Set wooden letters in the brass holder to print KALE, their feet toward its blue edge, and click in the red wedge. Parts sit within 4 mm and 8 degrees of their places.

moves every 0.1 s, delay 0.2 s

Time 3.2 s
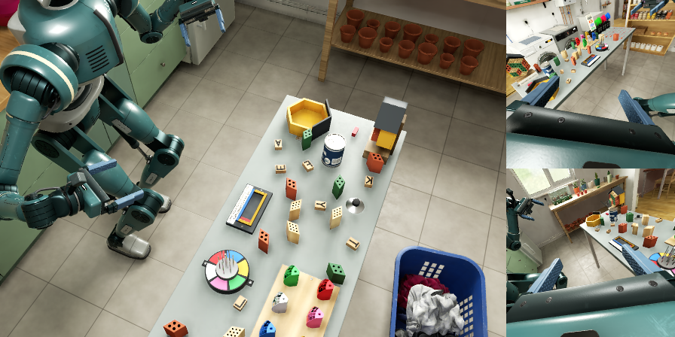C553 R427727417570532564566504425110e335749418 L466727553525535410407534488110e405766615

hold
B502498498
B509494494
B518489487
B527483481
B536477475
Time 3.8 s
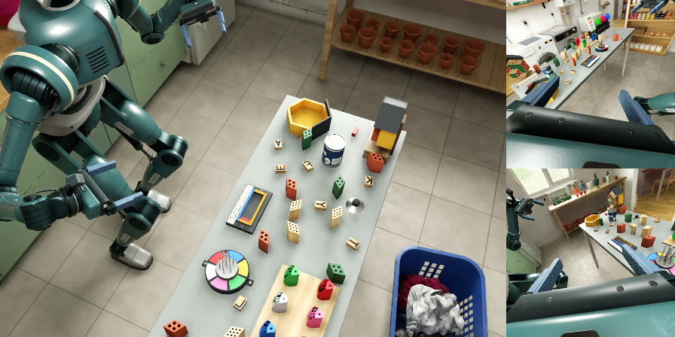C553 R427727414571532563565504425110e336749417 L467727550524535410407534489110e407766614

B543472470
B548468466
B552465463
B556462460
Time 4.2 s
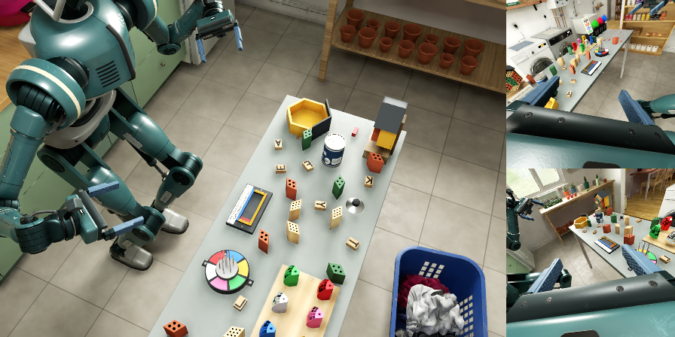C553 R431727396575532558559504420110e340749408 L482727528517535408406534496110e424766599

B558461458
B558461458
B557462459
B554463461
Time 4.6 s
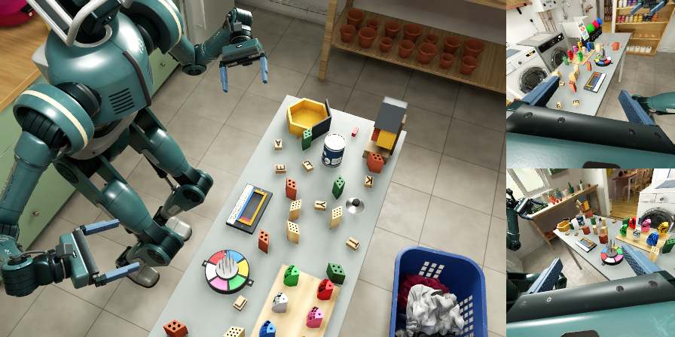C553 R434728368582532548550504413110e344749391 L499727493506535407406534507110e450766571

B550466464
B544471468
B538475473
B530480479
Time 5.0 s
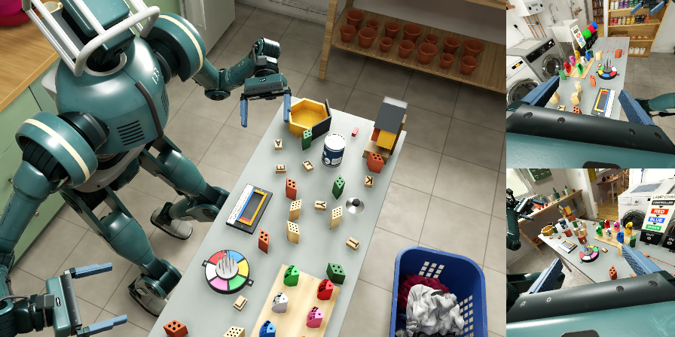C553 R433728341587531539540504408110e347749373 L512727458496535407408534517110e472766540

B523485484
B513492490
hold
hold
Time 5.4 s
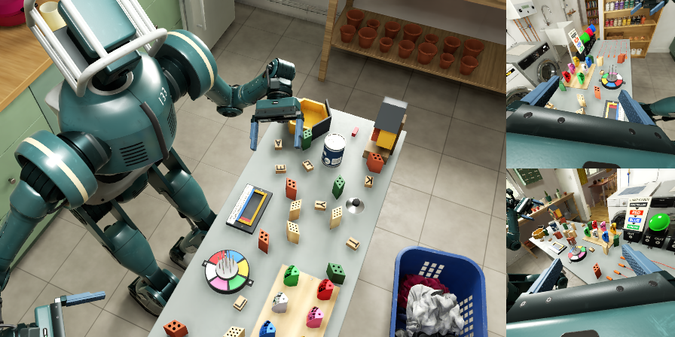C553 R432728327589531534534504406110e347749363 L518727439490535407409534523110e484766521

hold
hold
hold
hold
L510506503508497502460
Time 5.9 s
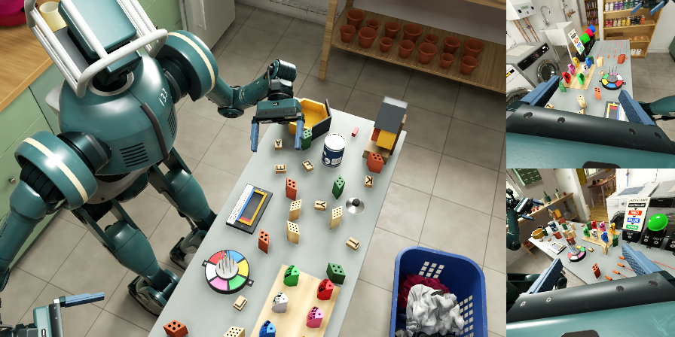C553 R431727327589532534534504406110e347749362 L518727439490535407409534523110e485766520

L520513506517493504460
L527518508527489505460
L529519509534485503460
L530518511538480501460e558448512
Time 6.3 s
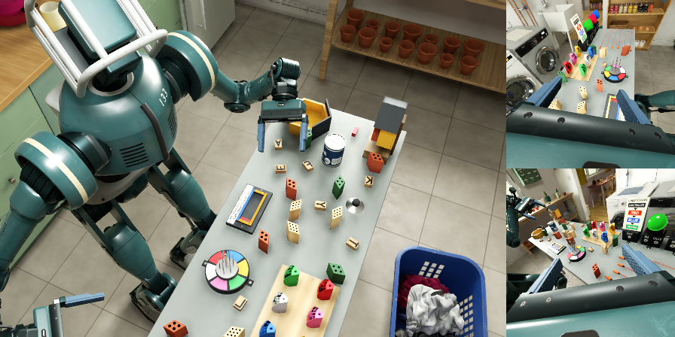C553 R431727327589532534534504406110e347749362 L523731440494550413406527522097e490762522

L531517513537477499463
L531515514533474498500e545449497
L532515515529471497500e535462487
L535516513520466498500e524472489
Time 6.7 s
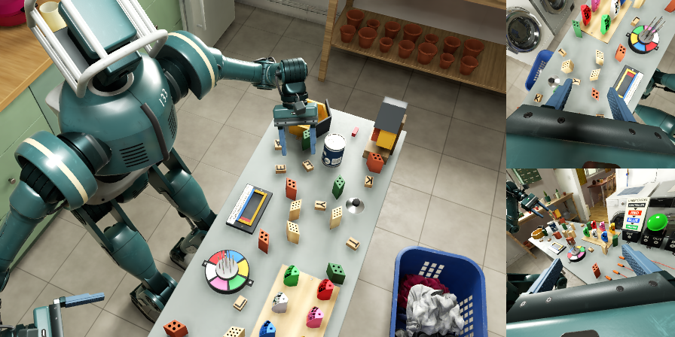C553 R431727327589532534534504406110e347750362 L536739445513587452402518506061e512742527

L540518510509462500500e514476500
L545521510497458503500e504481511
L547522509487456506500e496494512
L549524508482456508500
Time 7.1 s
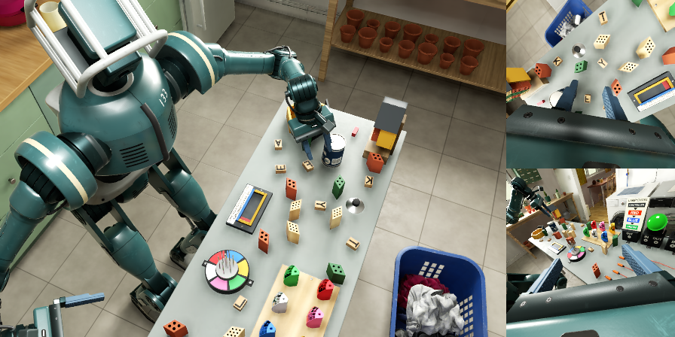C553 R431727327589532534534504406110e347750362 L552746451529595486410521461046e523728524

L552525508482456509500
L550527508489461507500
L545528508497467504500
L532524505501479501500
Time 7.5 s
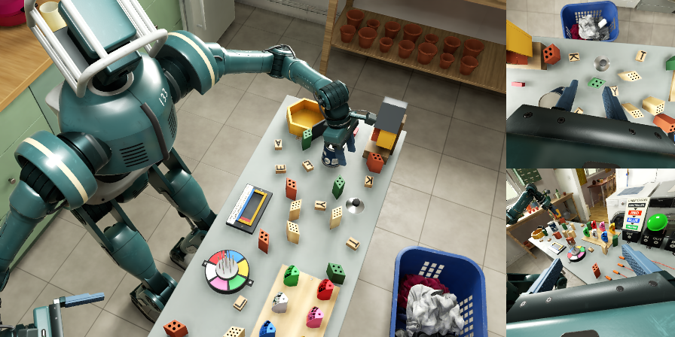C553 R431727327589532534534504406110e347749362 L573756455528595484451500413046e522729526

L518519501501491500500
L508512499
L504507499500500499500
hold
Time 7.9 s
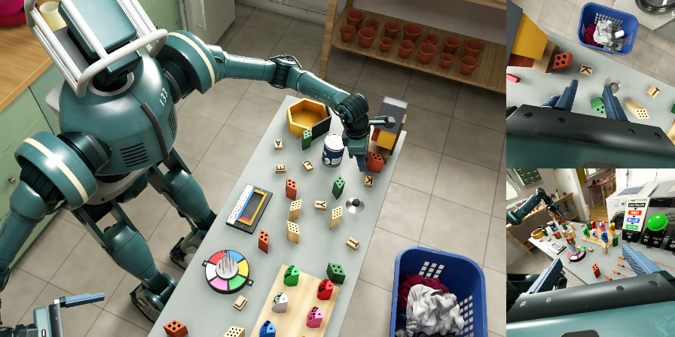C553 R431727327589532534534504406110e347749362 L585765458529595492476500403046e524732519

L500501500500500500500
hold
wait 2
L502506504
L505514507
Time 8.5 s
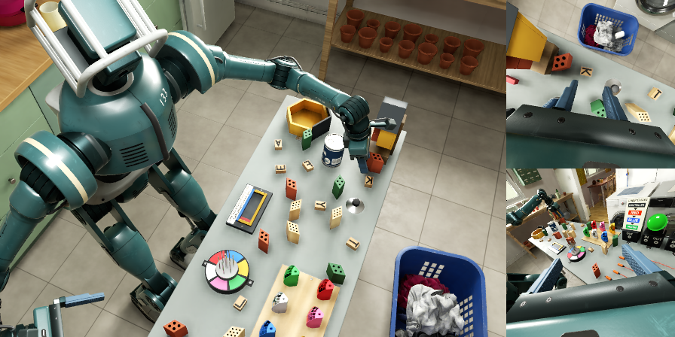C553 R431727327589532534534504406110e347749362 L585766458530595492476500403046e524733519

L508522506500499500500
L510528502
L510532499
L510531498
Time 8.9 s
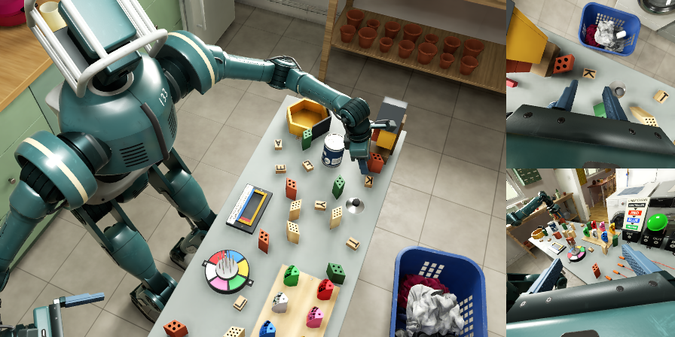C553 R431727327589532534534504406110e347749362 L587771460530595493476500403046e523734520

L509526498
L506520497500500500495
L504513498
L503508499
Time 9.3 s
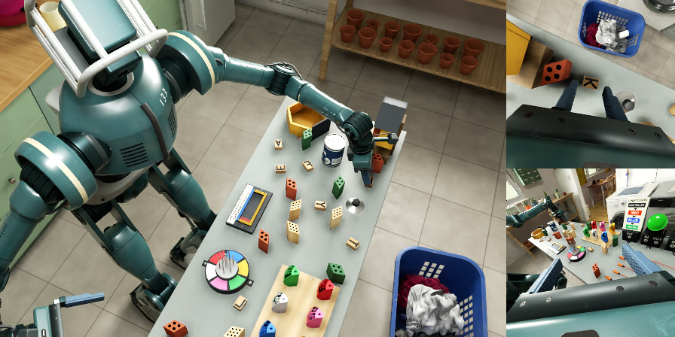C553 R431727327589532534534504406110e347749362 L591784459530595493476500403046e522738516

hold
hold
hold
L500500500500500500460
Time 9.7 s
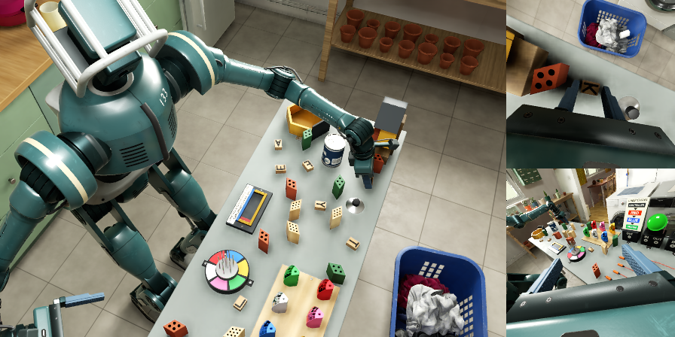C553 R431727327589532534534504406110e347749362 L592788459530595493476500403041e522739515

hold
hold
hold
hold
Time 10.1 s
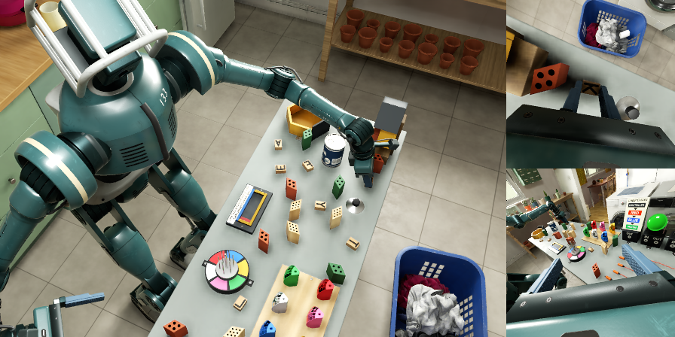C553 R431727327589532534534504406110e347749362 L592788459530595493476500403031e522739515

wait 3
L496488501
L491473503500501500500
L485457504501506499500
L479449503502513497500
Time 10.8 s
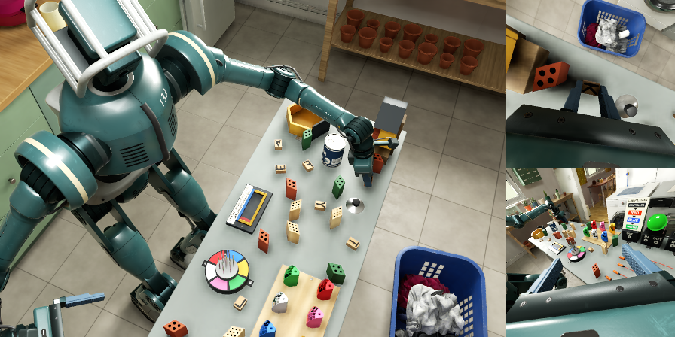C553 R432727327589532534534504406110e347749362 L591785459530595493476500403030e522738515

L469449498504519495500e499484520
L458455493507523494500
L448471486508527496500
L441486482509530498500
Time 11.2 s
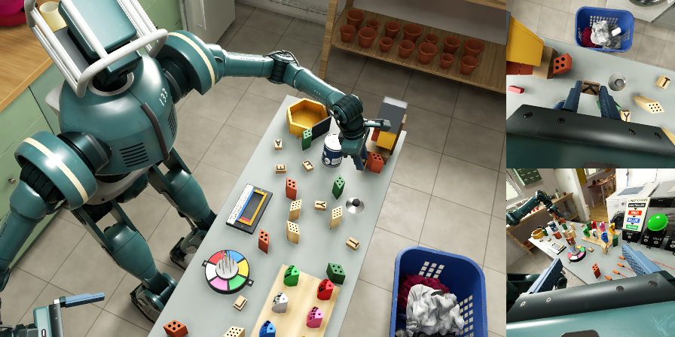C553 R431727327589532534534504406110e347749362 L581764459533594490457506410031e522732524

L438496478509533500500
L436499477509534500500
L437501476508535500500
L438501474507536500500
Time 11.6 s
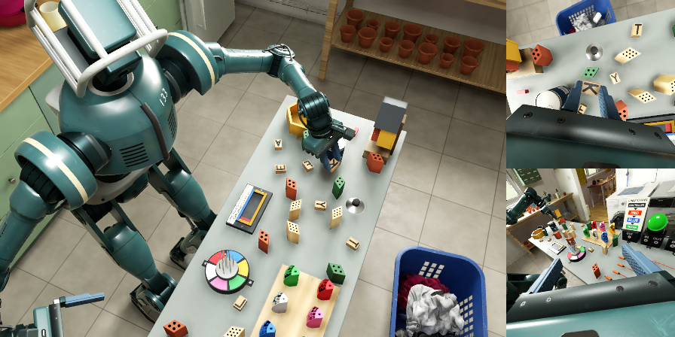C553 R431727327589532534534504406110e347749362 L557758451532594487423517438030e521729527

L440501470507536500500
L442501464506537500500e515502465
L446503459502535501500e516498464
L449506457497533503500e509505466
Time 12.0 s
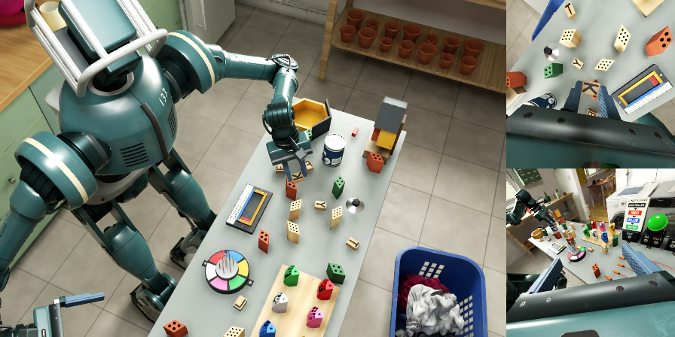C553 R431727327589532534534504406110e347749362 L531759439524595483404522486030e524732520

L451520467493529504500
L455532481491524503500
L464535498493517502500
L475531509495510501500
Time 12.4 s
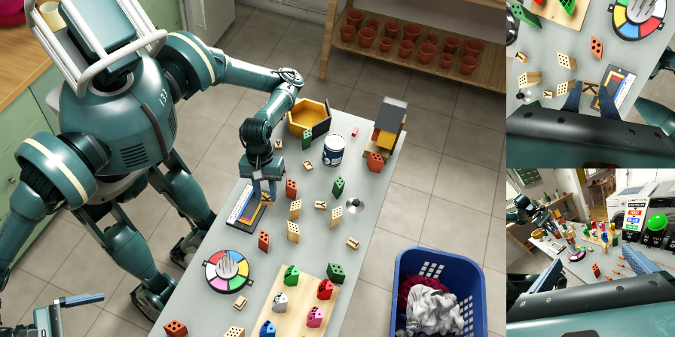C553 R431727327589532534534504406110e347749362 L510765424511595470406520529030e527735507

L484524511
L490515509499502500500
L495508505
L498504503
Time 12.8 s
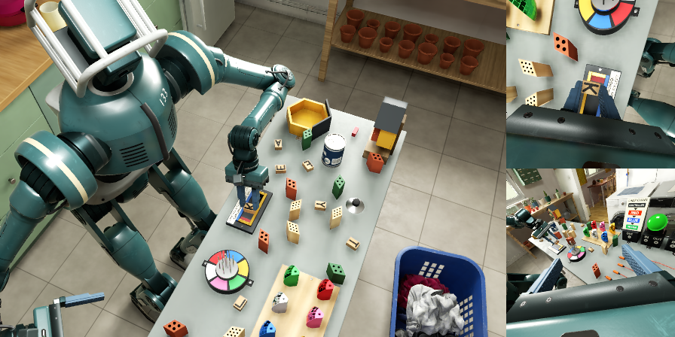C553 R431727327589532534534504406110e347749362 L500776427506593463411521540030e521739516

hold
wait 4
L500501499
L500504499
L499506500
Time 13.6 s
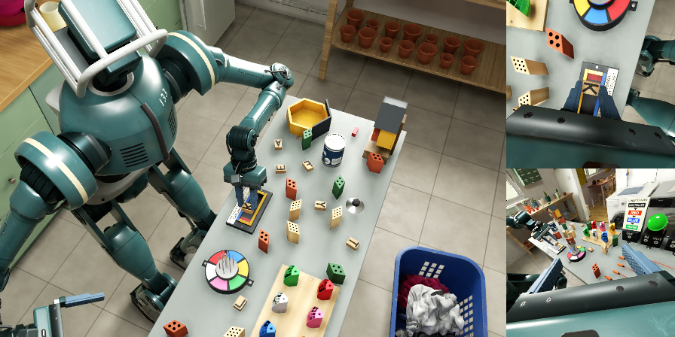C553 R431727327589532534534504406110e347749362 L499778428506593464411521540030e520740518

L499506500
L499506499
L500505499
L500505500
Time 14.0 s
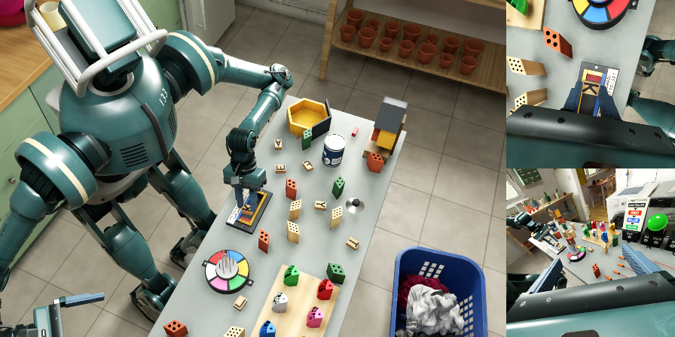C553 R431727327589532534534504406110e347749362 L499780428506593464411521540030e520740518

L500505500
L499505500
L499504500
L499503500501500501500
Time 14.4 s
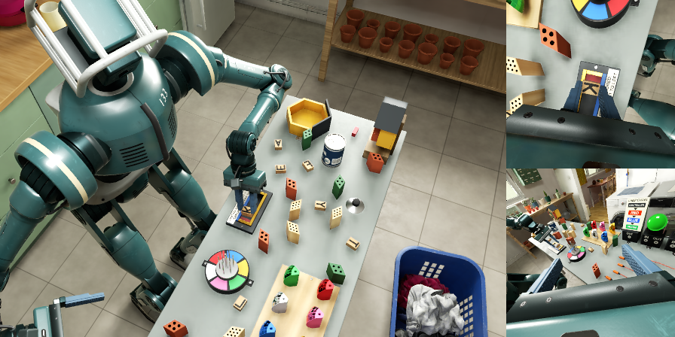C553 R431727327589532534534504406110e347749362 L499782428506593464411521540030e519741518

L499503501502500503500
L500502500503500506500
L500503500504500509500
L500504500504500510500
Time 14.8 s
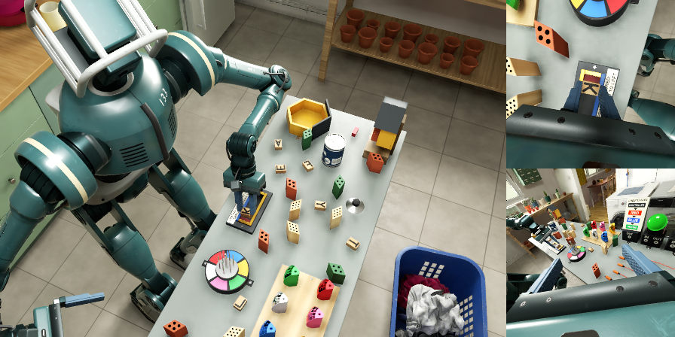C553 R431727327589532534534504406110e347749362 L499784428504594465411519540030e519742518

L500504500504501509500
L500504500503501507500
L500504500503500505500
hold
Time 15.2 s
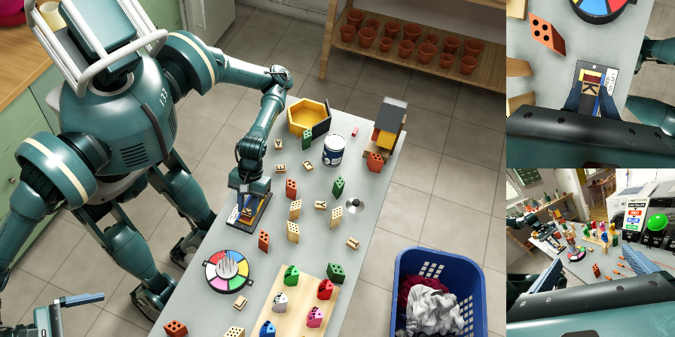C553 R431727327589532534534504406110e347749362 L499785427492595470409505541030e520741517

hold
L500500500500500500500
hold
hold
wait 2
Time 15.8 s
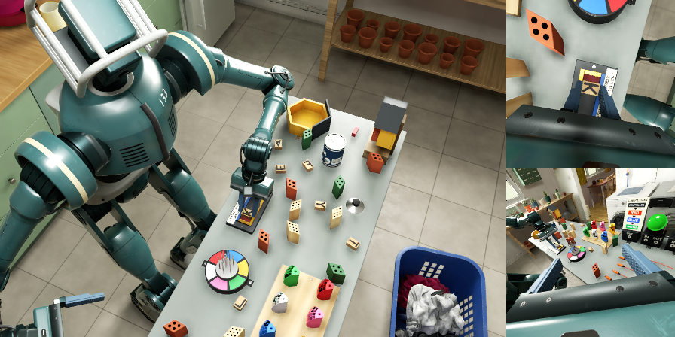C553 R431727327589532534534504406110e347749362 L499785427487595472409500541030e520741516

L500500500500500500510
L500500500500500500507
hold
hold
hold
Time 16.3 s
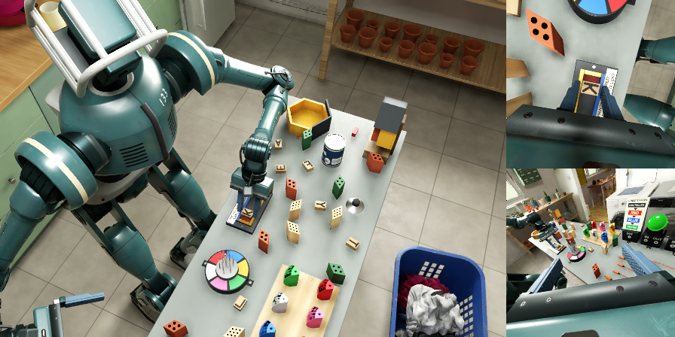C553 R431727327589532534534504406110e347749362 L499785427487595472409500541037e520741516

hold
L502490504500500499508
L506478508500501498500
L517465508502505494500
L529458507504510489500
L543461510506515482500
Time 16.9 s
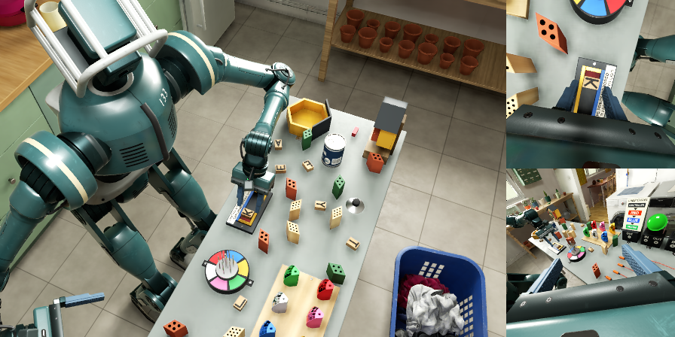C553 R431727327589532534534504406110e347749362 L501779429489595472409502542045e521738517

L553469515508518476500
L555481525510521477500
L552491535510522481500
L546497545510522487500
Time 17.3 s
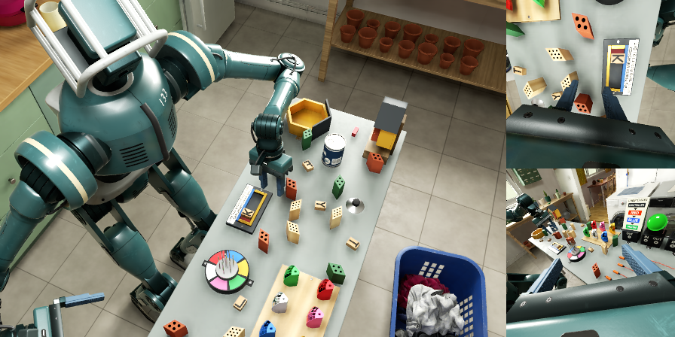C553 R431727327589532534534504406110e347749362 L520763434510598481424520562045e528728516

L537499551510522492500
L526501556510522496500
L516501560510522499500
L503501563509521504500
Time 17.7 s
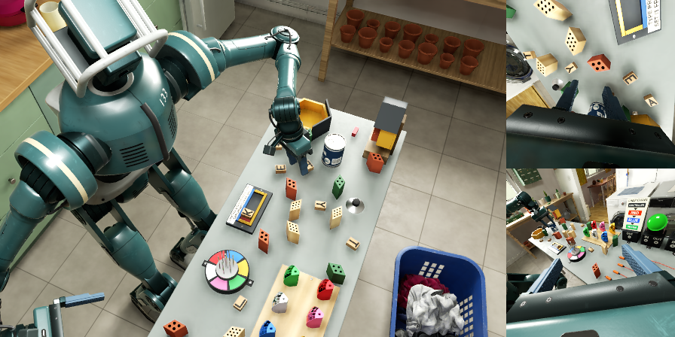C553 R431727327589531534534504406110e347749362 L538762454521597490452520585045e524716531

L492502562508520509500
L480506559507519511500
L473510555506519512500
L472518542504516510500
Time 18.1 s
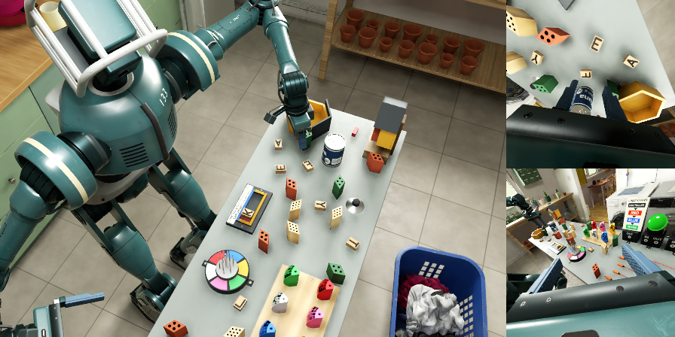C553 R431727327589531534534504406110e347749362 L538762480512599495478507597045e509697550

L475524527503511506500
L481522513502506503500
L488515505
L494508500
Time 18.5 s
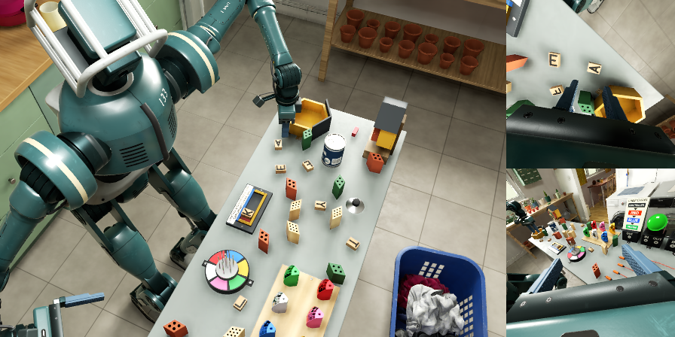C553 R431727327589531534534504406110e347749362 L527770496501600500497500600045e498683557

L497505499
hold
hold
hold
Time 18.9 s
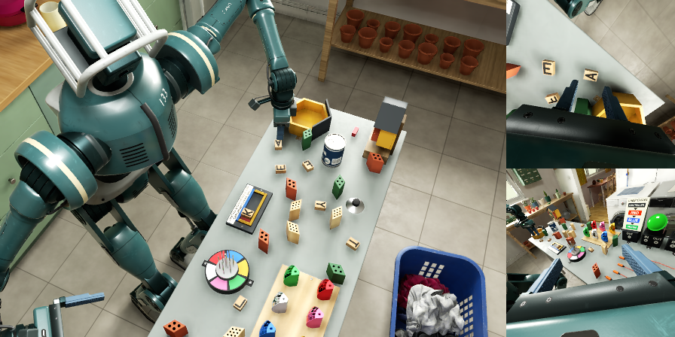C553 R431727327589532534534504406110e347749362 L524774496500600500498500600045e498683556

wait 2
L500509500
L499519499500499500500
L499524499
L499523499
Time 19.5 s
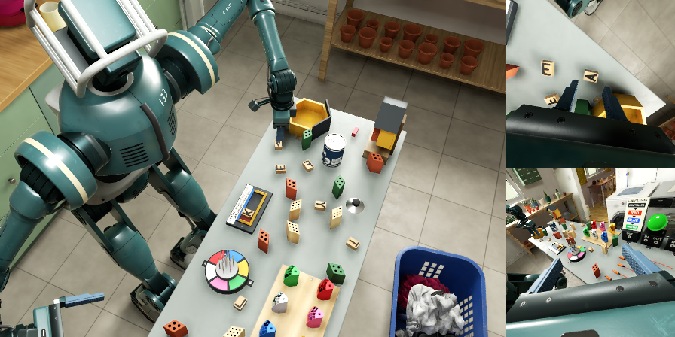C553 R431727327589532534534504406110e347749362 L524776496500600500498500600045e499684556

L500519500
L500515500499500500496
L500510500
L500506500
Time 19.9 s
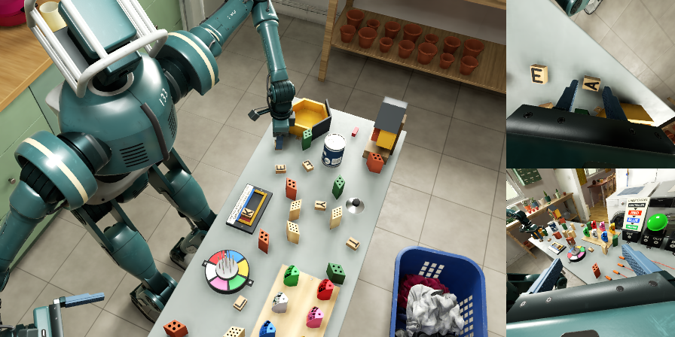C553 R431727327589532534534504406110e347749362 L524785496500600500498500600044e503689554

hold
hold
L500500500500500500460
L500500500500500500460
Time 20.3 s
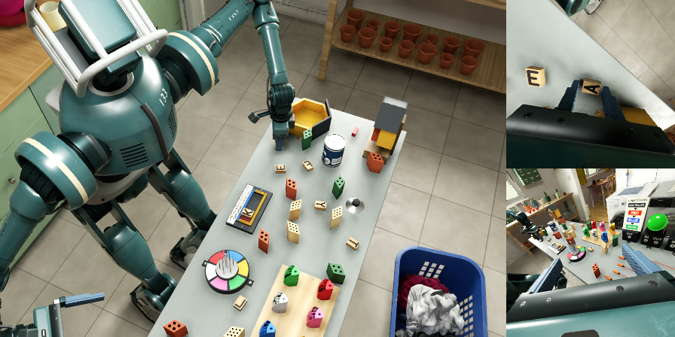C553 R431727327589532534534504406110e347749362 L524787496500600500498500600041e504690554

L500500500500500500467
hold
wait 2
L502487500
L505473501501499499500e489490506
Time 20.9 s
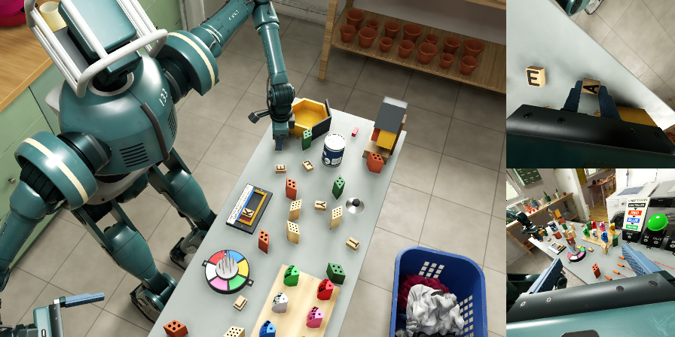C553 R431727327589532534534504406110e347749362 L524787496500600500498500600031e504690554

L517460501501495496500
L529453498500491493500
L538453486498487489500
L540459472497484487500
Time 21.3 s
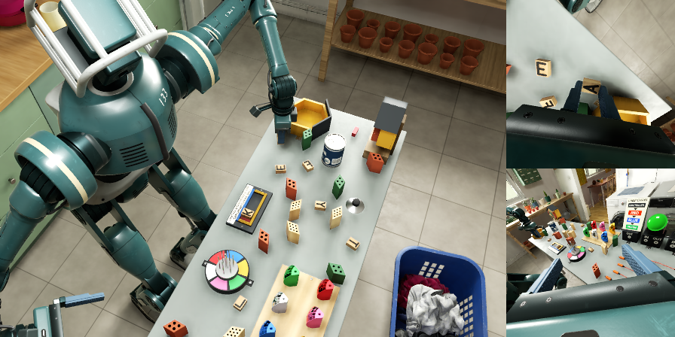C553 R431727327589531534534504406110e347749362 L527778496502600500495500600031e500687556

L532472455495483488500
L521483443493481490500
L505493436491481495500
L493497435490481499500
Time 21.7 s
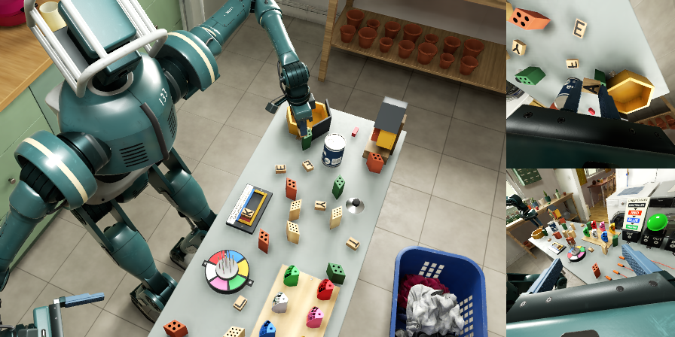C553 R431727327589532534534504406110e347749362 L542760485518598498474506596031e504692554

L483499436490482502500
L475500439490482503500
L467500443490481505500e524532448
L461500445490480506500
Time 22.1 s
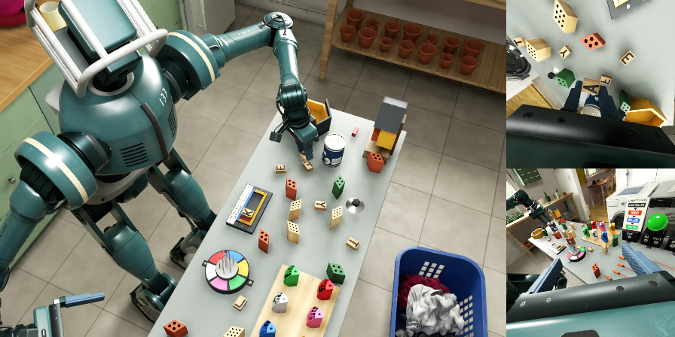C553 R431727327589532534534504406110e347749362 L540759458522597492450519584031e521712537

L455502451493480506500
L451507460496480506500e511520443
L451520475499481504500e507511454
L454532489500482502500e503507467
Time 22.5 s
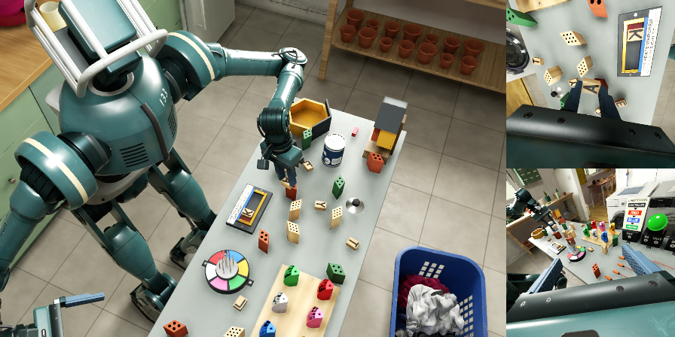C553 R431727327589532534534504406110e347749362 L525759435518597486427523564031e530725513

L464538504500486501500e499507487
L477535513500490500500e495509503
L487525515500494501500
L492516511
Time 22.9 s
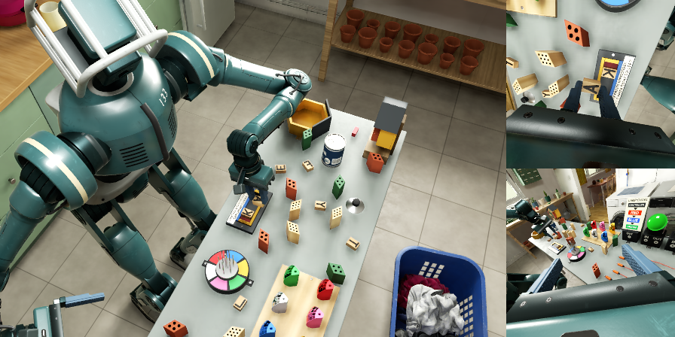C553 R431727327589532534534504406110e347749362 L506771429519598490413521545031e531729499

L497508506
L499504503
hold
hold
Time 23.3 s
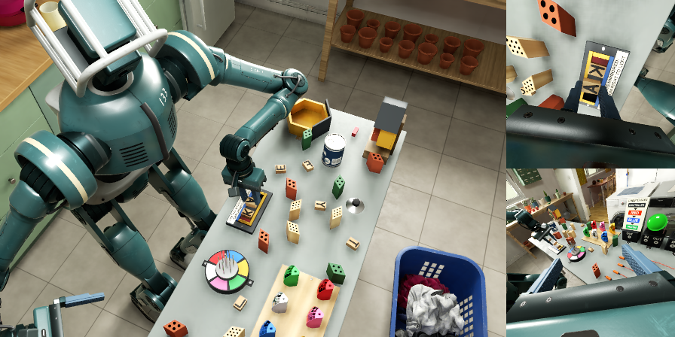C553 R431727327589532534534504406110e347749362 L502779434519598491411521540031e529732503

L500500500
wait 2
L499501500
L499503500
L499505499
L499505499
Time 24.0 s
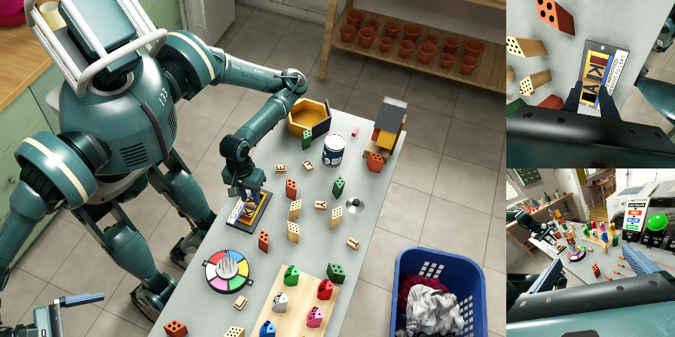C553 R431727327589532534534504406110e347749362 L502780434519598492411521540031e529732503

L499505499
L499505498
L499505498
L500505499
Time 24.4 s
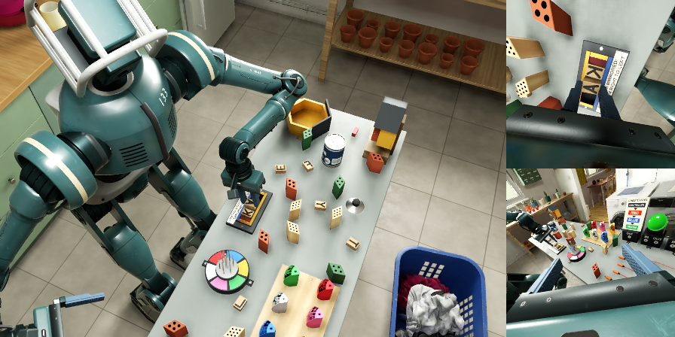C553 R431727327589532534534504406110e347749362 L502782434519598492411521540031e529733503

L499504500
L498503501500500501500
L498502500502500504500
L499503500504500507500
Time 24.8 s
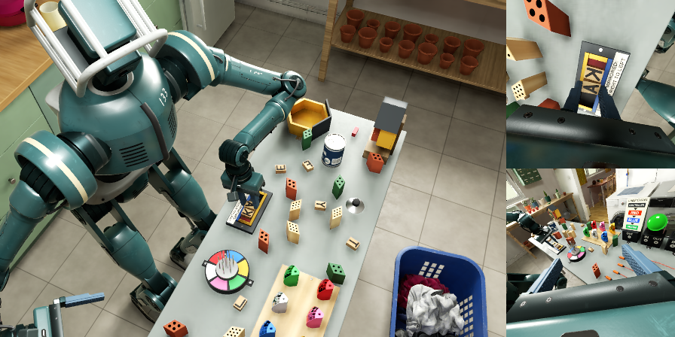C553 R431727327589532534534504406110e347749362 L501784433519598492411521540031e528734503

L500504500505501509500
L500505500504501510500
L500504500504500509500
L500505500503500507500
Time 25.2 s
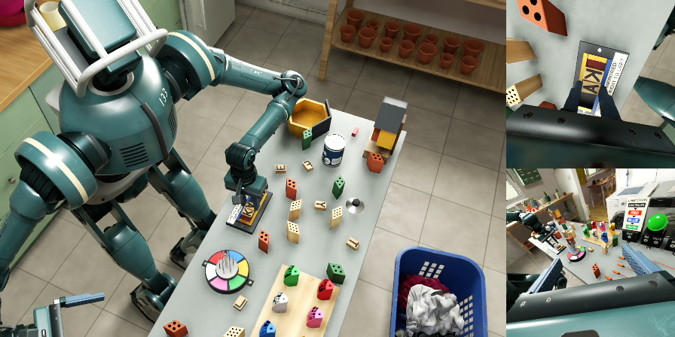C553 R431727327589532534534504406110e347749362 L502785433509600496409510541031e529734502

L500505501502500505500
hold
hold
L500500500500500500500
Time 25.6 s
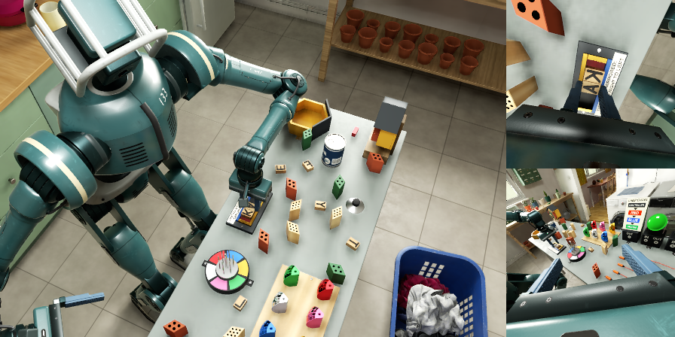C553 R431727327589531534534504406110e347749362 L502785433500600499409500541031e529733503

hold
hold
hold
L500500500500500500510
L500500500500500500507
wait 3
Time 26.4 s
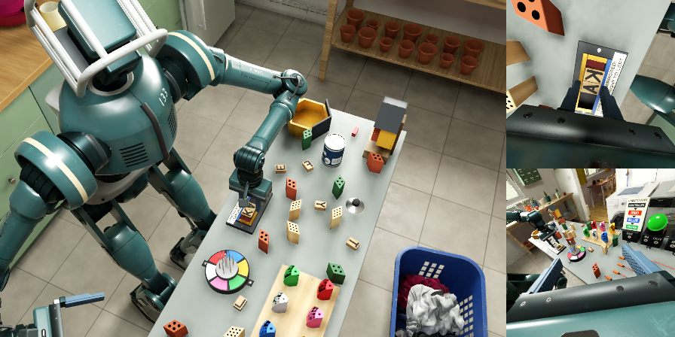C553 R431727327589532534534504406110e347749362 L502785433500600499409500541038e529733503

hold
L500489501501500500508
L500475501500499500500
L503458496496494497500
L506447490492487495500
L507443476487481494500e511479482
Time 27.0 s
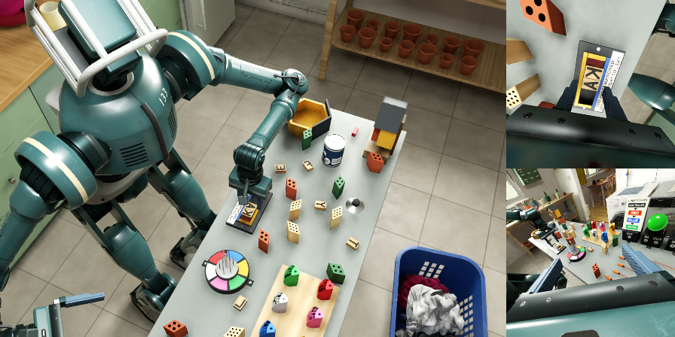C553 R431727327589532534534504406110e347749362 L502780433500600500409500541046e530731502

L504449463484477494500e512477471
L493462450482471499500e508483457
L482477443483466505500e502491447
L480489438486465510500e494501442
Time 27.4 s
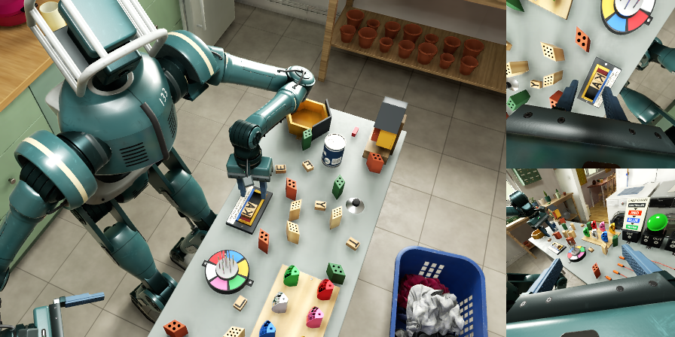C553 R431727327589532534534504406110e347749362 L504758424510598484402513516046e534723495

L483495435489466512500
L486500435492468513500
L488502436495469512500
L490507439503471510500
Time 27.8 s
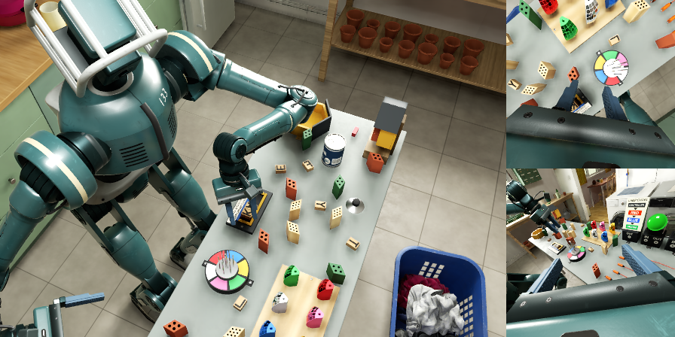C553 R431727327589532534534504406110e347749362 L497751398512595471406501466046e532722472

L490515444511473508500e469488440
L494528456514477504500e470486450
L499539470512481501500
L503537484507488501500
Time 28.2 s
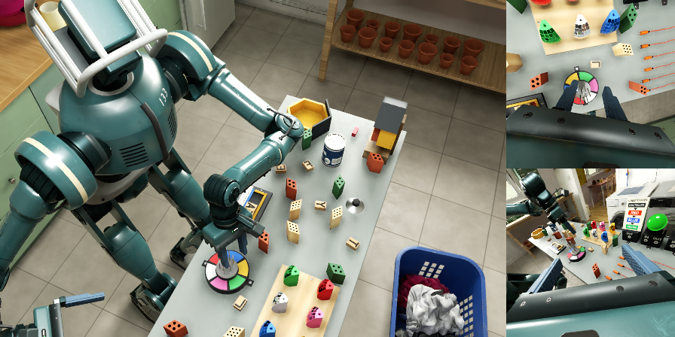C553 R431727327589532533534504406110e347749362 L493754373510597479429492430046e521722447

L503526493
L503515498500499500500
L501509500
hold
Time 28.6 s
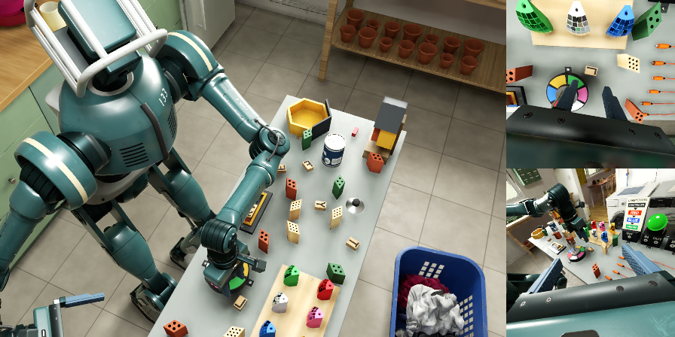C553 R431727327589532534534504406110e347749362 L493768364511599493444500417046e513722437

hold
hold
hold
hold
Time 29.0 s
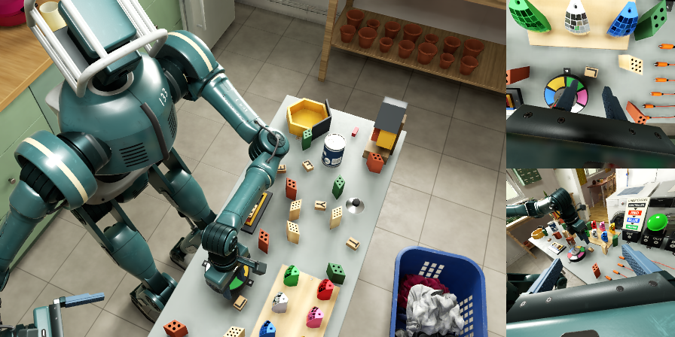C553 R431727327589532534534504406110e347749362 L493770364512599492444500417046e513723438

L502505498500499500500
L504511497
L505519497
L505524497
L503527497
L503526497
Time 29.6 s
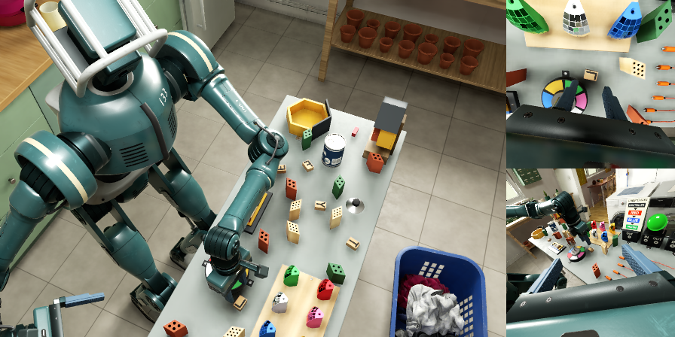C553 R431727327589532534534504406110e347749362 L495774363512599492445500417046e512725438

L503523498
L502519499500500500496
L501512499
L501507499
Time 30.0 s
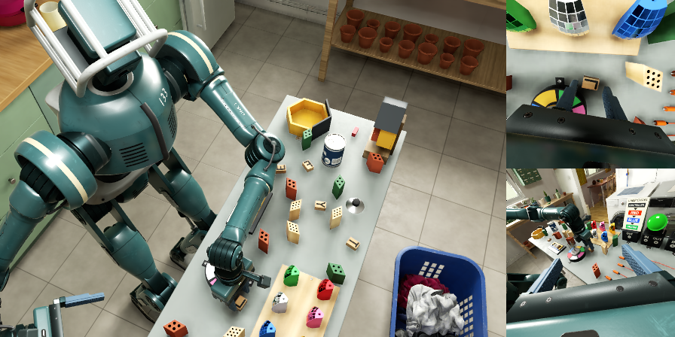C553 R431727327589532534534504406110e347749362 L496785362512599493445500417046e510729438

hold
hold
L500500500499499500460
L500500500500499500460
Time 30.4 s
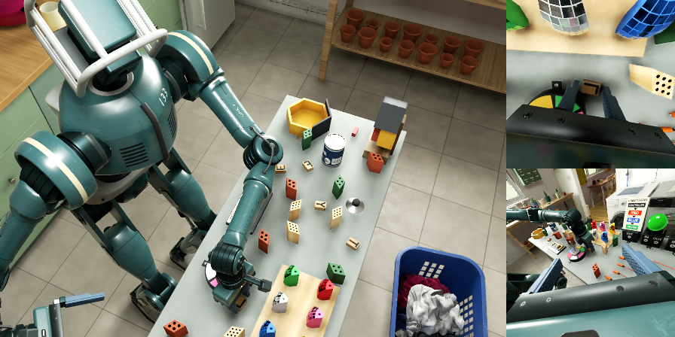C553 R431727327589532534534504406110e347749362 L497788362512599493444501417042e509730438

L500500500500500500467
hold
hold
hold
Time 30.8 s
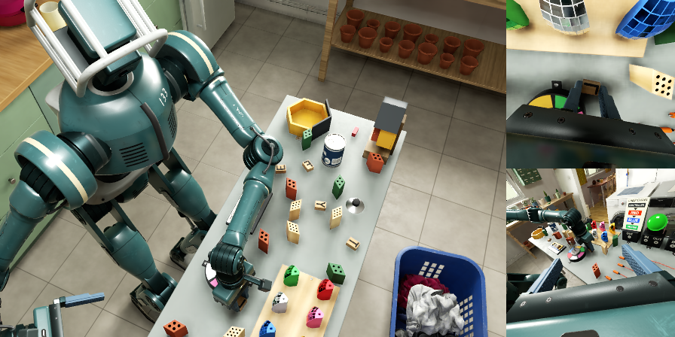C553 R431727327589532534534504406110e347749362 L497788362512599492445500417031e509730438

L499487502
L497472503499501500500
L495454503495505500500
L493443503490511499500
L494436507485516497500
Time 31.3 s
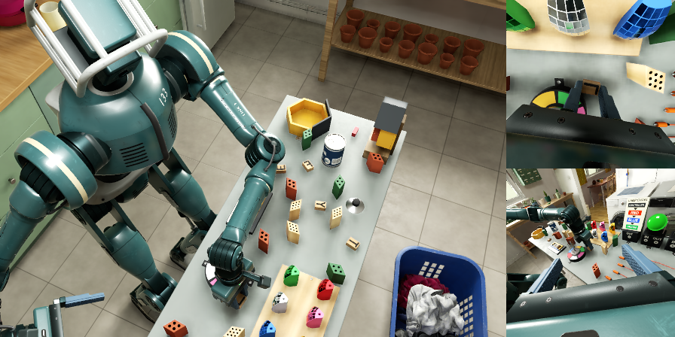C553 R431727327589532534534504406110e347749362 L496783362512599491444500417031e511728439

L496438515482519496500e528487529
L500450532488522495500
L505466549497523492500
L509484561505524490500
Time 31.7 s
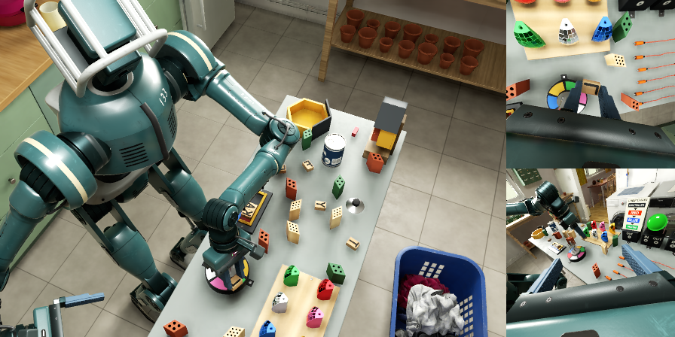C553 R431727327589531534534504406110e347749362 L493758365511595470428487432031e521721447

L511496566508525490500
L513501568509526490500
L515503567510526489500
L523504564512529488500
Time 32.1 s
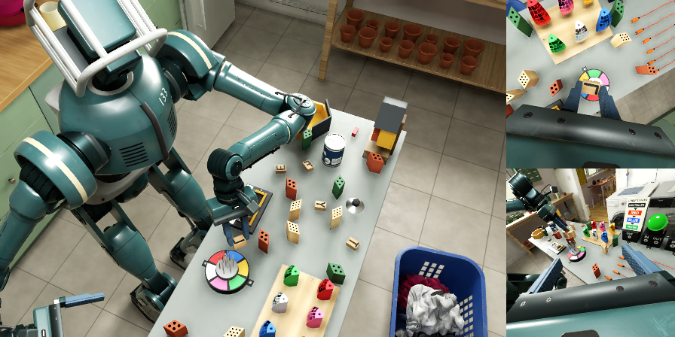C553 R431727327589531534534504406110e347749362 L496748389511594467408497461031e532717465

L530506559513531489500
L534518551512529491500
L529533543510525494500
L513546536506521496500
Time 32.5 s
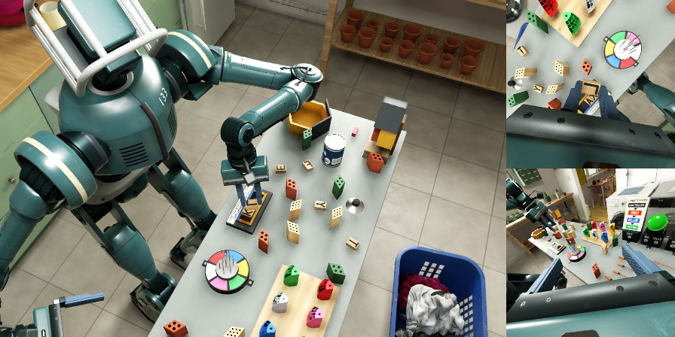C553 R431727327589531534534504406110e347749362 L505749415514596475401515502031e537712490

L495551530502516498500
L484547525501512499500
L483536520500508499500
L487524514
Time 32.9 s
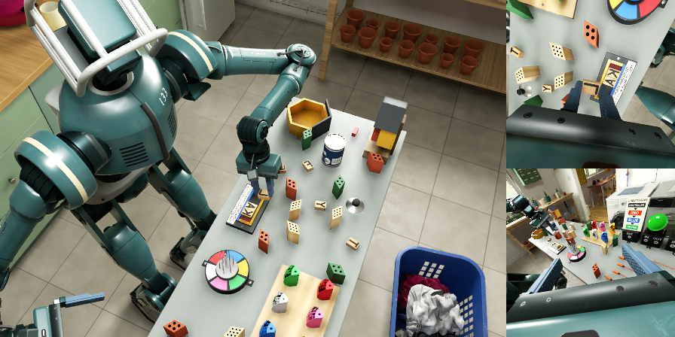C553 R431727327589531534534504406110e347749362 L511766431514597480408520533031e533716511

L491516510
L495508505
L497504503
hold
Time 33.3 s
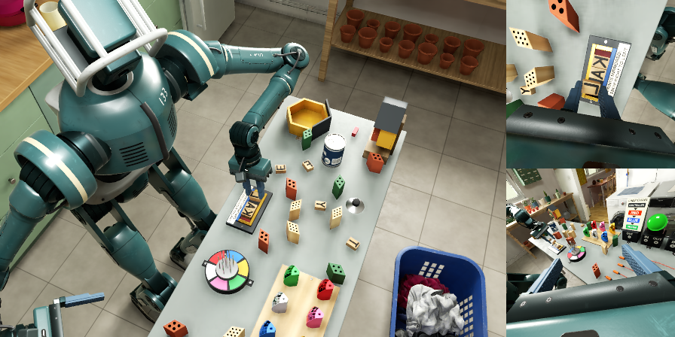C553 R431727327589532534534504406110e347749362 L505778438513597479411521540031e530720517

hold
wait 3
L500501500
L500503500
L500504500
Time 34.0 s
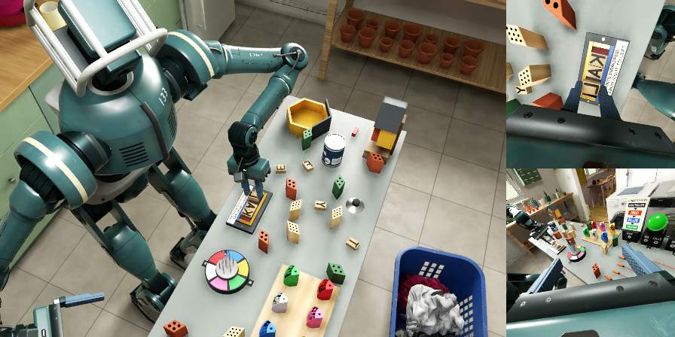C553 R431727327589532534534504406110e347749362 L504779439513597479411521540031e530721517

L500505499
L499505498
L498505498
L499505498
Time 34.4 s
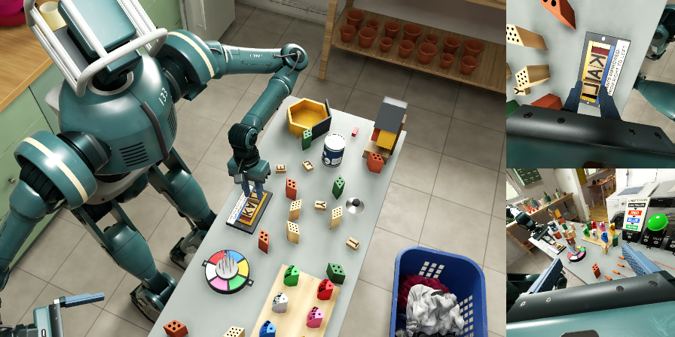C553 R431727327589532534534504406110e347749362 L504781439513597479411521540031e529721517

L500506499
L499505500500500501500
L498503501
L499502501502500504500
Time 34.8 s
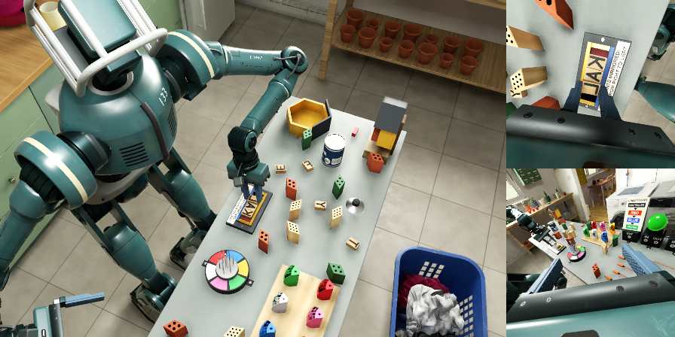C553 R431727327589532534534504406110e347749362 L504783438513597479411521540031e529723516

L499502500504500507500
L500503500505500509500
L500504500504500509500
L500505500504500509500
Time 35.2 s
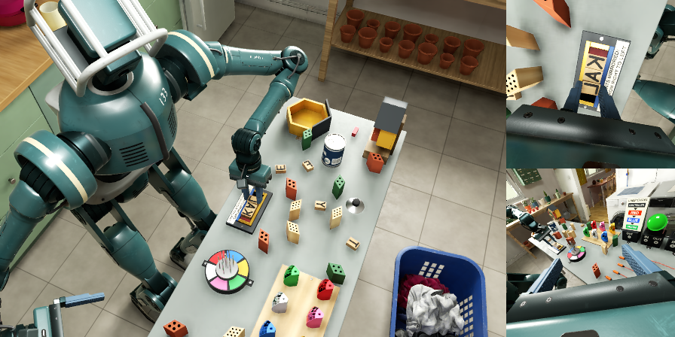C553 R431727327589532534534504406110e347749362 L504784438507598482409513540031e529722516

L500504500503500507500
L500504500502500504500
hold
hold
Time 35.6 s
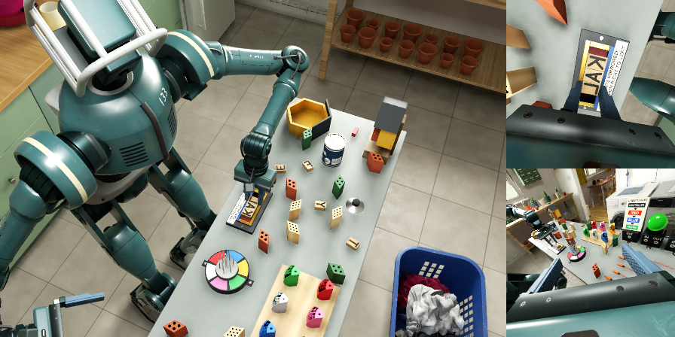C553 R431727327589532534534504406110e347749362 L504785438495599487409501540031e530722516

L500500500
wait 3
L500500500500500500510
L500500500500500500507
hold
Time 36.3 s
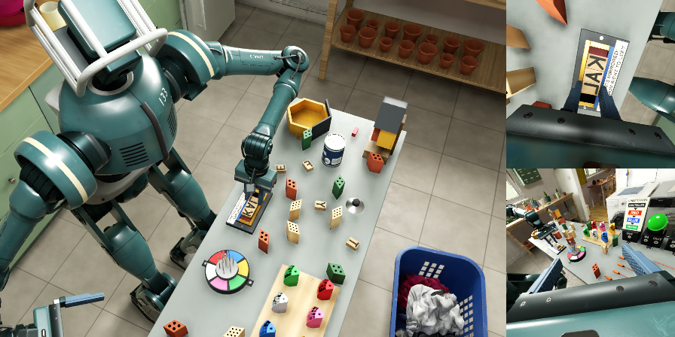C553 R431727327589532534534504406110e347749362 L504785438495599487408500540031e530722515

hold
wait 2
L501487502
L502472505
L505455505
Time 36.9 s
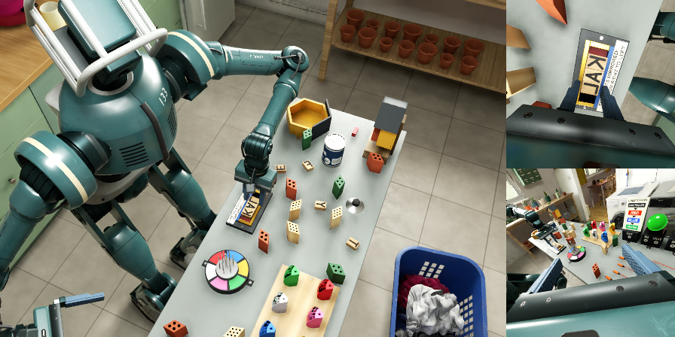C553 R431727327589532534534504406110e347749362 L504785438495599487408500540038e530722515

L507447505501501500500
L503452506
L499465507
L498481505
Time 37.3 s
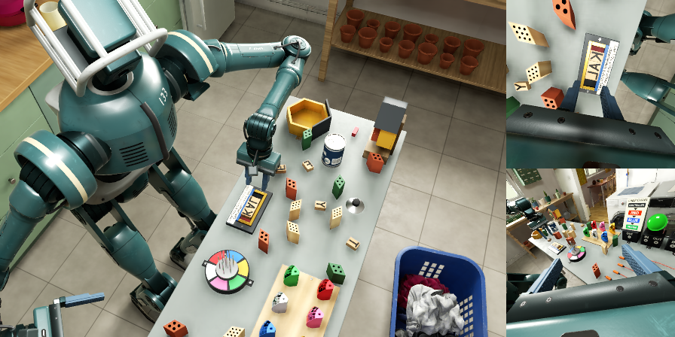C553 R431727327589532534534504406110e347749362 L506765440495599487409500541038e531714518

hold
hold
hold
B500501500
B499505500
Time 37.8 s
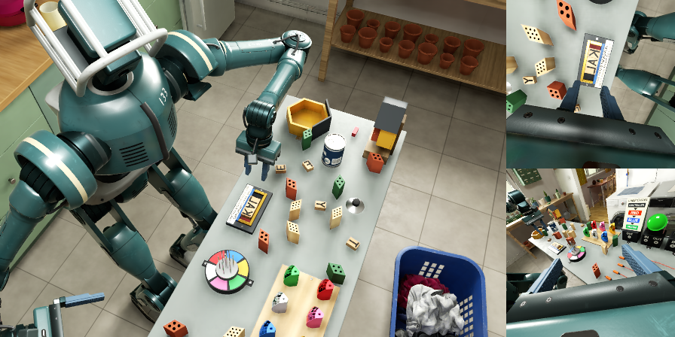C553 R431727327589532534534504406110e347749362 L506758441494599487409500541038e532710519

L500500501 B498511500
L500500501 B496517500
B495522499
B494527499
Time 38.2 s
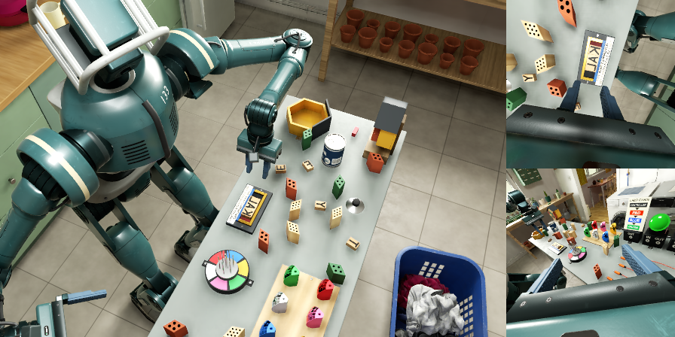C553 R433727329589531534534504406110e348749364 L507758444494599488409500541038e533710521

B494531499
B493533499
B493535499
B492537499
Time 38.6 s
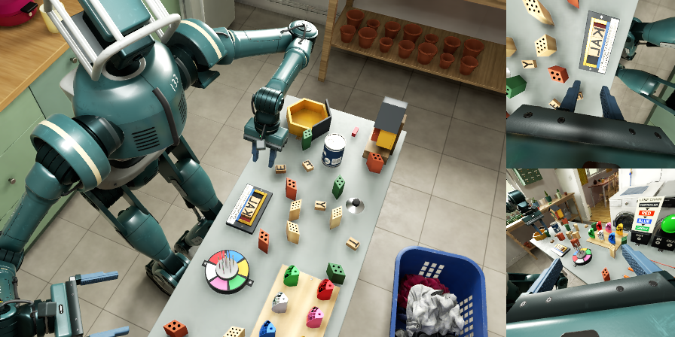C553 R437727340589531533534504406110e352749374 L512758454494599488409500541038e537710530

B492538499
B492537499
B493535500
B493532500
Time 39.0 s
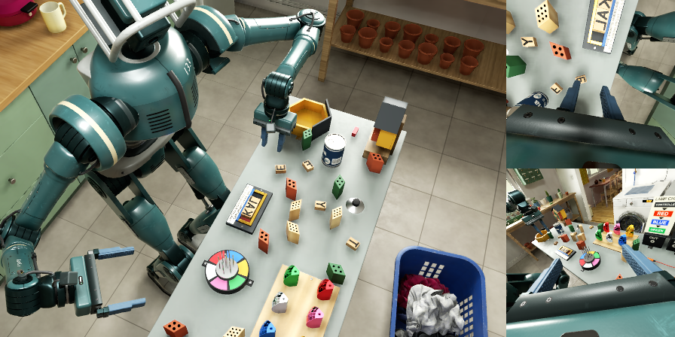C553 R443727355589532533533504406110e358749389 L518758469494599487409500541038e544710544

B494529499
B495525499
B496520499
B497515500
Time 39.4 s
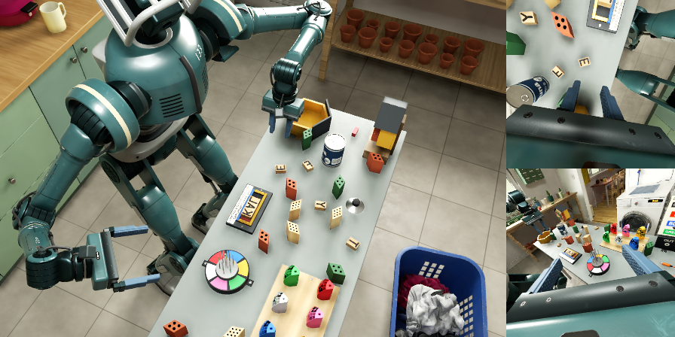C553 R449727367589532533533504406110e364749402 L524758481494599487409500542038e550710557

B498510500
hold
hold
hold
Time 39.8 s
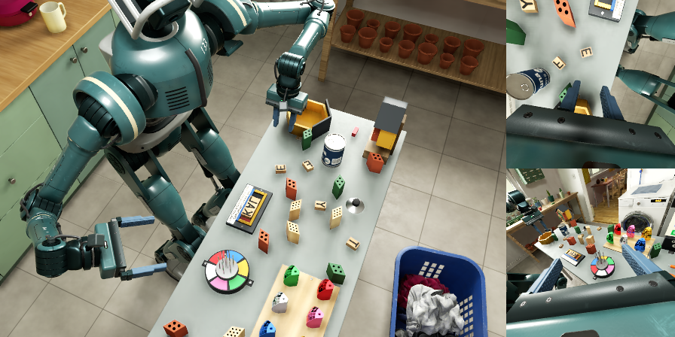C553 R451727373589532533533504406110e367749408 L526758486494599487409500542038e553710563

hold
hold
L502505491498493500508
L504511481495486500500
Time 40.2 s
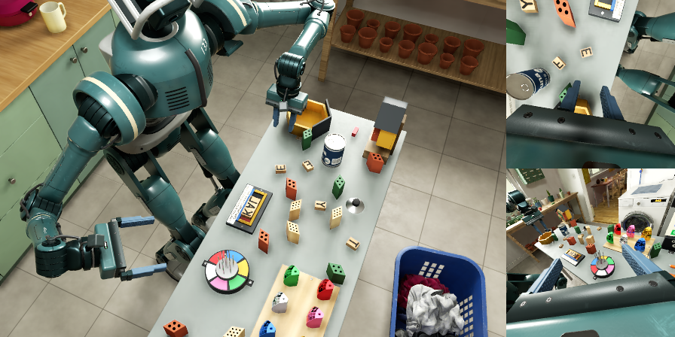C553 R451727372589532533533504406110e367749409 L526758486494599487409500542038e553710563

L507518474492477501500
L508522473489472502500
L503525480489474503500
L496524490491480503500
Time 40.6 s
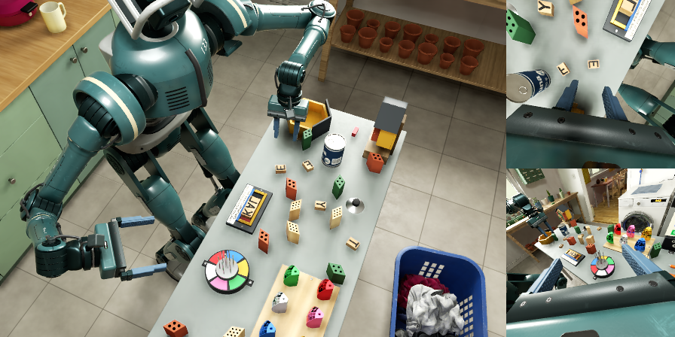C553 R451727372589532533533504406110e367749409 L528764478498598479402502518046e553714561

L492518499495488501500
L493511503
L495507502
L497504501
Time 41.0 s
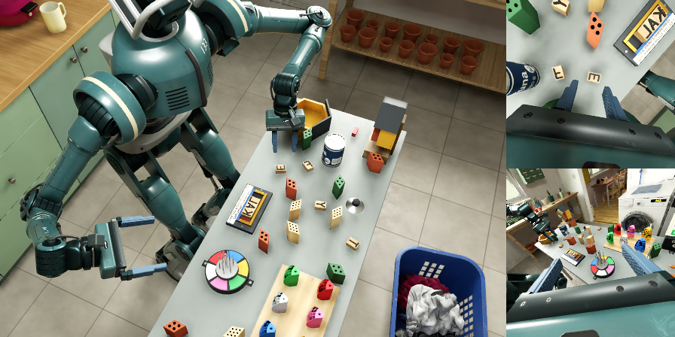C553 R451727372589532533533504406110e367749409 L527773475502595469400500494046e551720562

hold
L500500501
hold
L500500500
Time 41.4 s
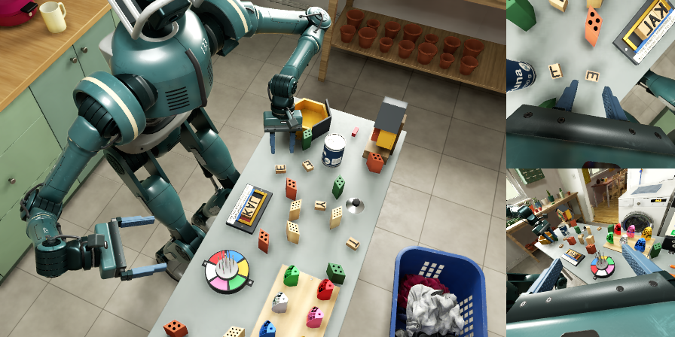C553 R451727372589532533533504406110e367749409 L526774475502595469400500494046e550721562

hold
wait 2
L499510496
L498519492
L498524491
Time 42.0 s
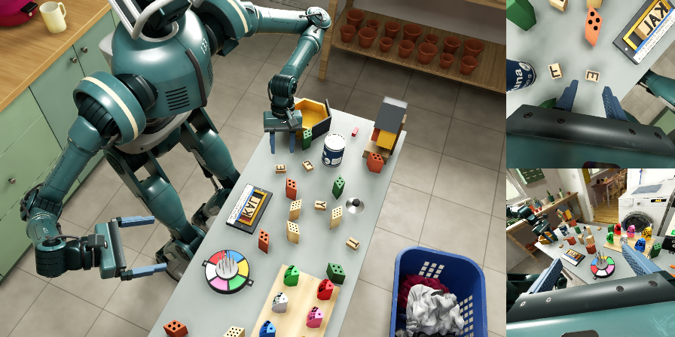C553 R451727372589532533533504406110e367749409 L526775475502595469400500494046e550721562

L499523491
L499520493
L499515494499499501496
L500510496
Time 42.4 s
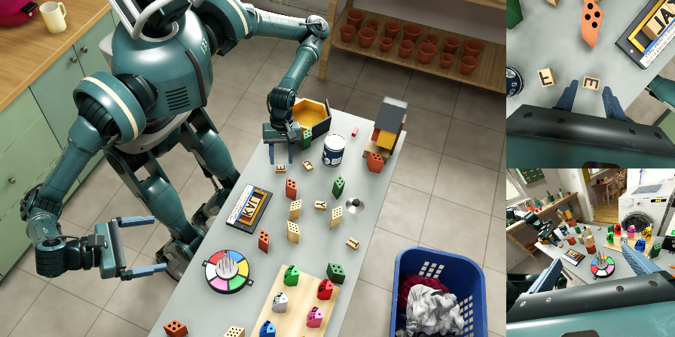C553 R451727372589532533533504406110e367749409 L525784472502595469400501494046e550726559

L501506498500500500500e501500497
hold
hold
L499500500
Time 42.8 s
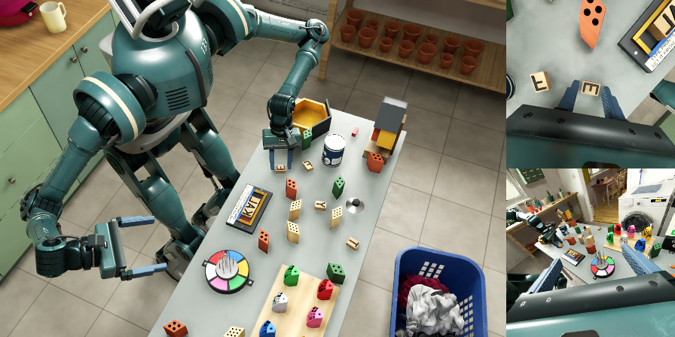C553 R451727372589532533533504406110e367749409 L525788470502595469400500494042e549729557

L499500500500500500460
L500500500500500500460
L500500500500500500460
hold
hold
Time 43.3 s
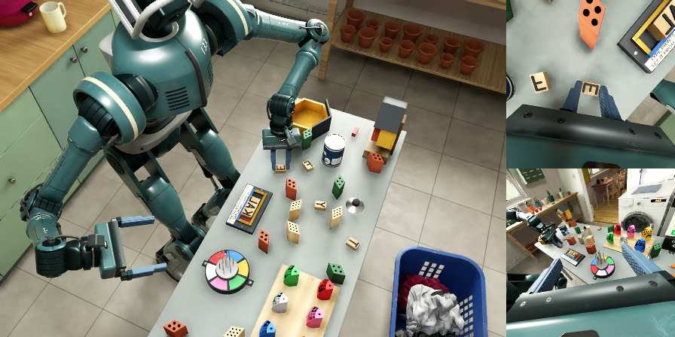C553 R451727372589532533533504406110e367749409 L525788470502595469400500494031e550728557

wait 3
L500488504
L502475506
L510460503501503497500
L516452495503506493500
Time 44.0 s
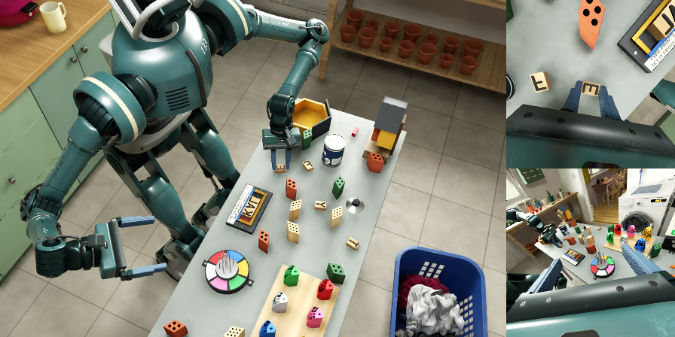C553 R451727372589532533533504406110e367749409 L525787471502595469400500494031e550728558

L508448485505509490500
L492454477506512489500e516483446
L472469471504515490500
L458485468501517494500
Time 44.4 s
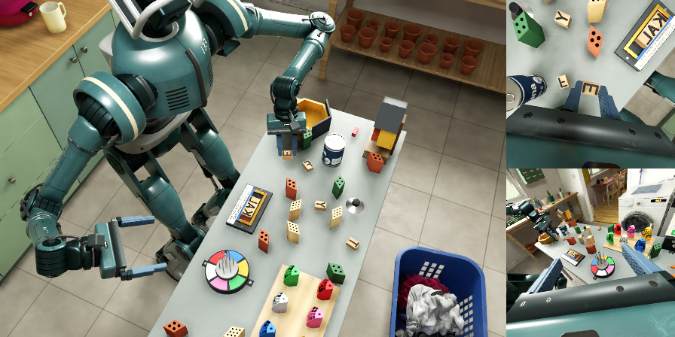C553 R451727372589532533533504406110e367749409 L529768469507596472400508501031e554720553

L455503462497518498500
L462516457493518500500
L474530464493515500500
L486538476495511499500
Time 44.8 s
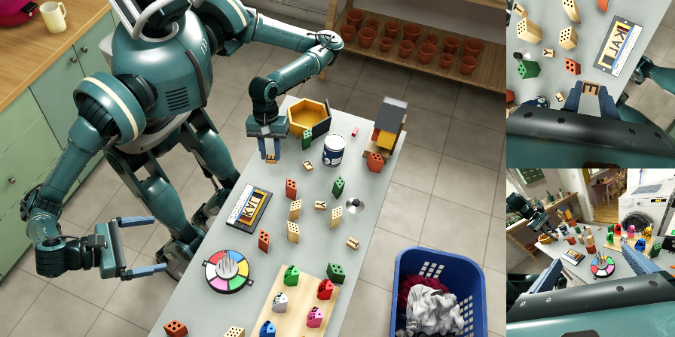C553 R451727372589532533533504406110e367749408 L514760455510595472405518525031e556719527

L494534488497506500500
L498525496
L500514500
L501507500
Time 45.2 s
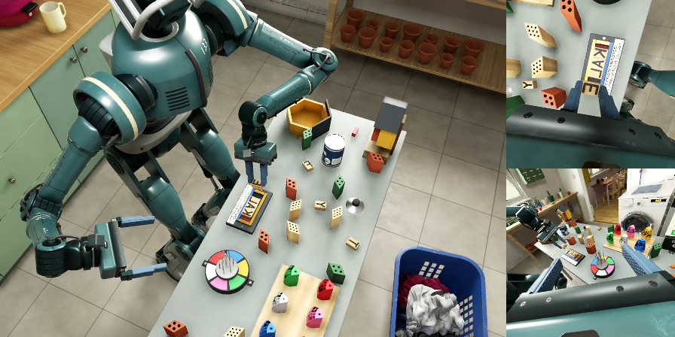C553 R451727372589532533533504406110e367749408 L507774444506593464411521540031e552728520

hold
hold
hold
hold
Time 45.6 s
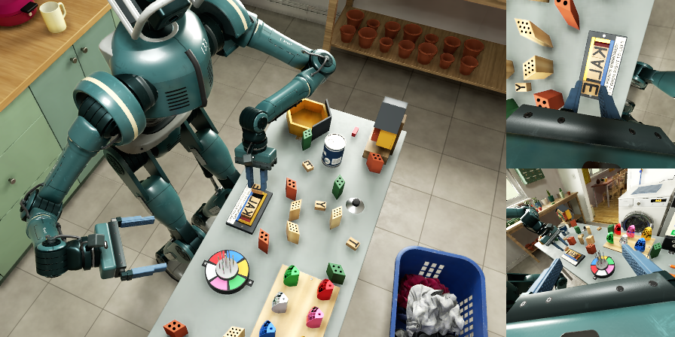C553 R451727372589532533533504406110e367749409 L507778444505593464410521540031e551729521

hold
L500501500
L499504500
L499506500
L499506499
L500505499
L500505499
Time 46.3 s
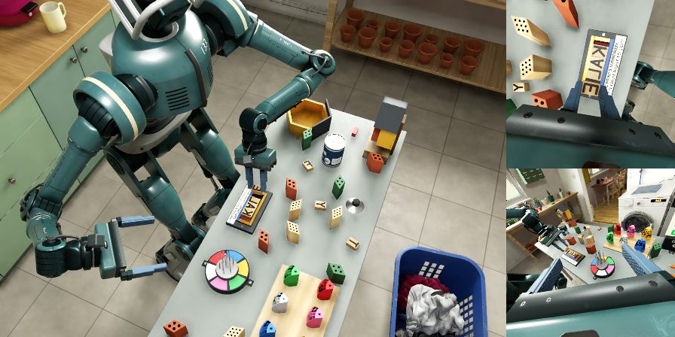C553 R451727372589532533533504406110e367749409 L507779444505593464410520540031e551730521

L500505499
L499505498
L499505498
L499505499
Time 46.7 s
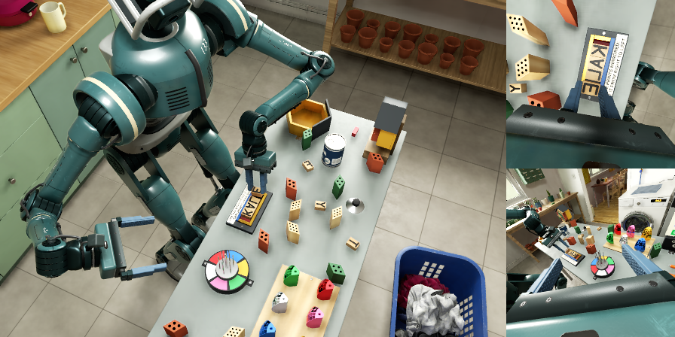C553 R451727372589532533533504406110e367749409 L507781443505593464410521540031e551731521

L499505500
L498504500500500501500
L498502500501500503500
L499502500503500506500
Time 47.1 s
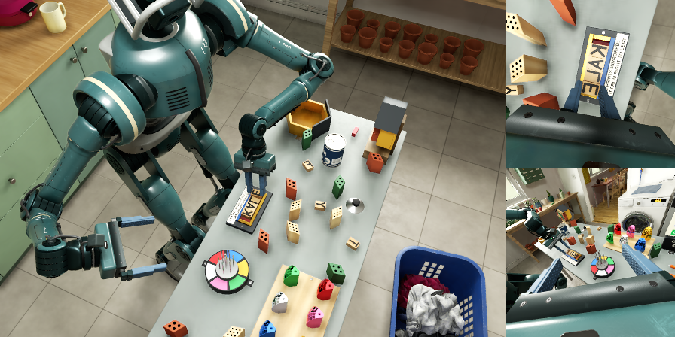C553 R451727372589532533533504406110e367749409 L506783443505593464411521540031e550732521

L500503500504501508500
L500504500505501510500
L500504500504500509500
L500504500503500507500
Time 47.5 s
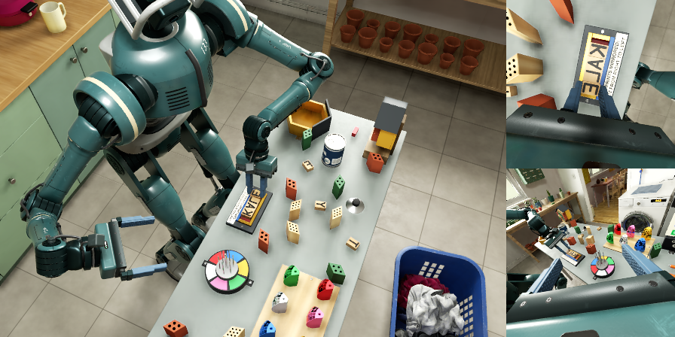C553 R451727372589532533533504406110e367749409 L506784443499594467409513540031e550732522

L500503500502500505500
hold
L500502500501500501500
hold
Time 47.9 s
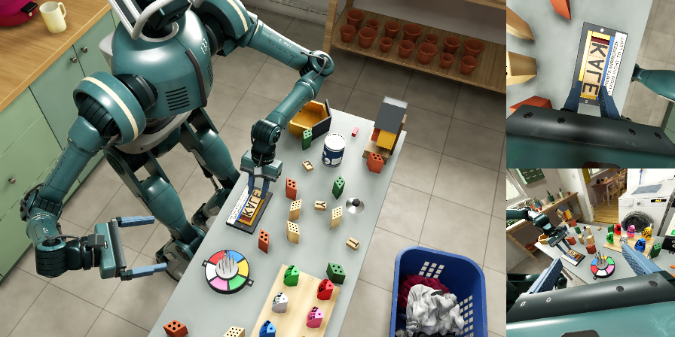C553 R451727372589532533533504406110e367749409 L507785442488595471409501541031e550732523

hold
L500500500
hold
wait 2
L500500500500500500510
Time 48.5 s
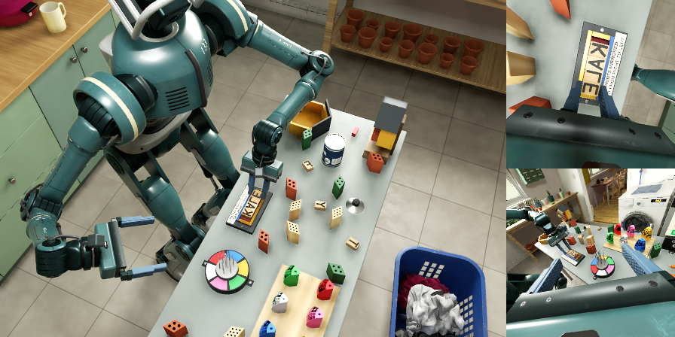C553 R451727372589532533533504406110e367749409 L507785442487595472409500541031e550732523

L500500500500500500507
hold
hold
hold
hold
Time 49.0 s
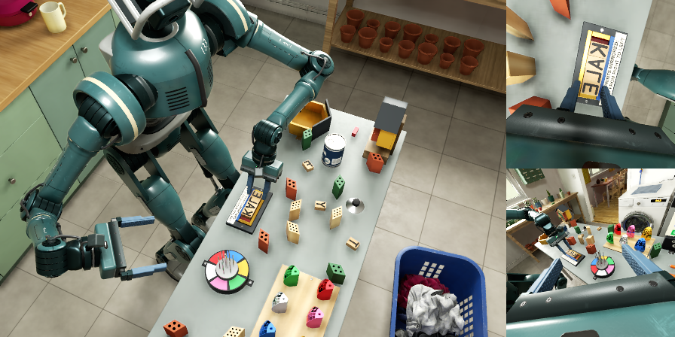C553 R451727372589532533533504406110e367749409 L507785442487595472409500541038e550732523

L502490504500500500508
L504478508500501499500
L509464514500505495500
L515457520501509490500
L527459527501514482500
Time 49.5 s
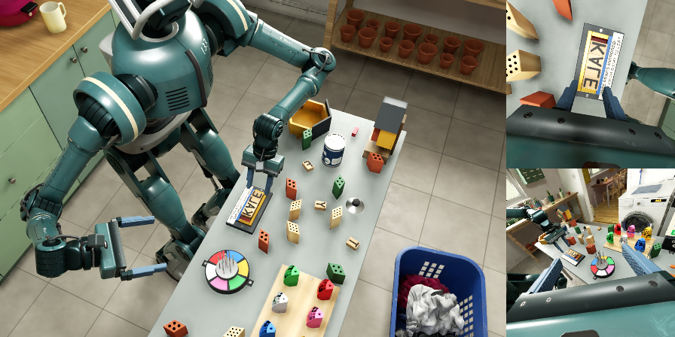C553 R451727372589532533533504406110e367749409 L508779444488595472409501542046e552730524

L538467533502518477500
L547480537503523476500
L550491538506525479500
L552498538508527482500
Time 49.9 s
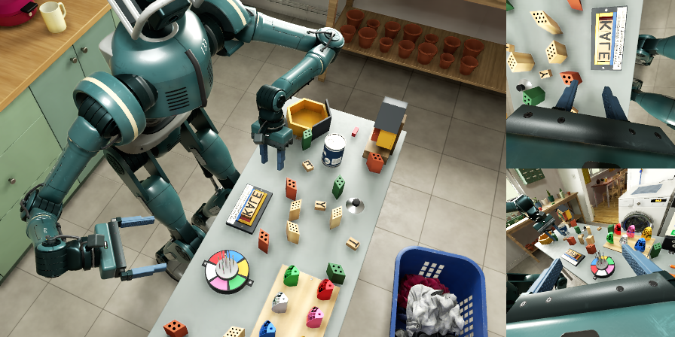C553 R451727372589531533533504406110e367749409 L520763456507596474424522561046e557717531

L551500538510529486500
L551501538511530488500
L551500538512530488500
L550500537512530489500
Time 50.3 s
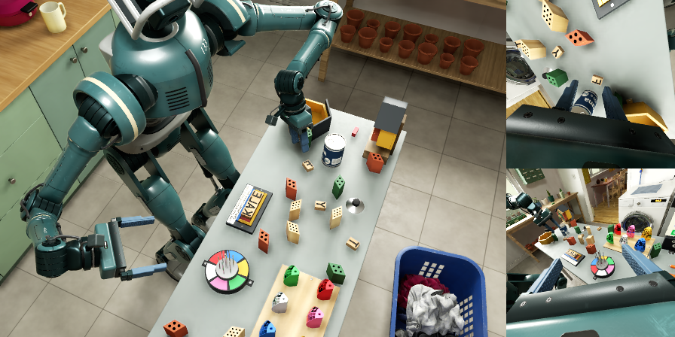C553 R451727372589531533533504406110e367749409 L542762473520596479460528588046e557708551

L550500538512531490500
L549501538513529494500
L548501538514528499500
L547504539514527508500
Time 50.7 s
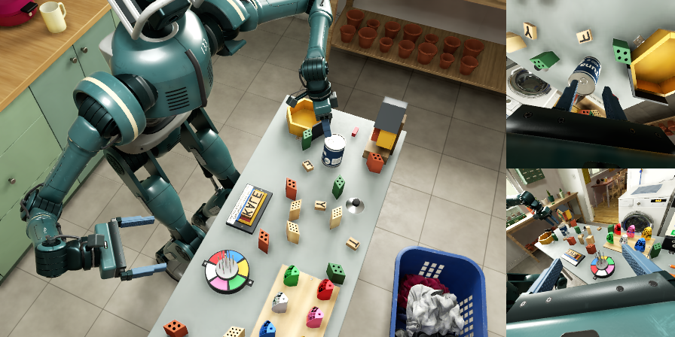C553 R451727372589531533533504406110e367749409 L562762489526595484505515599046e551703570

L544508538514525515500e500494501
L536517532511521516500
L526524523508517512500
L514525513504510506500
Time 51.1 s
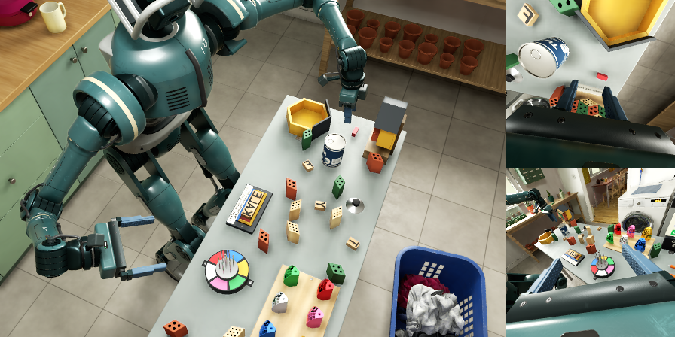C553 R451727372589532533533504406110e367749409 L582764505508600495539501592046e547701576

L506519505502504502500
L501512501
L500506500
hold
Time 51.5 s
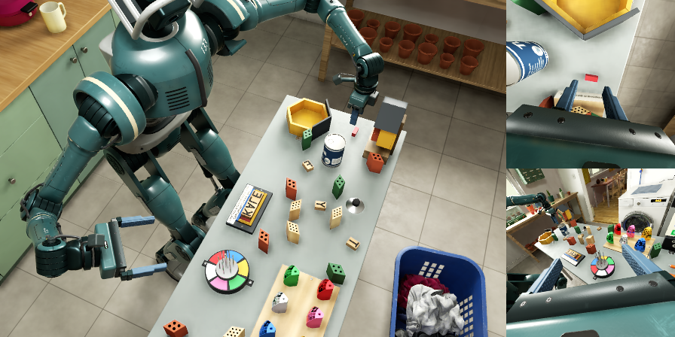C553 R451727372589532533533504406110e367749409 L587773510500600500550500587046e549702573

hold
L500500500
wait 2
L500510501500499500500
L500520501500498500500
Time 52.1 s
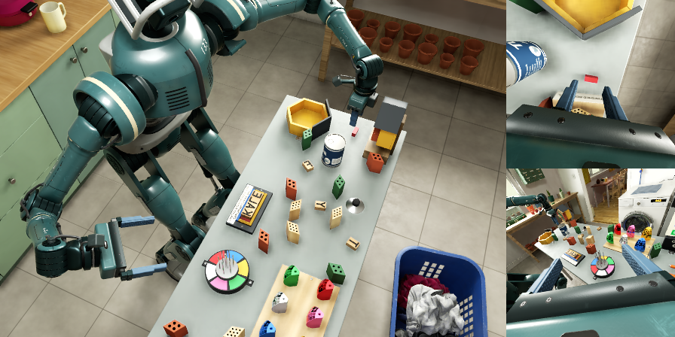C553 R451727372589532533533504406110e367749409 L587774510500600500550500587046e549703573

L500526501500497500500
L500525500
L500520501500499500500
L500516500499499500496
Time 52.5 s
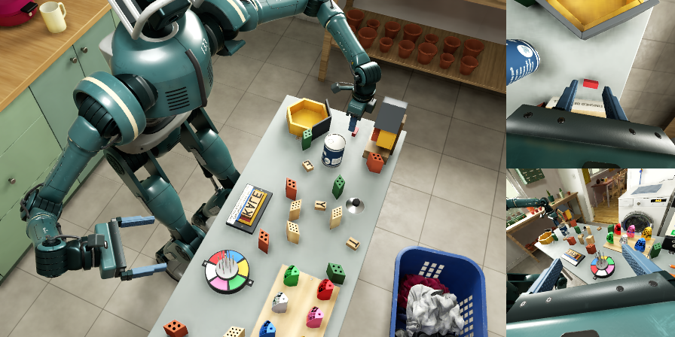C553 R451727372589532533533504406110e367749409 L587782511500600500547500588046e550705572

L500511500
L500506500500500500500
L500502500
hold
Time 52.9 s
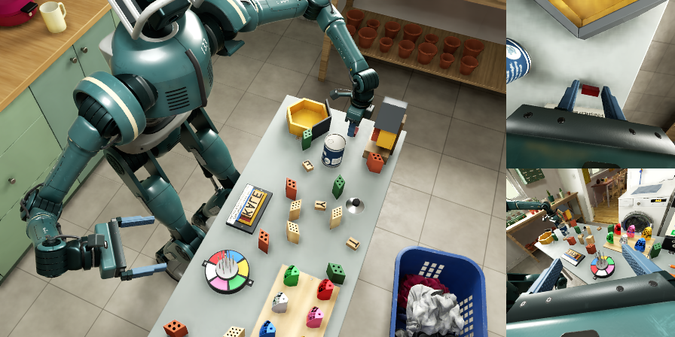C553 R451727372589532533533504406110e367749409 L587788511500600500546500589042e550707571

L500500500500500500460
L500500500500500500460
L500500500500500500467
hold
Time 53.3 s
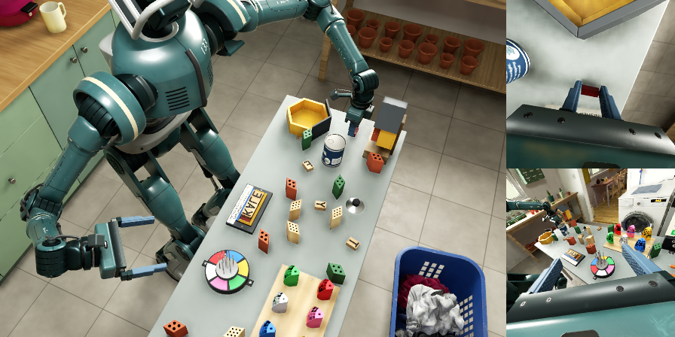C553 R451727372589532533533504406110e367749409 L587788511500600500547500588031e550707570

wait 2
L500488500
L500473500500499499500
L502455500498496494500
L502444498497492489500
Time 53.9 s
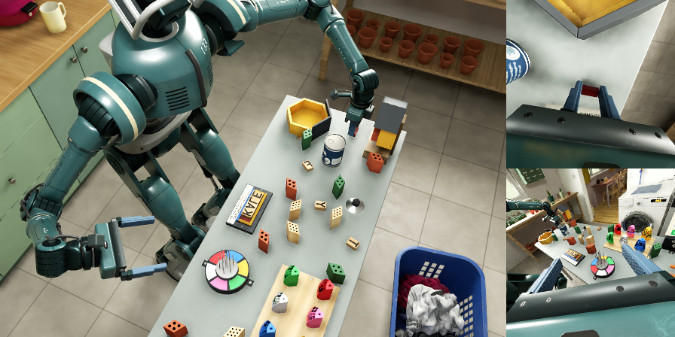C553 R451727372589532533533504406110e367749409 L587787511500600500547500588031e550707571

L496439491493488482500
L487443481490486479500
L473460469489484485500
Re500500500 L462477459489483494500e509495487
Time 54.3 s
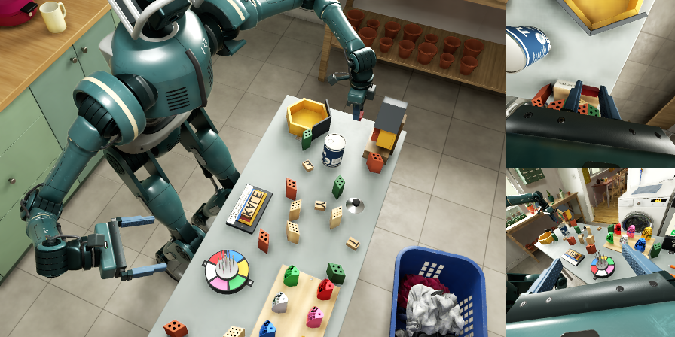C553 R451727372589532533533504406110e367749409 L587765509515599496537498593031e546701578

L454492454489482502500e516498476
L452498454489481506500e519500468
L450501453488480508500
L451501453489480509500
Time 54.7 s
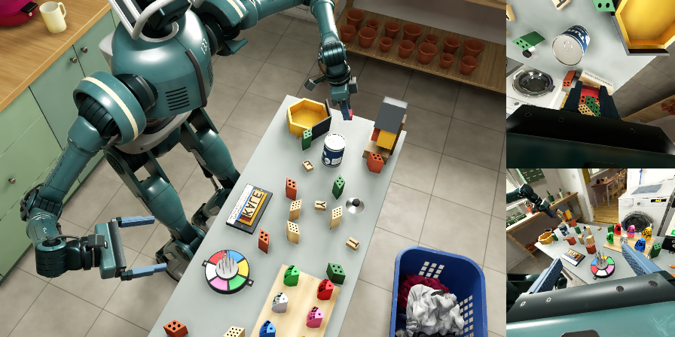C553 R451727372589532533533504406110e367749409 L573754494530595487514509599031e548699575

L450501453489479510500
L452500454489479510500
L451500453489478511500
L451500452490478511500
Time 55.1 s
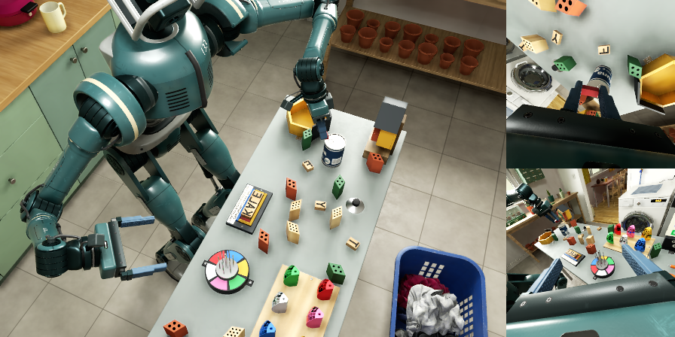C553 R451727372589532533533504406110e367750408 L552754474524595480483524596031e556701557

L451500453491478511500
L451499453491479512500
L452499454492480512500
L451500453493480512500
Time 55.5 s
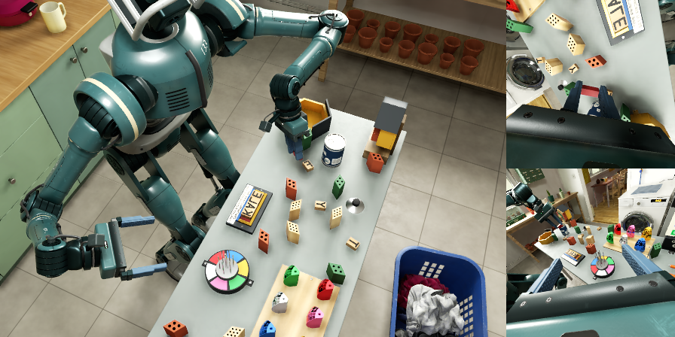C553 R451727372589532533533504406110e367750408 L531754453517595474451531581031e559706532

L451501454495481511500
L453505456499482509500
L459520462506483504500
L467536471513483498500
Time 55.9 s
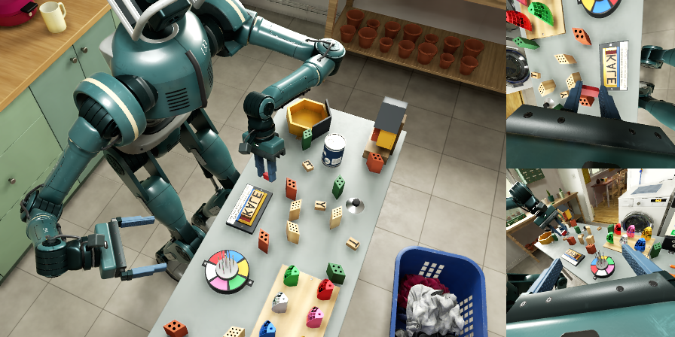C553 R451727372589532533533504406110e367750408 L511754434510595469426528561031e553711507

L480547483514485495500
L492547494510489495500
L499538499505493497500
L500525500
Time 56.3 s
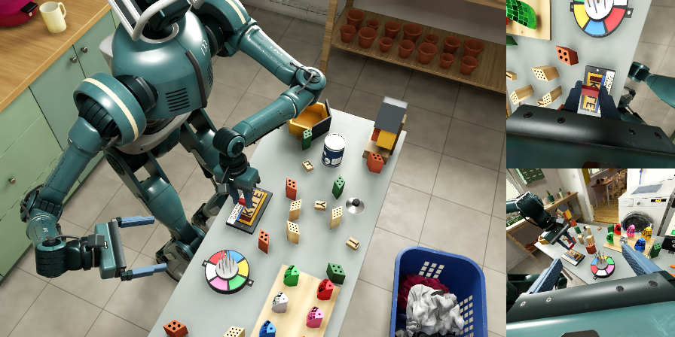C553 R451727372589532533533504406110e367750408 L497767421516598486413520544031e538716484

L500513500
L501506501
L501502500
hold
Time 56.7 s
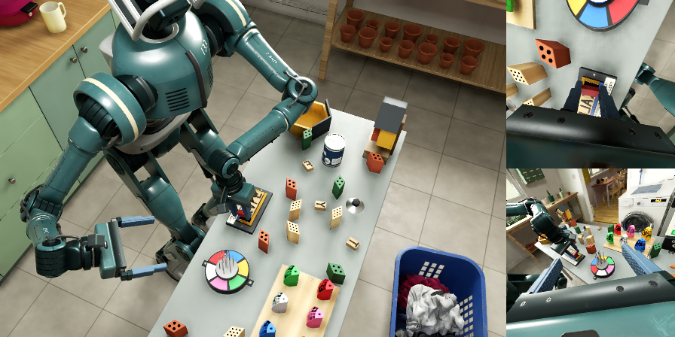C553 R451727372589532533533504406110e367750408 L497779421519598491411521540031e534721482

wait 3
L500501500
L501503500
L501504500
L501505500
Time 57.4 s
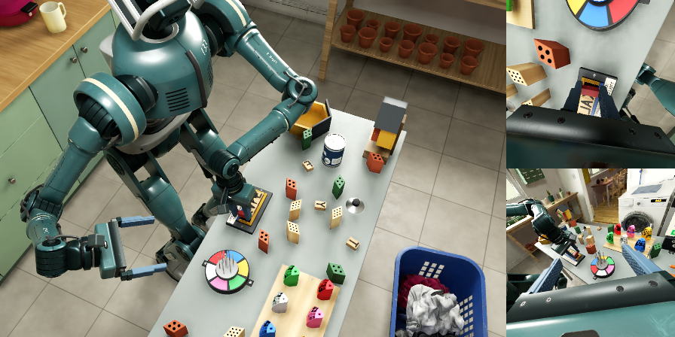C553 R451727372589532533533504406110e367750408 L497779421519598491411521540031e534721482

L501505501
L501505502
L501505502
L501505501
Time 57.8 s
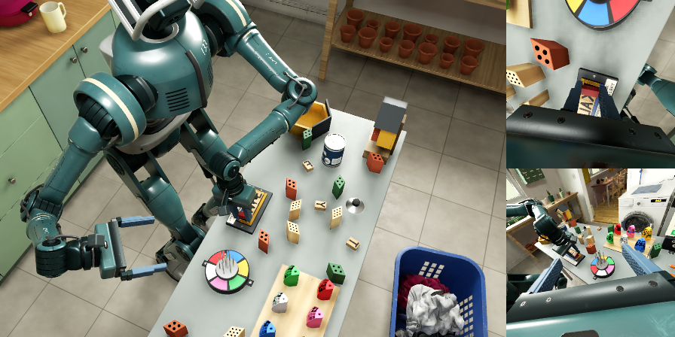C553 R451727372589532533533504406110e367750408 L497782421519598491411521540031e534722483

L500504501501500501500
L499503501
L498502500501500503500
L499502500503500507500
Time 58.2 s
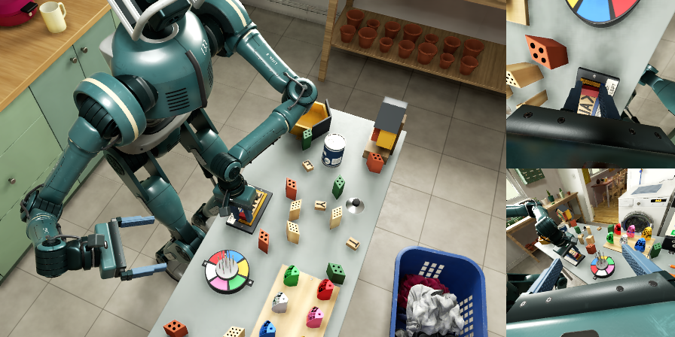C553 R451727372589532533533504406110e367750408 L498783421519598492411521540031e534723483

L500503500504500509500
L501504500504500510500
L501504499504500509500
L501503499503500507500
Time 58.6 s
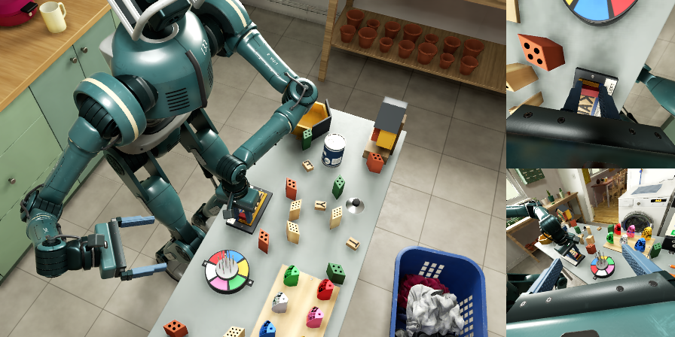C553 R451727372589532533533504406110e367750408 L498784421511599495409512540031e535724485

L500502499502500504500
hold
hold
L500503500
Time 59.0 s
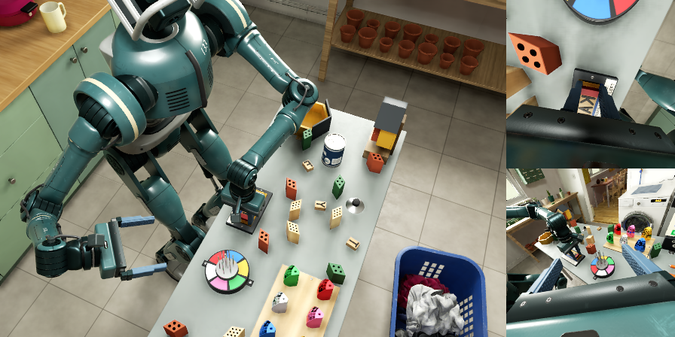C553 R451727372589532533533504406110e367750408 L498786421500600500409500540031e535726486

L500505500
L500507499
L500509499
L500511500
L500512500
hold
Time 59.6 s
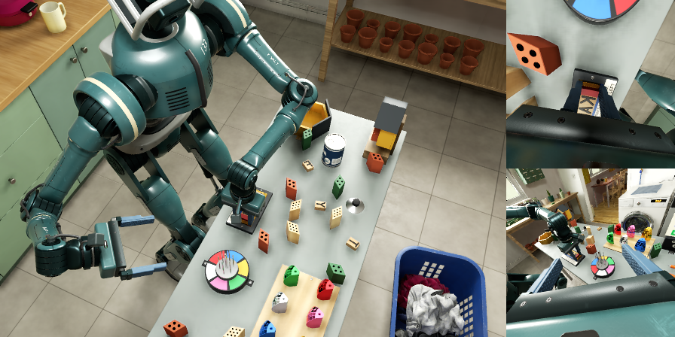C553 R451727373589532533533504406110e367750408 L498786421500600500408500540031e535726485

hold
hold
L500505500
L500502500
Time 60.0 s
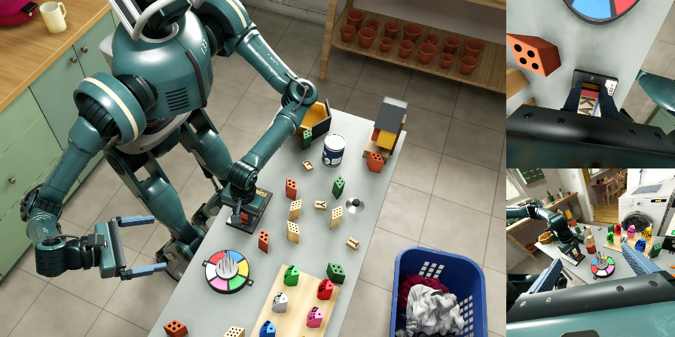C553 R451727373589531533533504406110e367750408 L498786421500600500409500541031e535726486

L500500500
L500498500
hold
hold
L500500500
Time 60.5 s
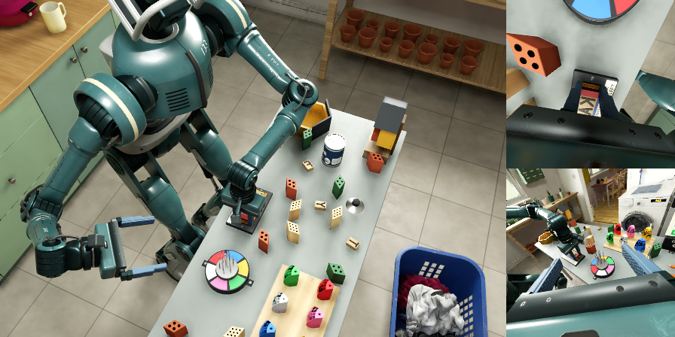C553 R451727372589532533533504406110e367750408 L498786421500600500409500540031e535726486

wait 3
L500500500500500500510
L500500500500500500507
hold
hold
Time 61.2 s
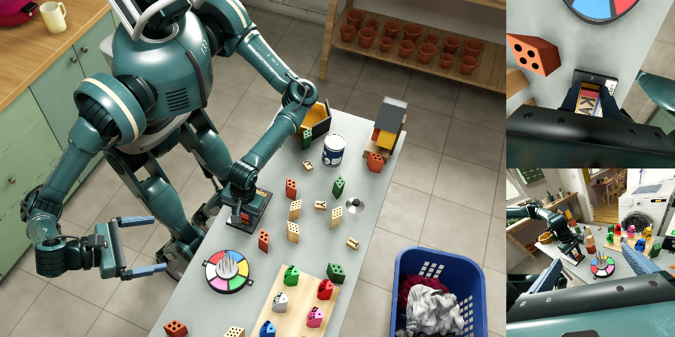C553 R451727372589532533533504406110e367750408 L498786421500600500409500541038e535726486

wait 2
L500488500
L500475501500500500537
L501461501497500499500
L500454503493500499500
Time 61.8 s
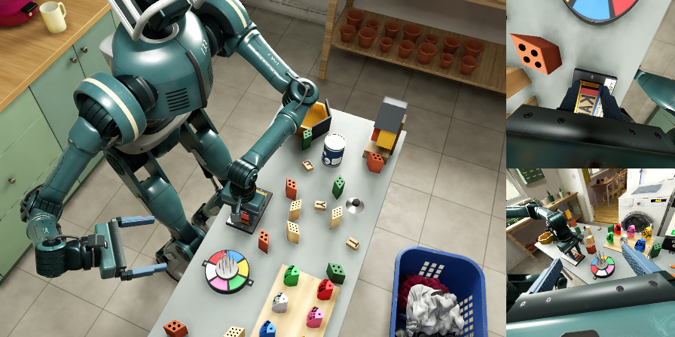C553 R451727372589532533533504406110e367750408 L498783421500600500409500540038e535726486

L499450509488500499500
L499450517485500498500
L498456525484500497500
L497465529485500498500
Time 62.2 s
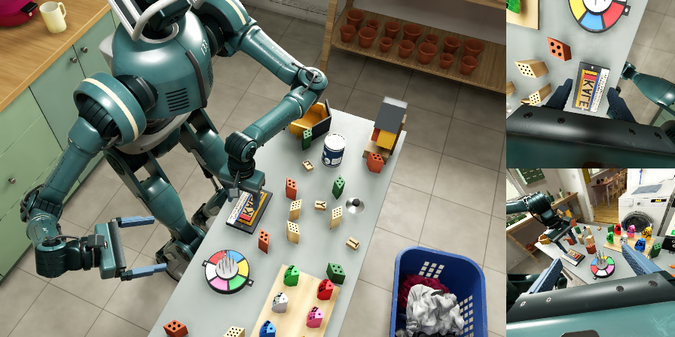C553 R451727372589531533533504406110e367750408 L497764424502599487409507540069e541718488

L497477526490500499500
L497486520494500500500
L498493511
hold
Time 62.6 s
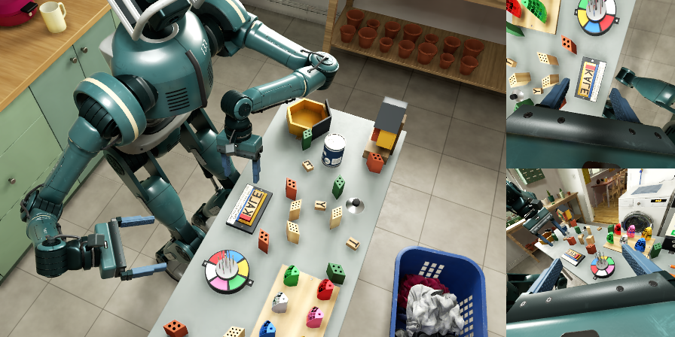C553 R451727372589531533533504406110e367750408 L496750434504595469409517538075e549713498

hold
hold
hold
hold
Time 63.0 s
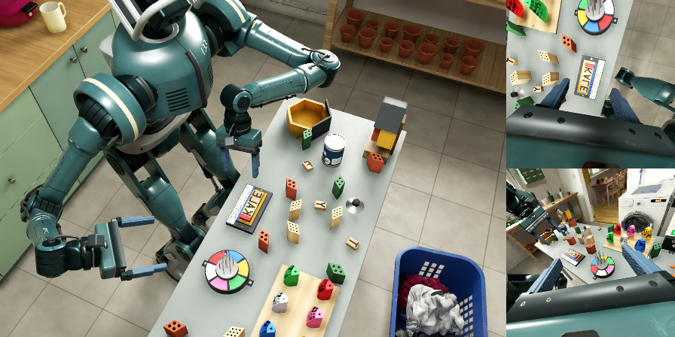C553 R451727372589531533533504406110e367750408 L496749436504595468409517538075e550713500

hold
hold
hold
hold
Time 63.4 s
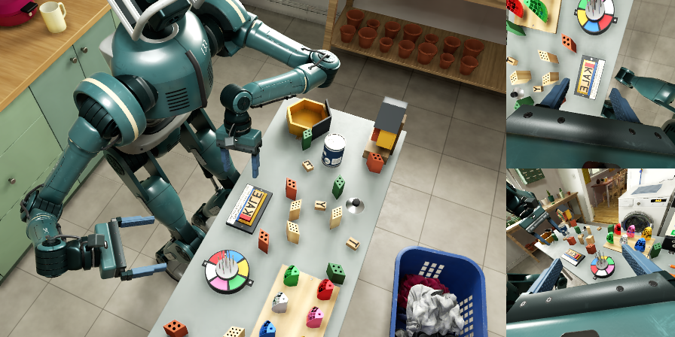C553 R451727372589532533533504406110e367750408 L496749436504595468409517538075e550713500

hold
hold
hold
hold
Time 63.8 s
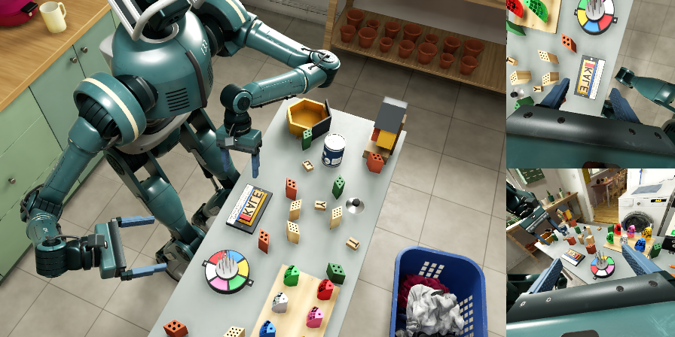C553 R451727372589532533533504406110e367750408 L496749436504595468409517538075e550713500

done
